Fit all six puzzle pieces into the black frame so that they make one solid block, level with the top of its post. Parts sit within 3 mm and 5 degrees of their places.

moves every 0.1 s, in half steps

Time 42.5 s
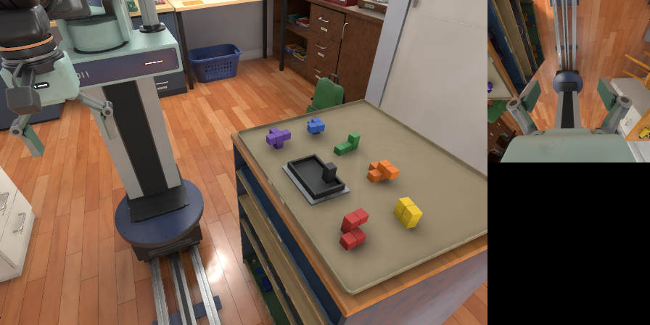C539 R432564343500600500407500463096e425512366

R500500500500500500467
R516504500500496500500
R540508502500490500500
R576516505500480500500
R610524507500472500500
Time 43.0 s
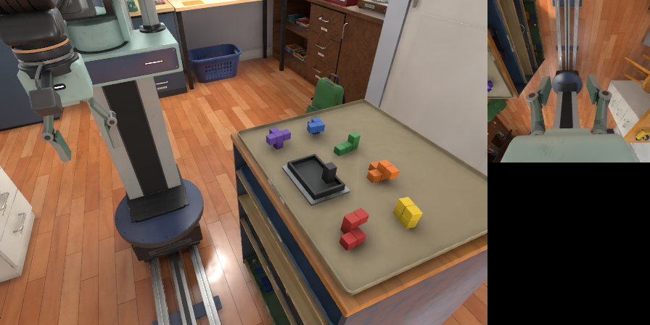C539 R437565343500600500409500459063e429512367

R634530508500464500500
R648534508500462500500
R652536509500460500500
R652538511500460498500
R652538511500460498500
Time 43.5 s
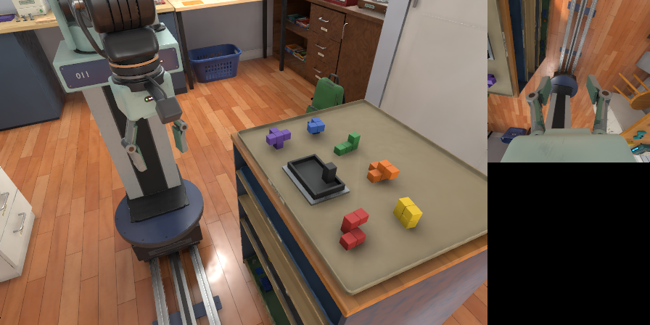C539 R467572345500600500423500436063e452517366

R652538511500460498500
R652538509500460500500
R652538509500460500500
R652540509500460498500
R652540511500460498500
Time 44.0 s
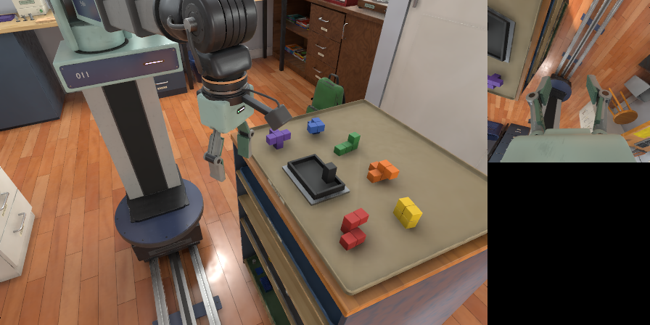C539 R496579347499600500442500418063e478523366

R652540511500460498500
R652542511500460500500
R652542509500462500500
R652542509500462500500
R652542509500462498500
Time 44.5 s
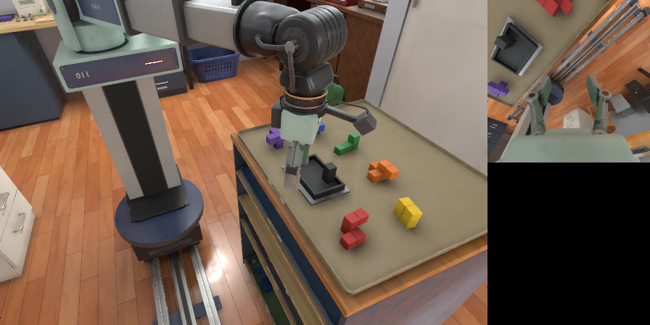C539 R525587348499600500465500406063e504530366

R652542509500460498500
R650542511500460498500
R650544509500460498500
R650548511500460500500
R650548509500462500500
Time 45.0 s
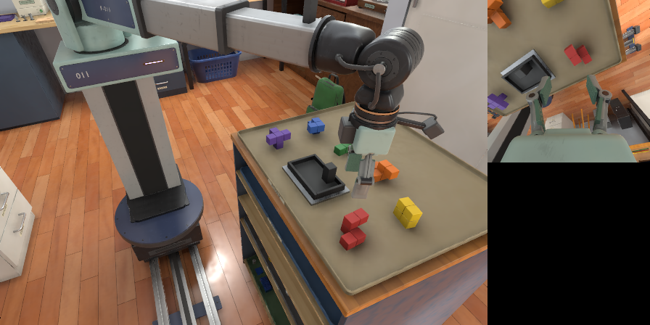C539 R553596350500600500491500400063e531537366

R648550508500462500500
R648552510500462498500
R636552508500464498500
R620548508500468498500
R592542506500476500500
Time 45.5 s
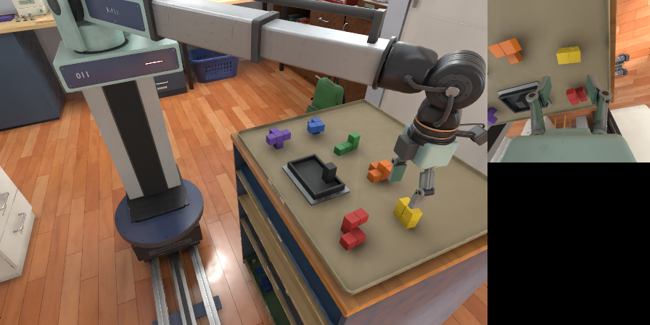C539 R580605352500600500515500401063e557546366

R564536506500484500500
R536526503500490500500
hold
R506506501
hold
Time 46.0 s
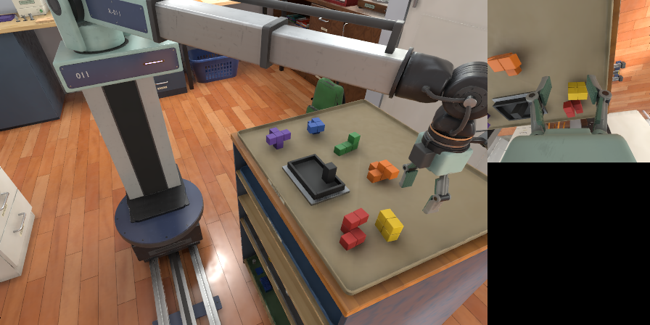C539 R586609352500600500520500402063e565550366

hold
hold
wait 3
R489488492
R476478484500498500500
R452474470500496500500
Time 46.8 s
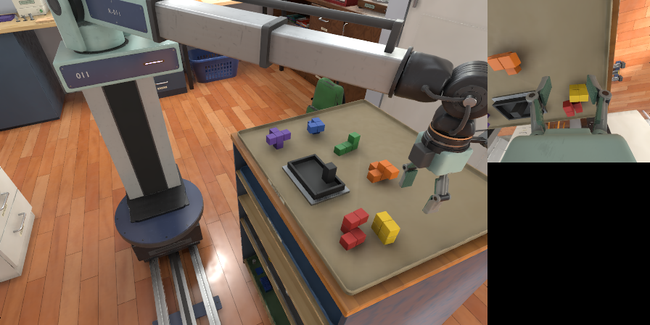C539 R585608351500600500521500402063e564549365

R432480457
R426496454500496500500
R432510457500496500500
R452518470500496500500
R468520481
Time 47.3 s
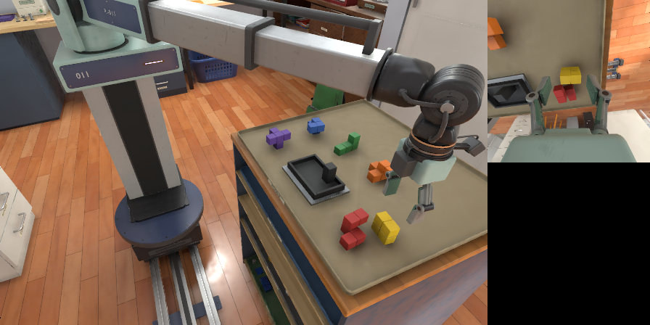C539 R573607344500600500523500403063e552548359

R485516492
hold
hold
hold
hold
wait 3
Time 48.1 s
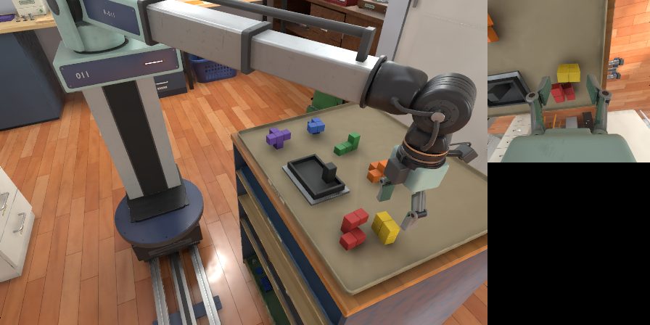C539 R571609343500600500524500403063e551550358

R500516500
R500532500
R500544500500498500500
R500546498
R500536500
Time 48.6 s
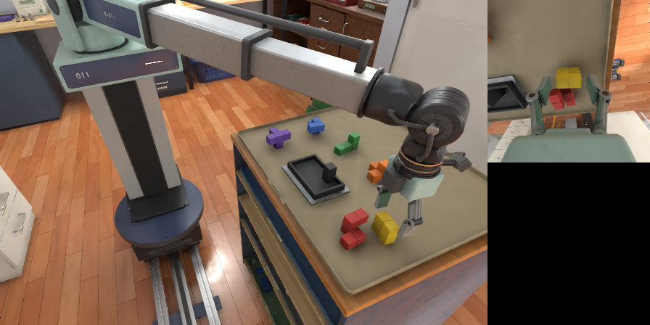C539 R571615343500600500525500403063e551555358

R500524500500500500476
R500512500
R500504500
hold
hold
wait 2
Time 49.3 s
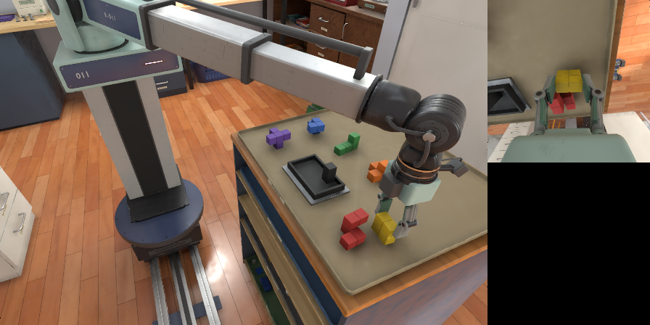C539 R571617343500600500525500403047e551557358

R498474502500502500490
R497444504500506500500
R489406517500520500500
R479382529500538500500
R466384550500562500500
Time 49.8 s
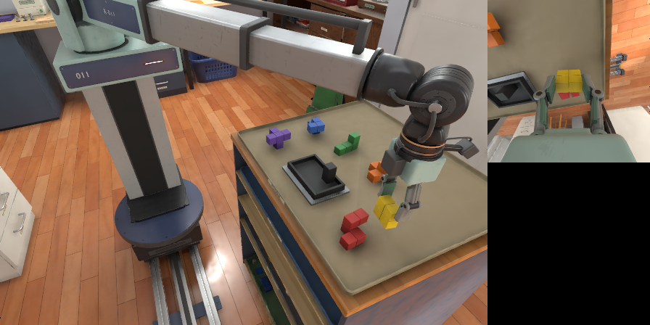C539 R569604345500600500513500401047e550548359

R456398562500582500500
R450428573500594500500
R448452577500600500500
R448476579500602500500
R446492579500604500500
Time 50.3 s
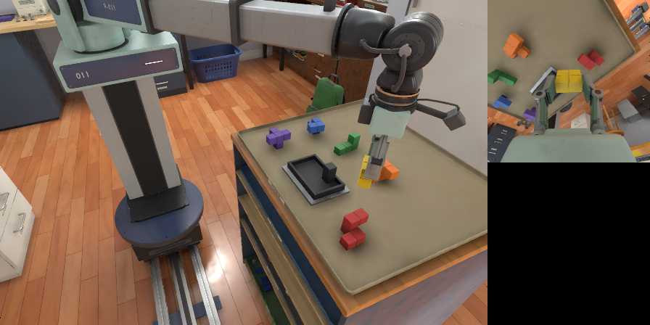C539 R560592359500600499453500412047e540535372

R446510579502604500500
R448524577502604500500
R453536570502594500500
R461544559500578500500
R472544540500554500500
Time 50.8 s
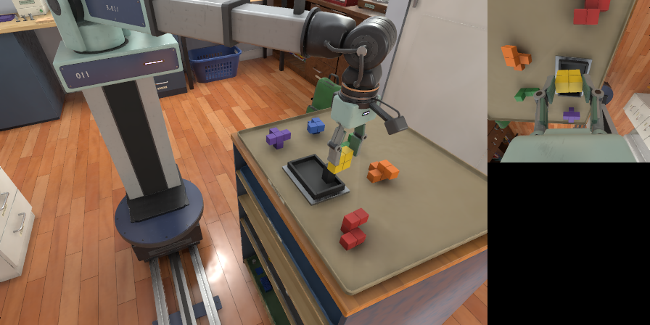C539 R551597373500600500411500455047e530539385

R484540524500532500500
R492528511
hold
hold
R500502500
hold
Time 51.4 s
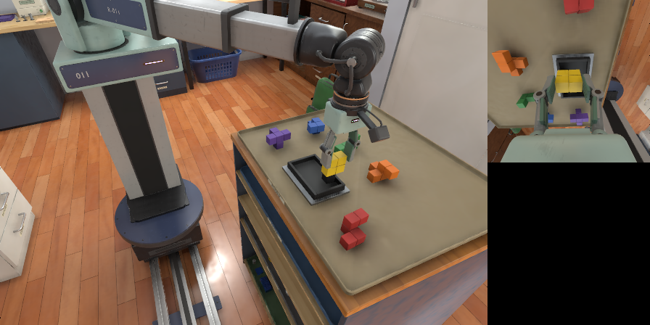C539 R549602375500600500407500464047e528543388

hold
R500502500
R500504500
R500508500
R500512498
R500514498
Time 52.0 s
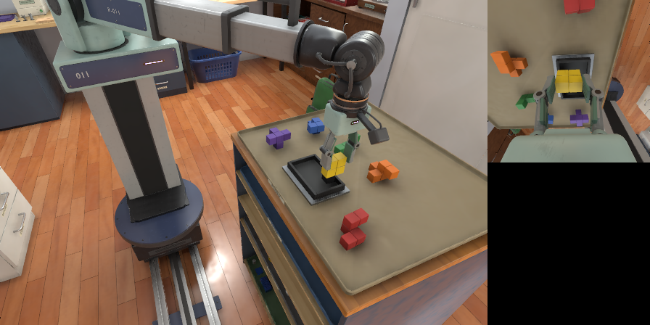C539 R549603375500600500407500464047e528544388

R500516500
R500516500
R500514500
R500514500
R500514500
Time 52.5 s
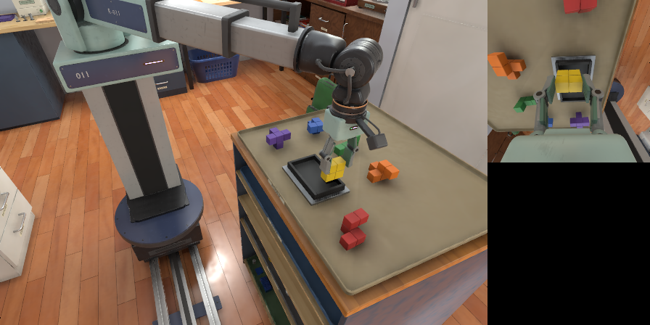C539 R549606374500600500407500464047e528547388

R500514500
R500514500
R500514500
R500516500
R500516500
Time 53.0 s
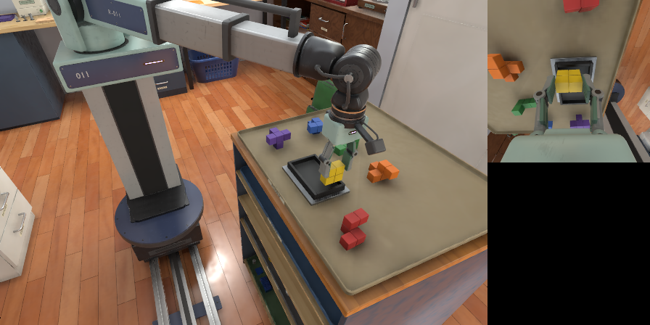C539 R549609374500600500407500464047e528549388

R500516500
R500514500
R500514500
R500514500
R500514500
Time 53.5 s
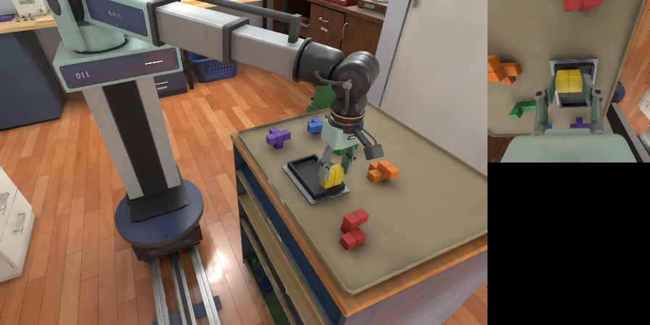C539 R549611374500600500407500464047e528552388

R500514500
R500514500
R500514500
hold
R500506500500500500510
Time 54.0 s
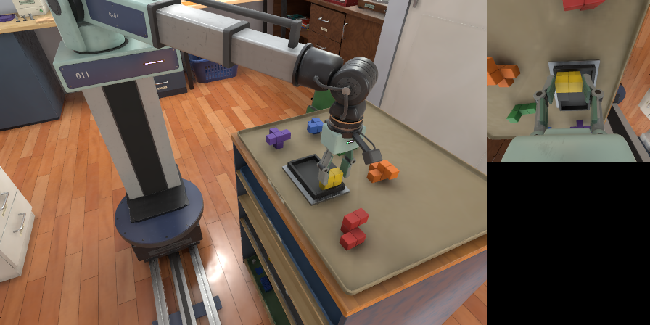C539 R549614374500600500407500464047e528554388

R500502500500500500508
hold
hold
hold
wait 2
R502474502
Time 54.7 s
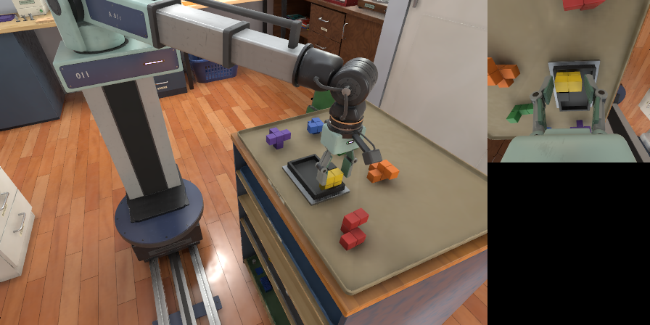C539 R549614374500600500407500464055e528554388

R505450507
R521430534500498500500
R539426565500494500485
R558438596500492500500
R570454616500490500500
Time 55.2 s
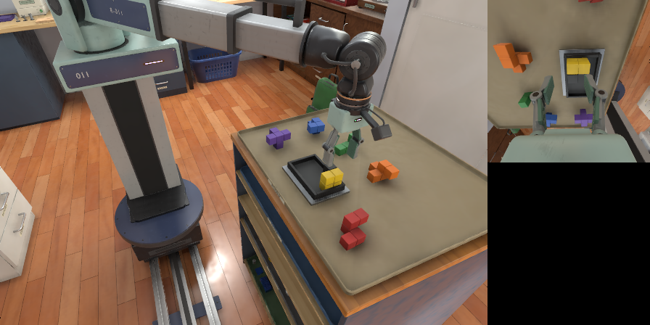C539 R554603382500600500408500462052e532545394

R576474625500490500500
R578490629500488500500
R580504629500488500500
R576518625500488500500
R566532609
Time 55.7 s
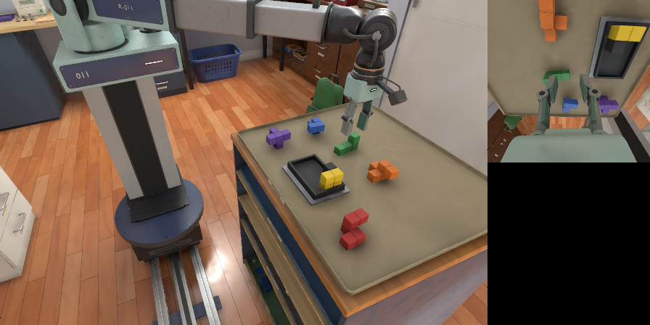C539 R567600403500600499410500456040e545543415

R553542589500492500500
R535542560
R521538536
R510526516
R505514507
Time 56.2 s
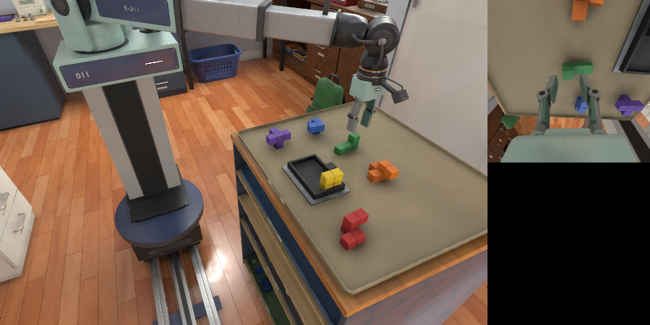C539 R576608418500600499412499452040e552549426

hold
hold
hold
R500516500
R500532500
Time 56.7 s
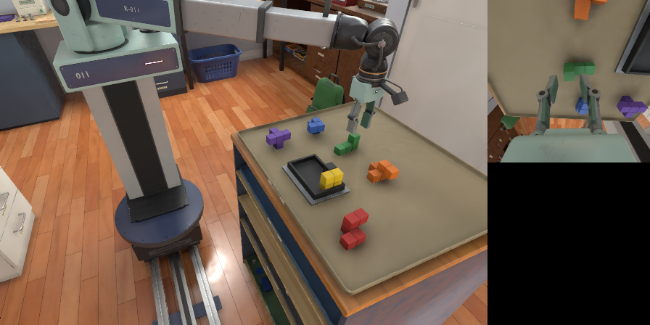C539 R576609418500600499412500452040e552550426

R500544500
R500546500
R500536500
R500524500502500498475
hold
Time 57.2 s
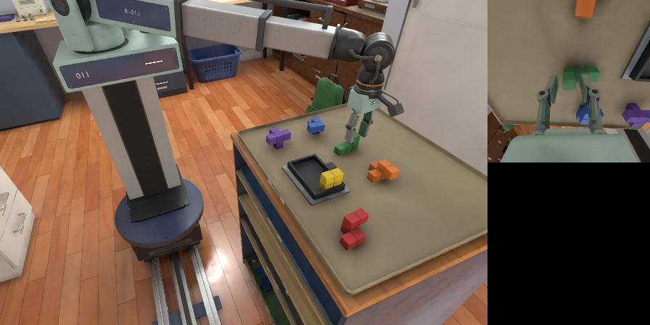C539 R576617418500600500412500452035e552556426

hold
R498500502500500500500
hold
hold
R500500500
R500500500500500500490
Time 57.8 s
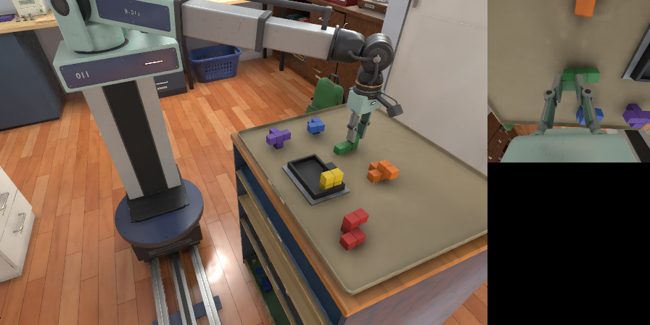C539 R576617418500600500412500452022e552557426

hold
hold
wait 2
R495480493500508500500
R487460482500518500500
R469440461500542500500
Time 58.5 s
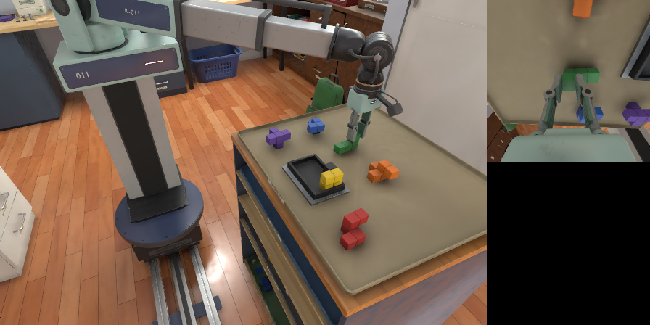C539 R575615417500600500411500455022e551555425

R452434440500564500500
R441438424500580500500
R434446417500588500500
R432456415500590500500
R430462415500592500500
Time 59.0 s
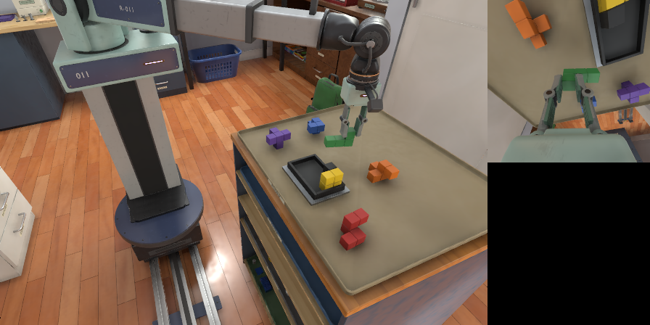C539 R565604404501600500400501501022e542545414

R430468413500592502500
R430472415500594502500
R432476415500594502500
R430480415500594500500
R430484415500592500500
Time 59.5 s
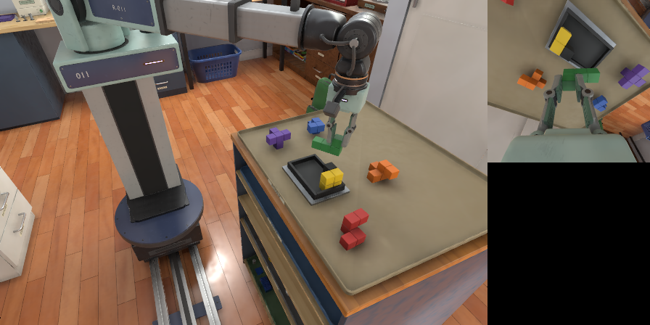C539 R552598388500600500419500559022e530540400

R432492415500590500500
R439502422500582500500
R449512436500570500500
R464522456498548500500
R478524474498528502500
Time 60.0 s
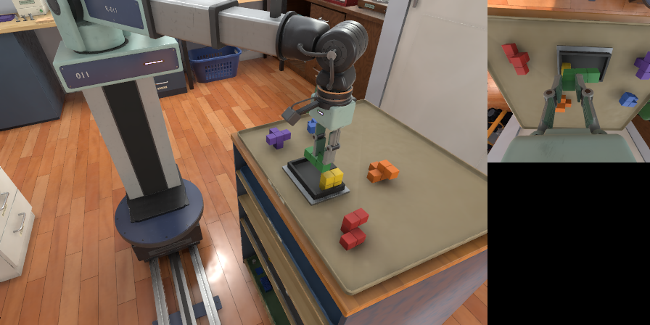C539 R541599374501600501459500591022e520541388

R490520488
hold
R500504498500502500500
hold
hold
R500500500
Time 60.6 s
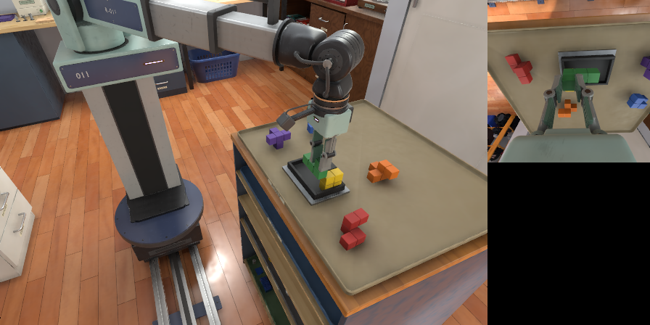C539 R539601373500600500464500593022e519543387

hold
R500504500
R500508500
R500512500
R500514500
R500514500
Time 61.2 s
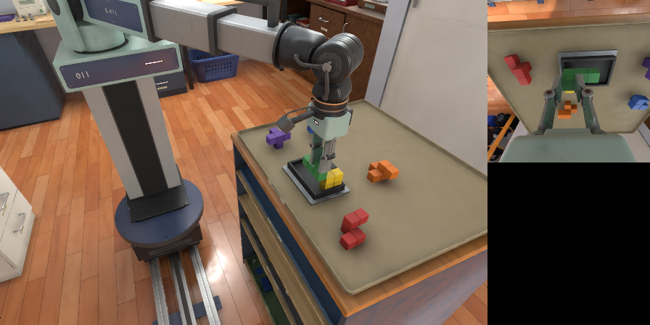C539 R539602373500600500464500593022e519544387

R500514500
R500514500
R500514500
R500514500
R500514500
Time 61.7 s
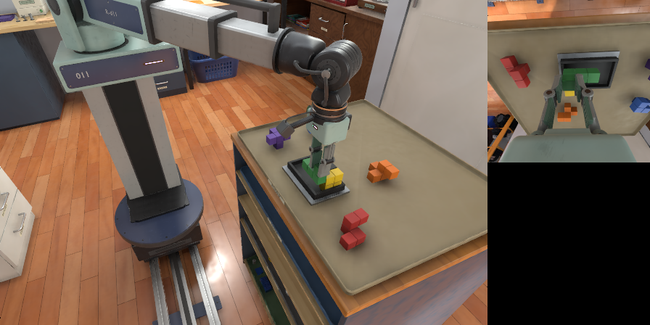C539 R539605373500600500464500593022e519546387

R500514500
R500514500
R500516500
R500516500
R500516500
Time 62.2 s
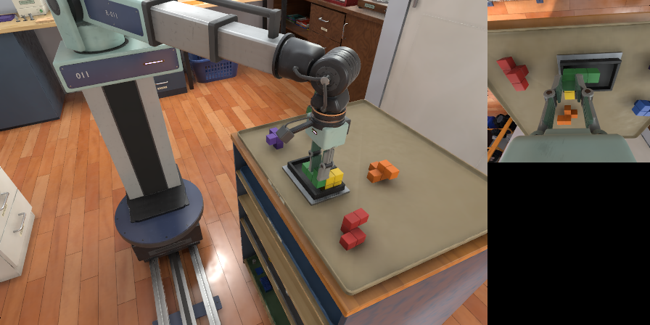C539 R539608373500600500464500593022e519549387

R500516500
R500514500
R500514500
R500514500
R500514500
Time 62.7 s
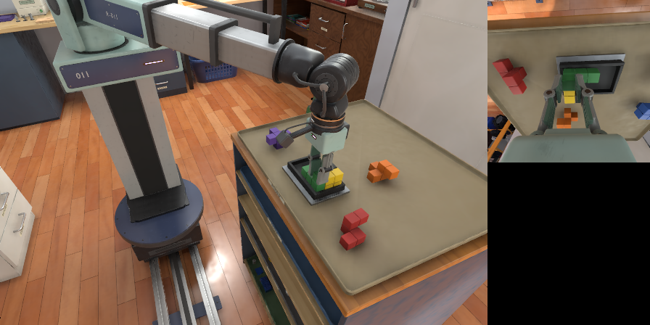C539 R539611373500600500464500593022e519551387

R500514500
R500514500
R500512500
R500510500500500500510
R500504500500500500508
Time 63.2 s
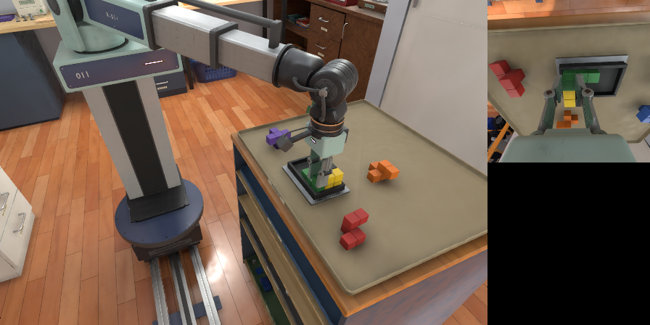C539 R539614373500600500464500593023e519553387

hold
hold
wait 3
R500474498
R503450492
R518434460500496500500
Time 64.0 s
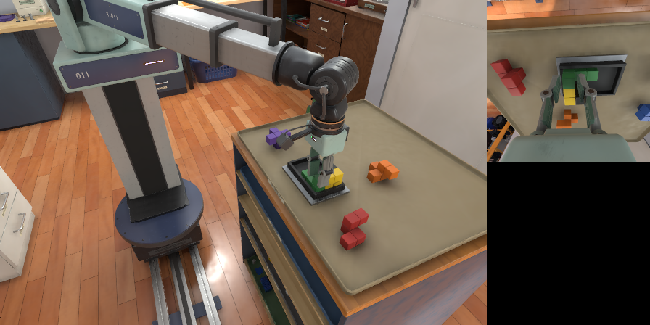C539 R539611372500600500464500593030e519551387

R534434424500492500509
R551456390500490500500
R559480375500488500500
R556506383500488500500
R545526400500490500500
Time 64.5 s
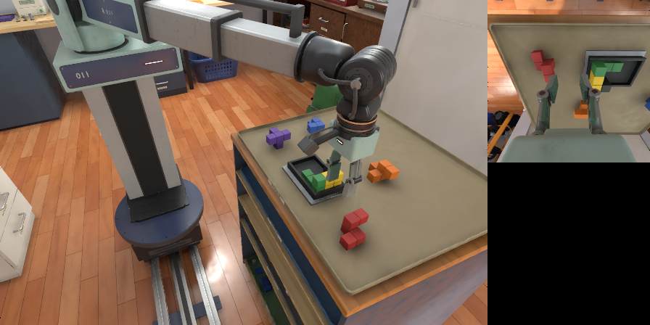C539 R548603354500600500459500591039e528545370

R531534430
R518534458500496500500
hold
R503512492
hold
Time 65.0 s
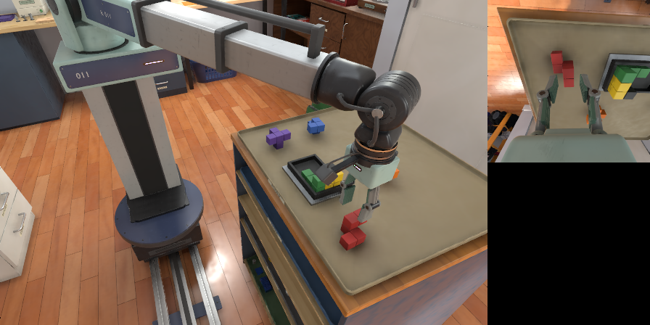C539 R552608345500600500456500590039e533549361

hold
hold
R500512500
R500524500
R500534500
R500534500
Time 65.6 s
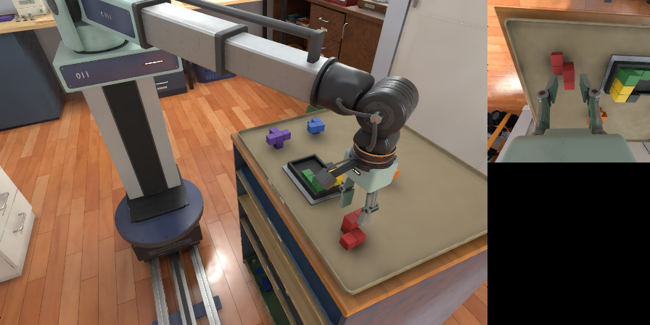C539 R552611345500600500456500590039e533552361

R500528500
R500518500500500500475
hold
hold
hold
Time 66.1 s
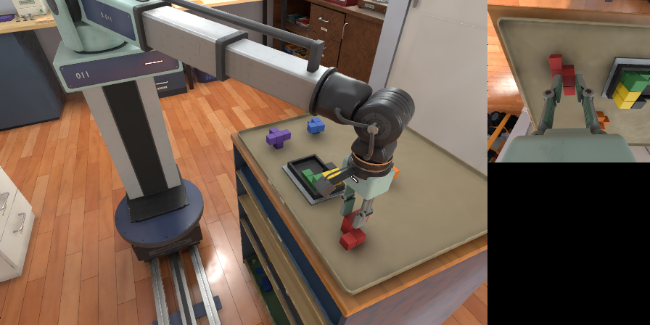C539 R552615345500600500456500590023e533555361

hold
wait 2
R499480506500488500500
R498462512500472500500
R494446523500446500500
R493446531500424500500
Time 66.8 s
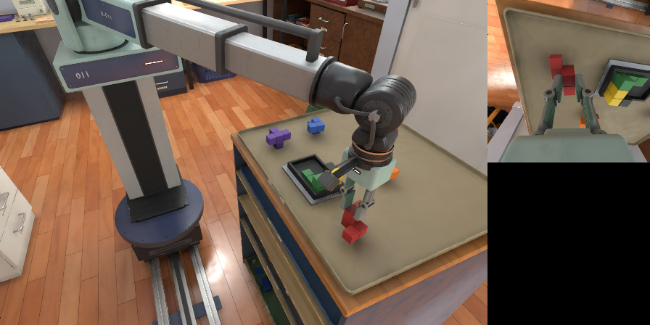C539 R551609347500600500442500581023e532551362

R490452537500408500500
R490460541500400500500
R490464541500398500500
R491470543500396500500
R491474543500396500500
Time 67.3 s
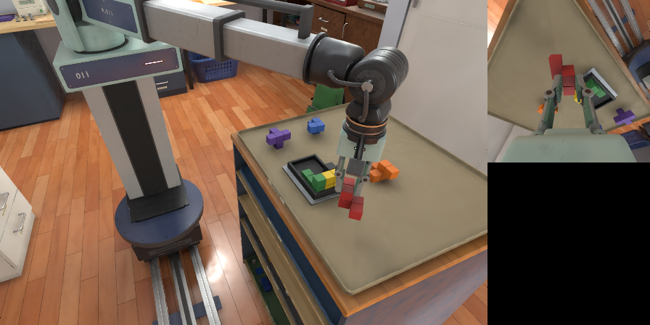C539 R550602355500600500404500529023e530544369

R491476543500396500500
R490478541500396500500
R490478541500396500500
R490480541500396500500
R491482543500396500500
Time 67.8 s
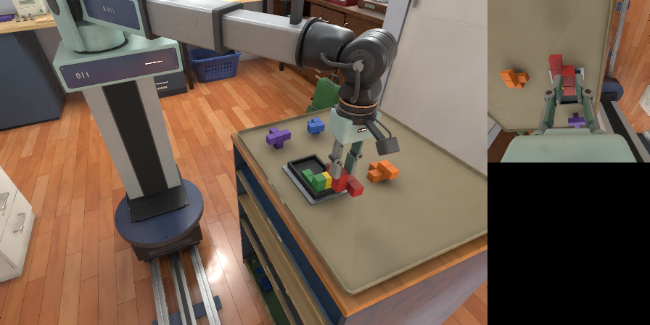C539 R548598363500600500407500462023e528540377

R491484543500396500500
R491486543500396500500
R490488541500396500500
R490490541500396500500
R490492541500396500500
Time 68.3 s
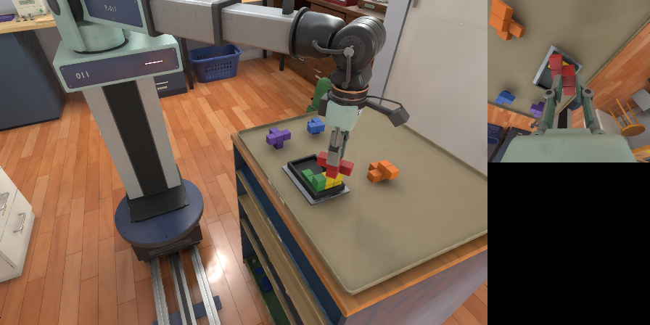C539 R546595371501600500452500412023e525538384

R489494543500396500500
R489496543500396500500
R492500541500398500500
R492506537500406500500
R493514531500420500500
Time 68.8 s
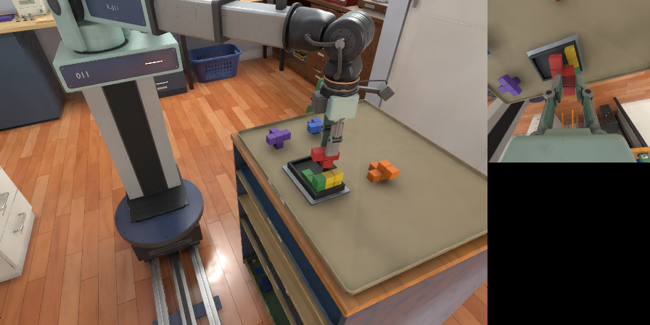C539 R544595378500600500516500401023e523538391

R495520521500444500500
R496524514500466500500
R499520508500482500500
hold
hold
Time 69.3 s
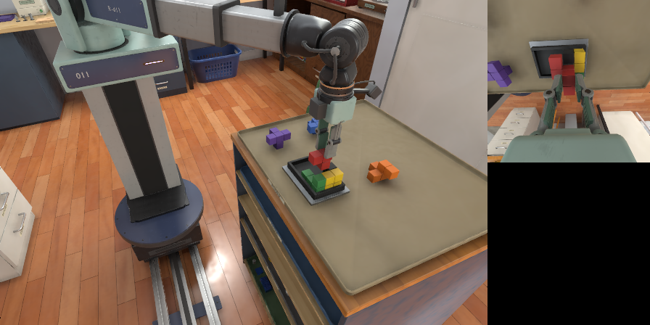C539 R544599381500600500536500407023e522541394

hold
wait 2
R500504498
R500506498
R500510500
R500512500
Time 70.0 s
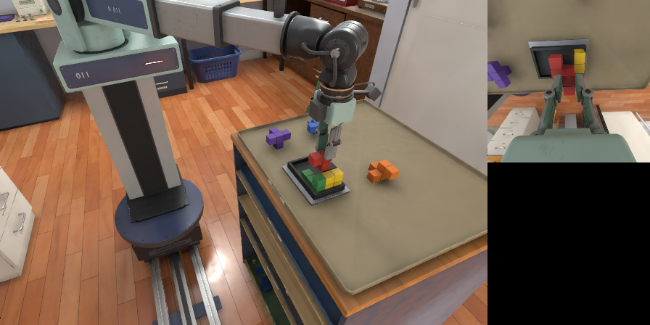C539 R544600381500600500536500407023e522542394

R500514500
R500516500
R500516500
R500516500
R500514500
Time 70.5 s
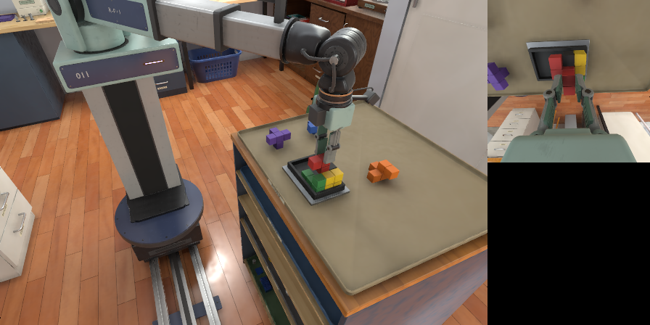C539 R544603381500600500536500407023e522544394

R500514500
R500514500
R500516500
R500516500
R500514500
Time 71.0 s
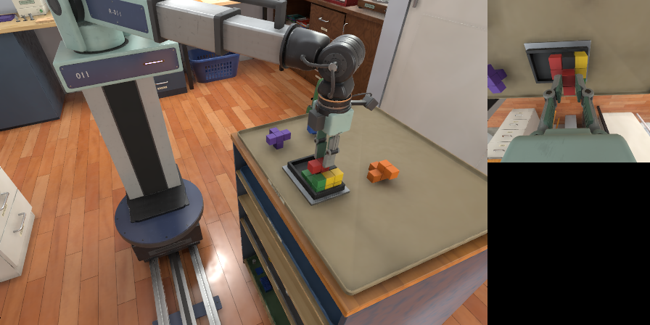C539 R544606381500600500536500407023e522547394

R500514500
R500514500
R500516500
R500516500
R500516500
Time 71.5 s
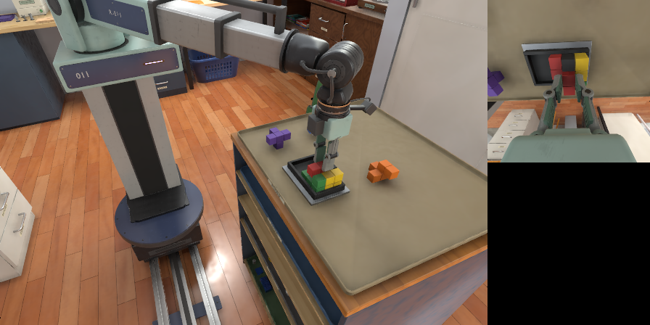C539 R544609381501600500536500407023e522549394

R500514500
R500512500
R500508500500500500510
R500504500500500500507
R500500500
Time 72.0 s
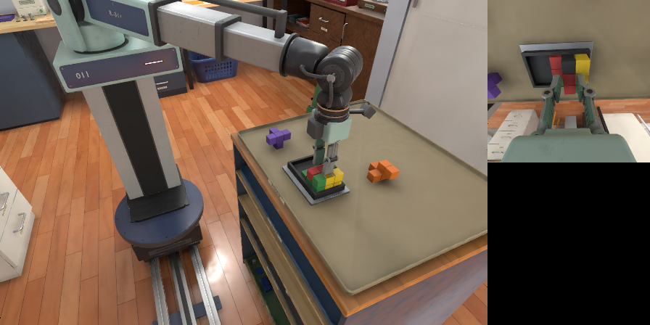C539 R544610381500600500536500407032e523551394

R500498500
hold
hold
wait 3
R502482514500512500500
R505464533500526500500
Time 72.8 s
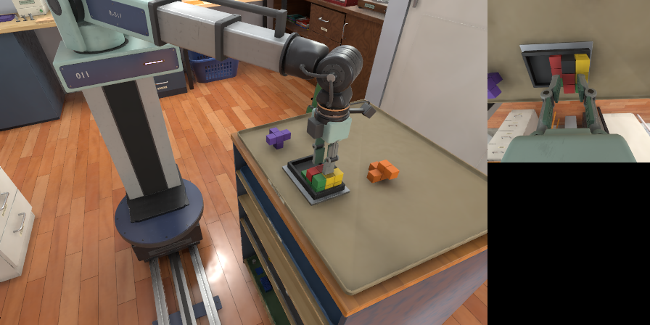C539 R544610381500600500536500407030e523550394

R508456566500552500500
R512460595500574500509
R515472616500592500500
R519480626500600500500
R519488630500604500500
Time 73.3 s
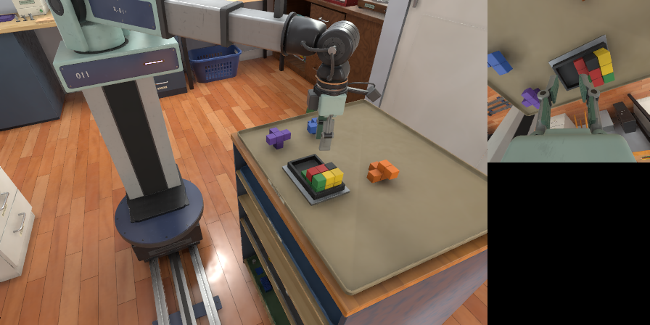C539 R546603398500600500491500400039e524544409

R519494630502606500500
R516498632502606500500
R516502632502606500500
R518508632500606500500
R519514628500606500500
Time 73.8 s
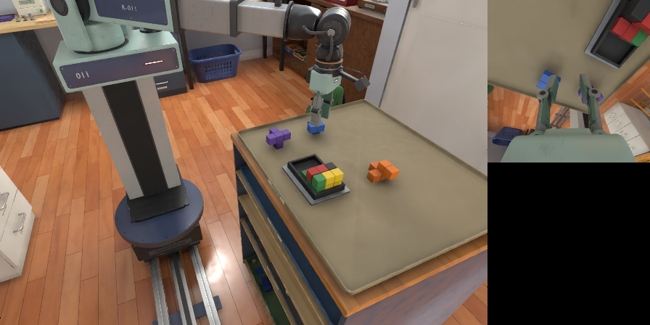C539 R550603423500600500429500429039e526544431

R517522616500596500500
R513526599502582500500
R509528572502560498500
R507528548502540498500
R504520525
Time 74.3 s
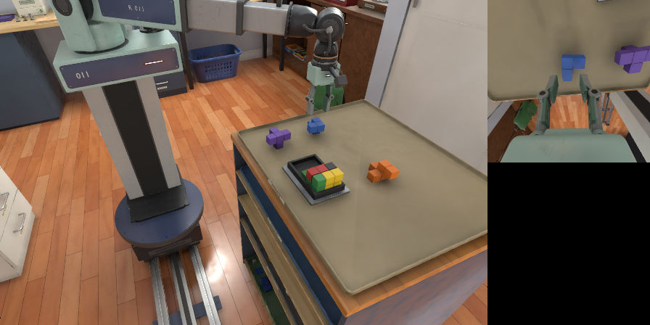C539 R552607440500600500404500471039e528548447

R502512512500510500500
hold
hold
hold
hold
R498516500
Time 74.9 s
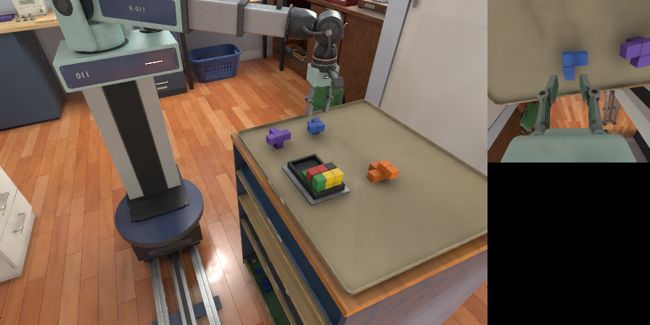C539 R553609442500600500403500477039e528549448

R498532500
R498544500
R500546500
R500536500
R500524500500500500476
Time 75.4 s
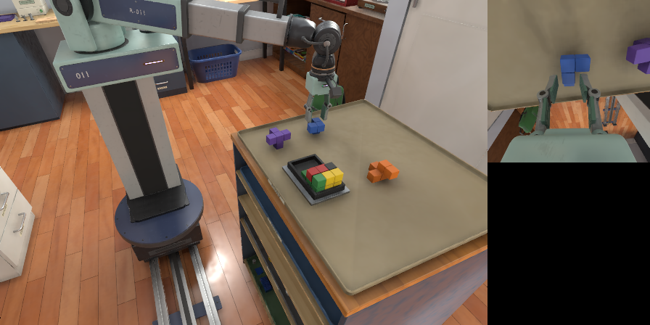C539 R552615442500600500403500477039e528555448

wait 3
R500500500
hold
hold
R500500500500500500490
hold
hold
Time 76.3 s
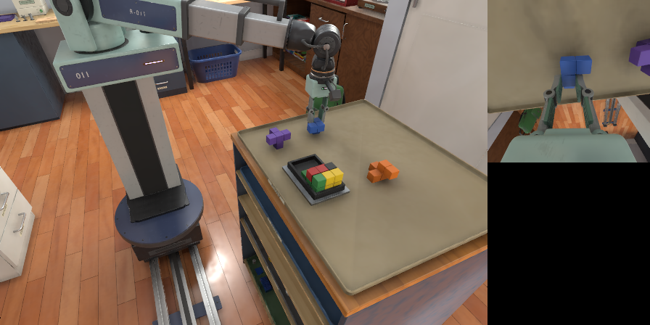C539 R552617442500600500403500477023e528556448

R500482490500498500500
R496464475
R492448444500494500500
R486444417500492500500
R482448394500490500500
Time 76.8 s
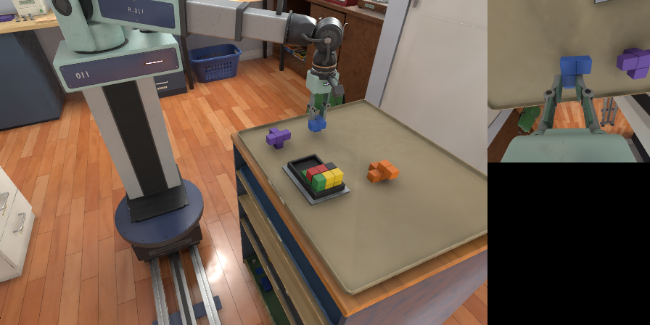C539 R551611436500600500403500475023e527551442

R479456382500490500500
R478462375500490500500
R477470371500490500500
R477478369500490500500
R479486371498490500500
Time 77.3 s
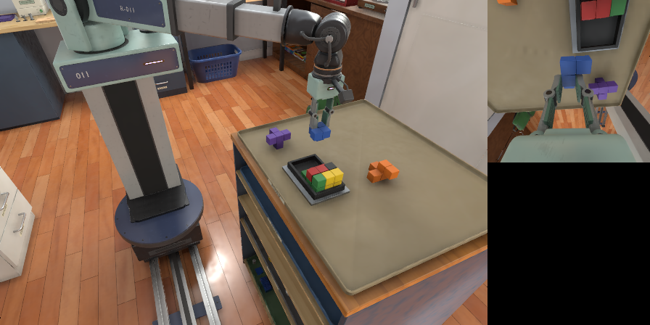C539 R547603413500600501405501469023e524545422

R481500386498490500500
R484514405498492502500
R489524438
R493526465
R498520486500498500500
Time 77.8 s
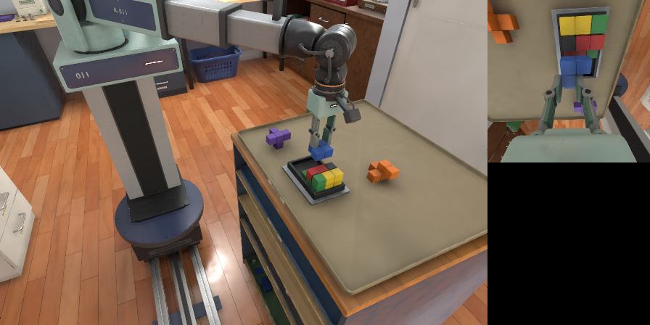C539 R545605396500600500407500464023e523546408

hold
hold
hold
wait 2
R500504500
R500508500
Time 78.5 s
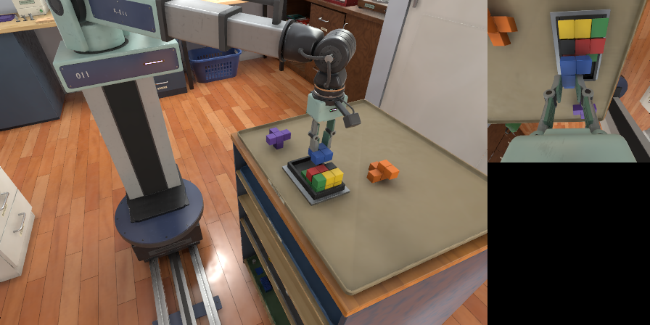C539 R545607395500600500407500464023e523548407

R500510500
R500512500
R500514500
R500514500
R500514500
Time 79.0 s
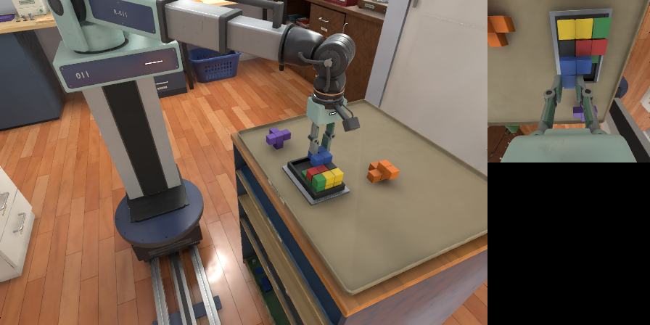C539 R545609395500600500407500464023e523550407

R500514500
R500514500
R500514500
R500514500
R500514500
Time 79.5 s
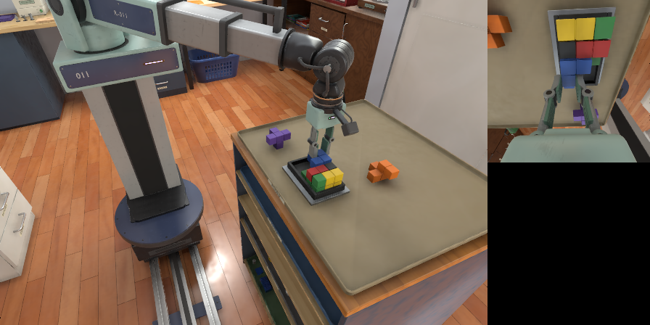C539 R544612395500600500407500464023e523552407

R500512500
R500508500500500500510
R500504500500500500508
hold
hold
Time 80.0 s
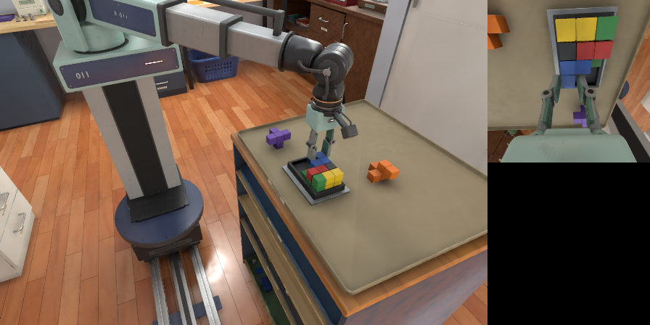C539 R545614395500600500407500464032e523553407

hold
hold
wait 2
R500474500
R508452499
R542436492500502500500
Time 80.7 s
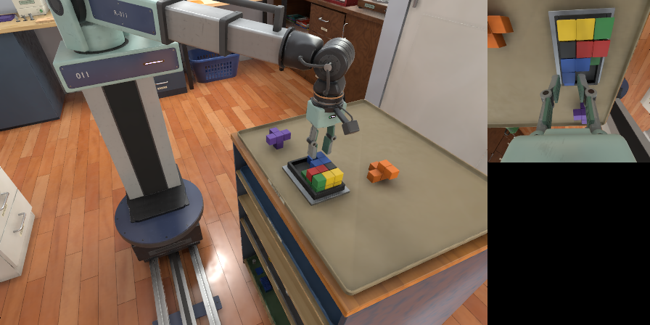C539 R545610395500600500407500464031e523551407

R579438486500502500509
R614454479500504500500
R633472476
R641490475500504500500
R643504475
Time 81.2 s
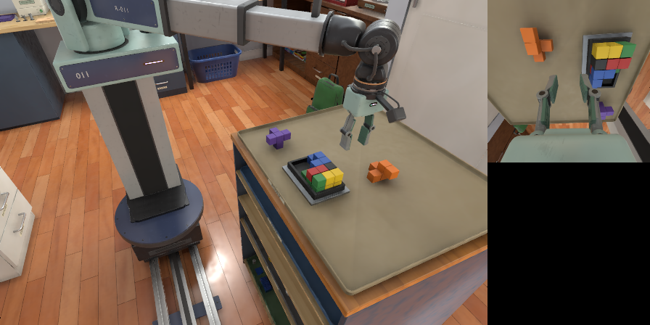C539 R567603391500600500406500466040e542544403

R629518477
R606528480500502500500
R573532487
R544532492
R521522497
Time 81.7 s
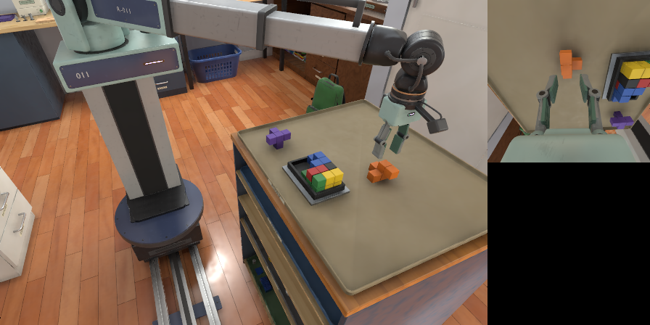C539 R584608388499600500406499467040e561548398

R508512499
hold
hold
hold
R500516500
R500532500
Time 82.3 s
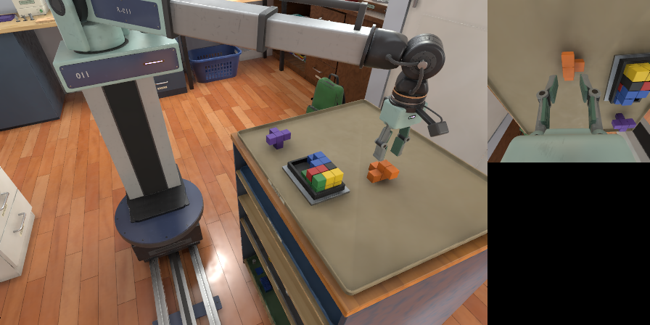C539 R584609388500600500406500467040e562550398

R500544500
R500546500
R500536500
R500524500500502500475
hold
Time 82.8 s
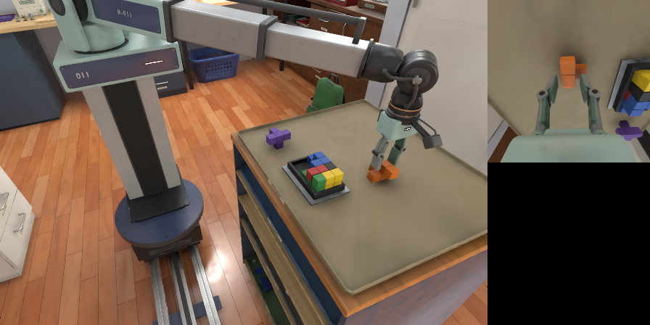C539 R584617388500600500406500467040e562556398

R500504500
hold
hold
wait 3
R492476501500490500500
R479454505500478500500
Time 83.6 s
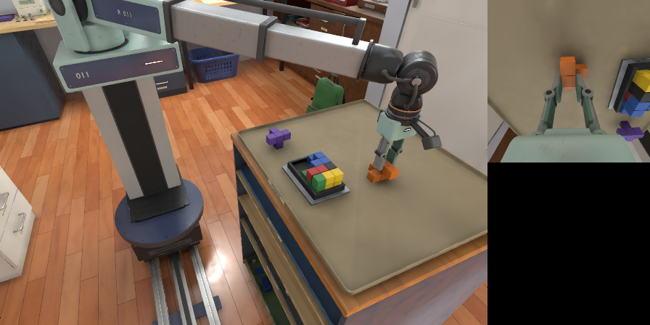C539 R584617388500600500406500467023e562557398

R450432509500452500500
R425422515500430500500
R406428518500410500500
R398436521500402500500
R394446520500398500500
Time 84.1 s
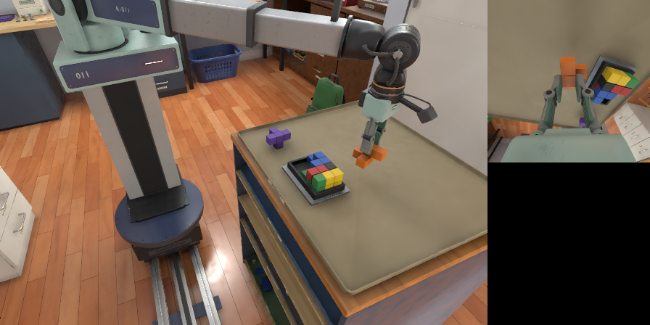C539 R571603390500600500429500430023e549545401

R394456520500398500500
R394464520500398500500
R394470520500398500500
R394480520500396502500
R396490521500398502500
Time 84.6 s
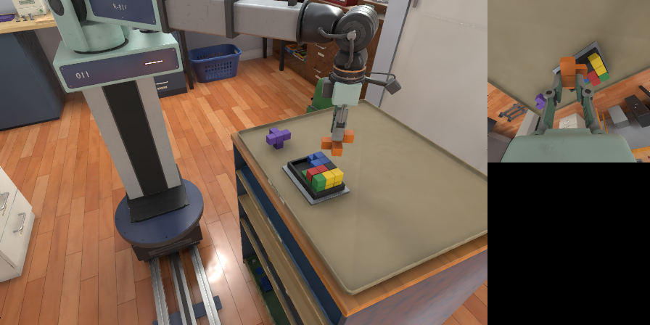C539 R551596394500600500488500401023e529539406

R404506518500408502500
R421520514500422500500
R446530510500448500500
R469532505500470500500
R488524502
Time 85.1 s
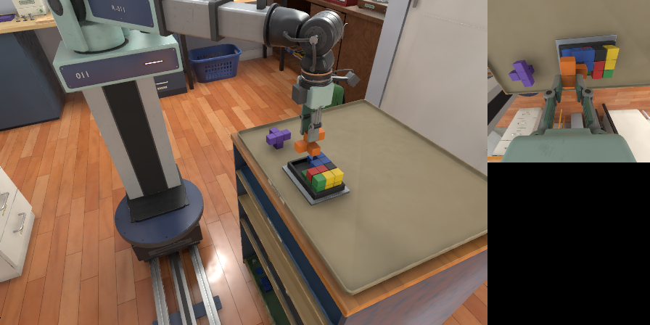C539 R537599397500600500535500406023e515541409

hold
hold
hold
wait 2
R500504502
R500506502
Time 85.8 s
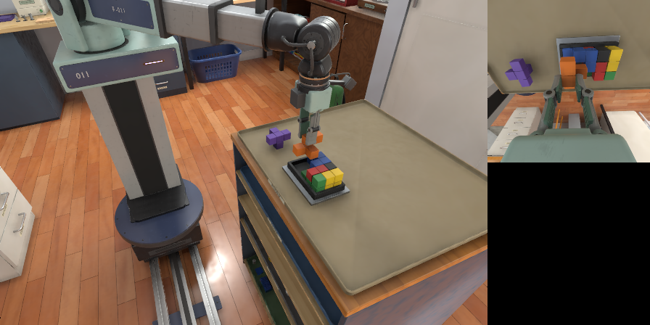C539 R536601397500600500536500407023e514543409

R500510502
R500512500
R500514500
R500516500
R500514500
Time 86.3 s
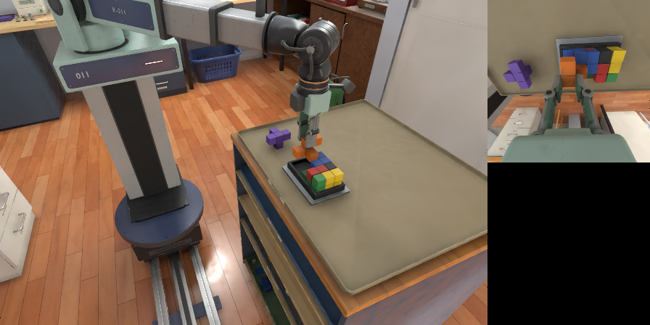C539 R536604397500600500536500407023e514545409

R500514500
R500514500
R500514500
R500516500
R500516500
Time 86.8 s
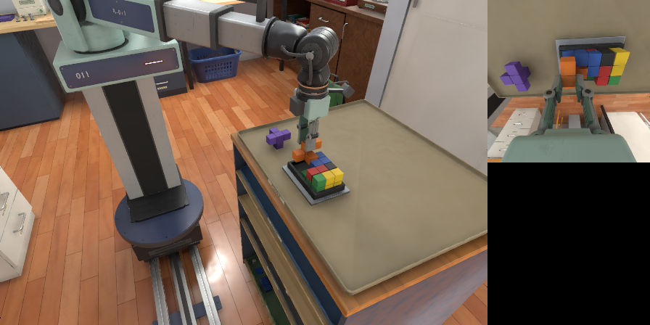C539 R536606397500600500536500407023e514547409

R500516500
R500514500
R500514500
R500514500
R500514500
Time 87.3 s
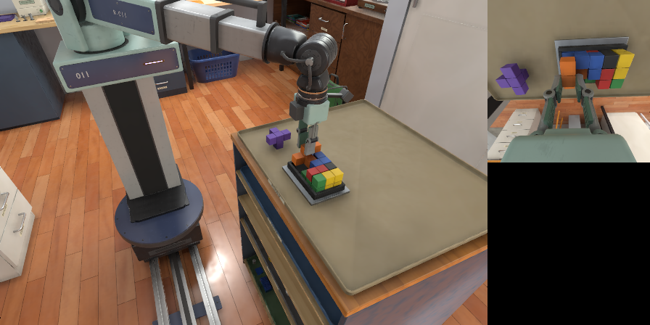C539 R536609397500600500536500407023e514550409

R500514500
R500514500
R500516500
R500516500
R500514500
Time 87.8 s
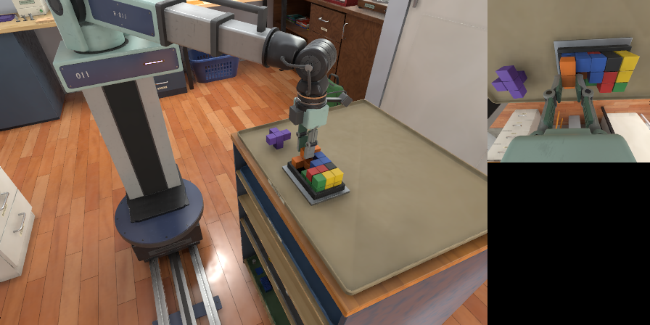C539 R536612397500600500536500407023e514552409

R500512500
R500508500500500500510
R500504500500500500508
R500500500
hold
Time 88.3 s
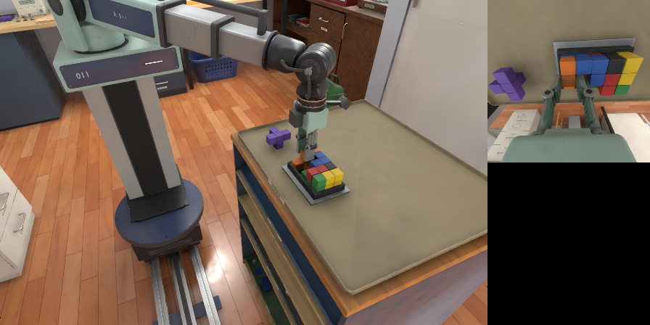C539 R536614397500600500536500407030e514553409

hold
hold
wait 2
R500478500
R497458506
R486440528500498500500
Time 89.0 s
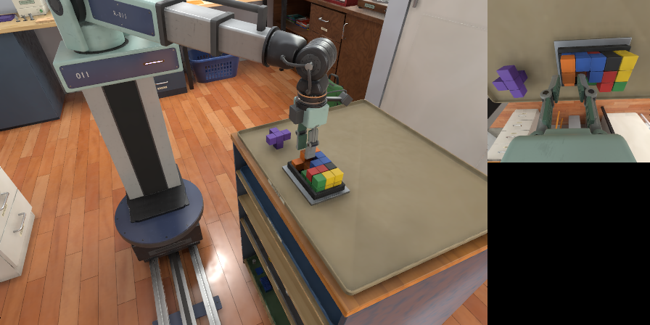C539 R536610397500600500536500407031e514551409

R470438554500496500532
R455450582
R445468599500494500500
R441490606
R441506606500494500500
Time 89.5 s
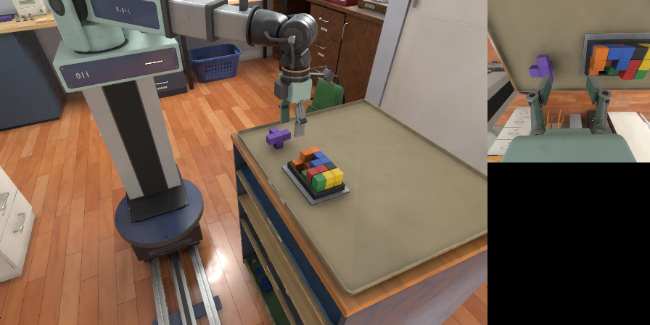C539 R527603413500600500539499408063e506544422

R447520595
R458530579502496500500
R472532554
R483530532
R492520515
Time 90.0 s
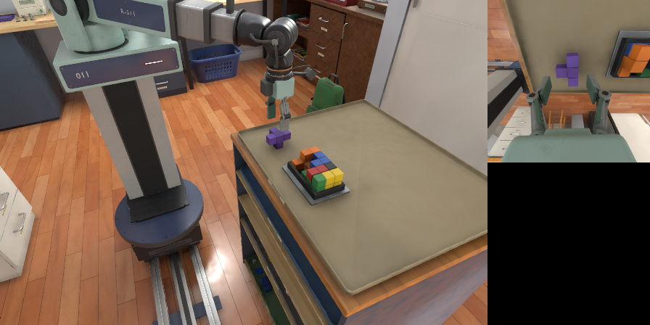C539 R521608426500600500541500409063e498548435

R497512506
hold
hold
hold
R500512500
R500524500
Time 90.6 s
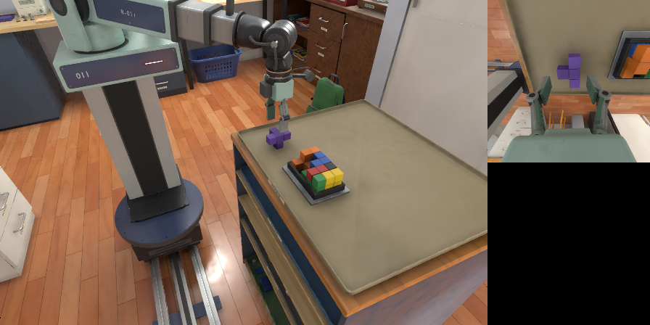C539 R520609426500600500541500409063e497549435

R500534500
R500534500
R500526500
R500518500498500500476
hold
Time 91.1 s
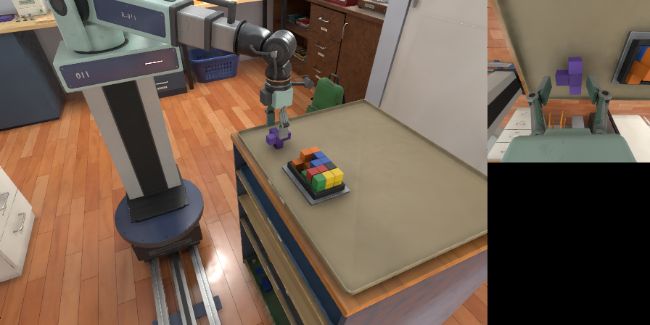C539 R520614426500600500541500409063e497554435

hold
R500500500500500500500
hold
hold
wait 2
R505480491500512500500
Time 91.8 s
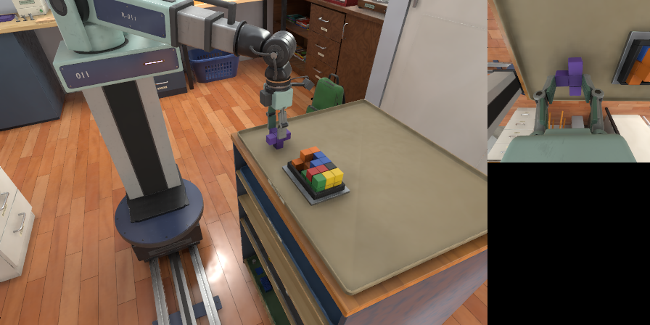C539 R520615426500600500541500409047e497554436

R509460481500526500500
R518442460500552500500
R524438445500572500500
R531442432500588500500
R533448426500596500500
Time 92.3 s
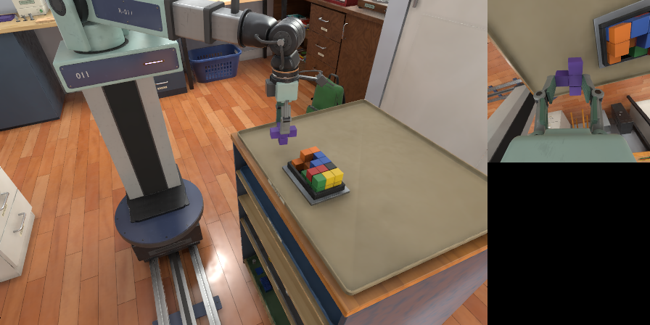C539 R524605418500600500503500400047e501546429

R534454424500600500500
R534460422500600500500
R536464423500600500500
R536468424500600500500
R536474424500602500500
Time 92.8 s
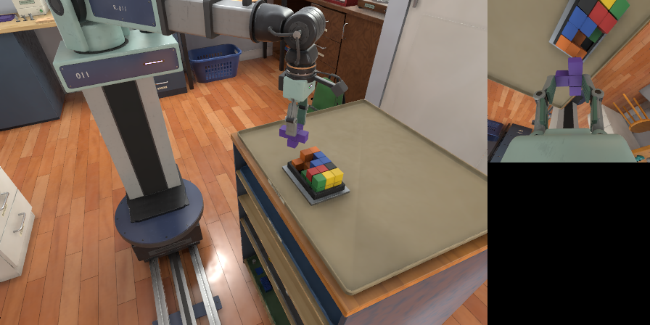C539 R531598403500600500441500419047e508540416

R533480426500600500500
R531492432500592500500
R525504441498578500500
R518516458498554500500
R510524475498532500500
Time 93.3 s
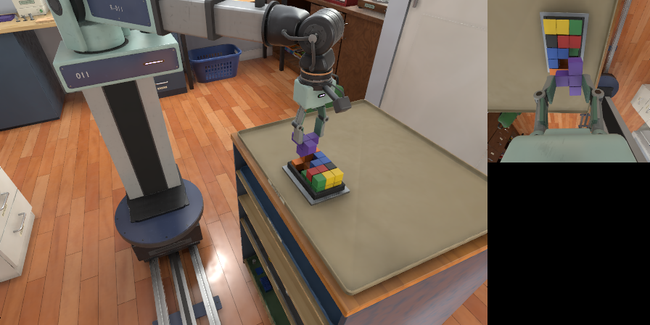C539 R536597392500600500408500460047e514539405

hold
R503512496
hold
R500502500
hold
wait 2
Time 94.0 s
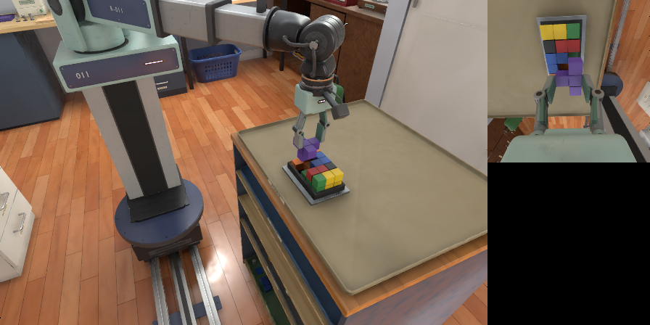C539 R536599391500600500407500463047e515541404

R500504500
R500506500
R500510500
R500512500
R500514500
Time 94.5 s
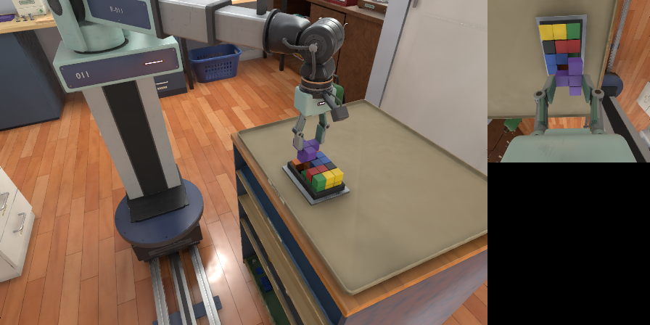C539 R536601391500600500407500463047e515542404

R500516500
R500516500
R500516500
R500514500
R500514500
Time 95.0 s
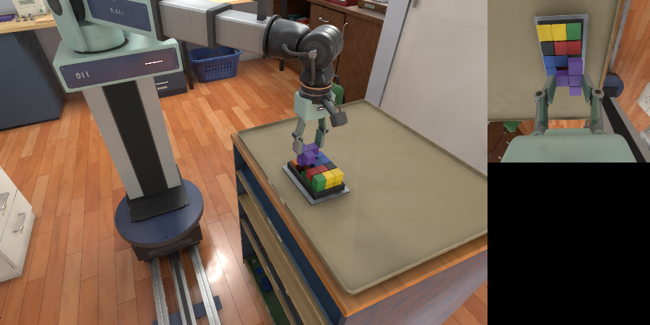C539 R536604391500600500407500463047e515545404

R500514500
R500514500
R500514500
R500514500
R500516500
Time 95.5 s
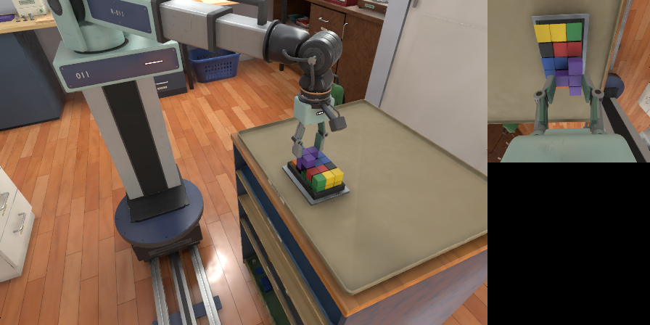C539 R536606391500600500407500463047e515547404

R500516500
R500516500
R500514500
R500514500
R500514500
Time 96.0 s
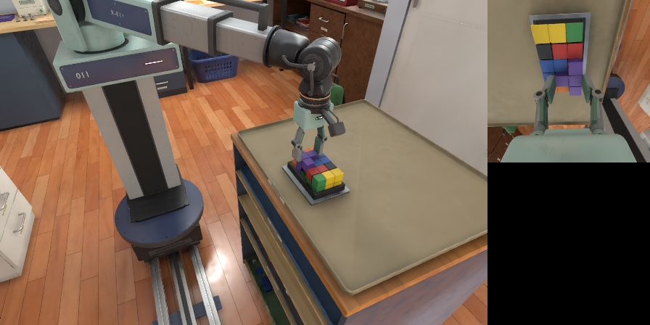C539 R536609391500600500407500463047e515550404

R500512500
R500508500500500500510
R500504500500500500508
R500500500
hold
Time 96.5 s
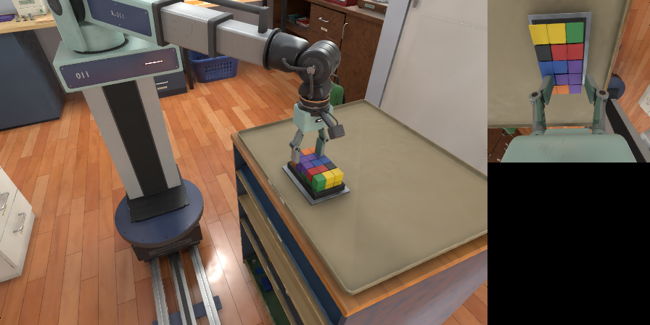C539 R536611391500600500407500463055e515551404

hold
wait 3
R500488500
R502474498
R503442490
R507414483500500500540
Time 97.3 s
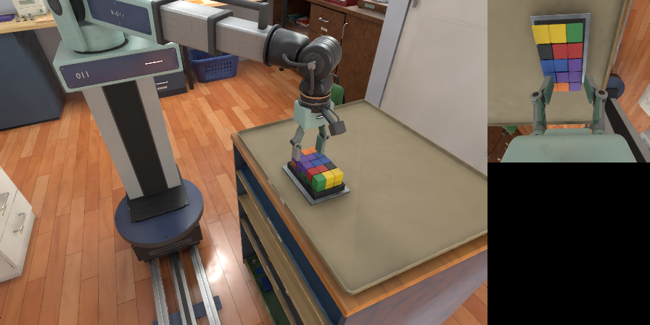C539 R537607391500600500407500463055e515548404

R510400473500500500540
R513404468500500500540
R510426471500500500536
R507448481
R504470488
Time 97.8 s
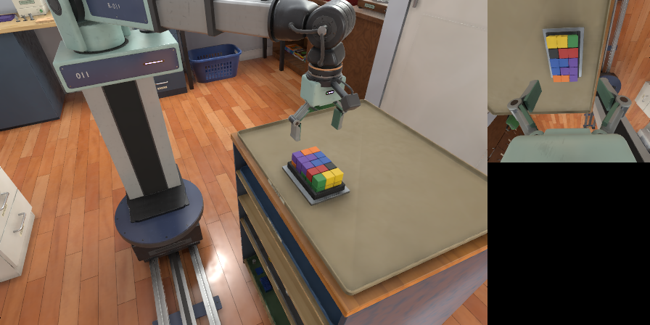C539 R539591386500600500407500463095e517534399

hold
hold
hold
hold
hold
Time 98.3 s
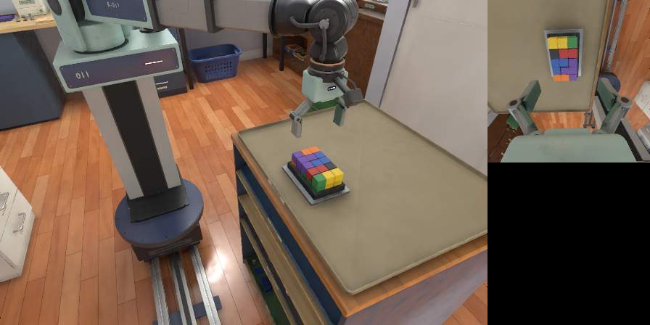C539 R539589385500600500407500463096e517533398

hold
hold
hold
hold
hold
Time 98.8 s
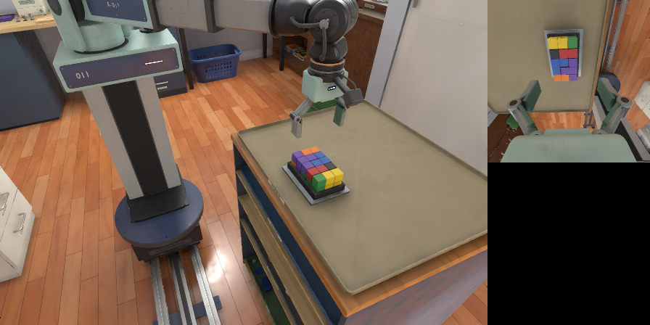C539 R539589385500600500407500463096e517533398

done
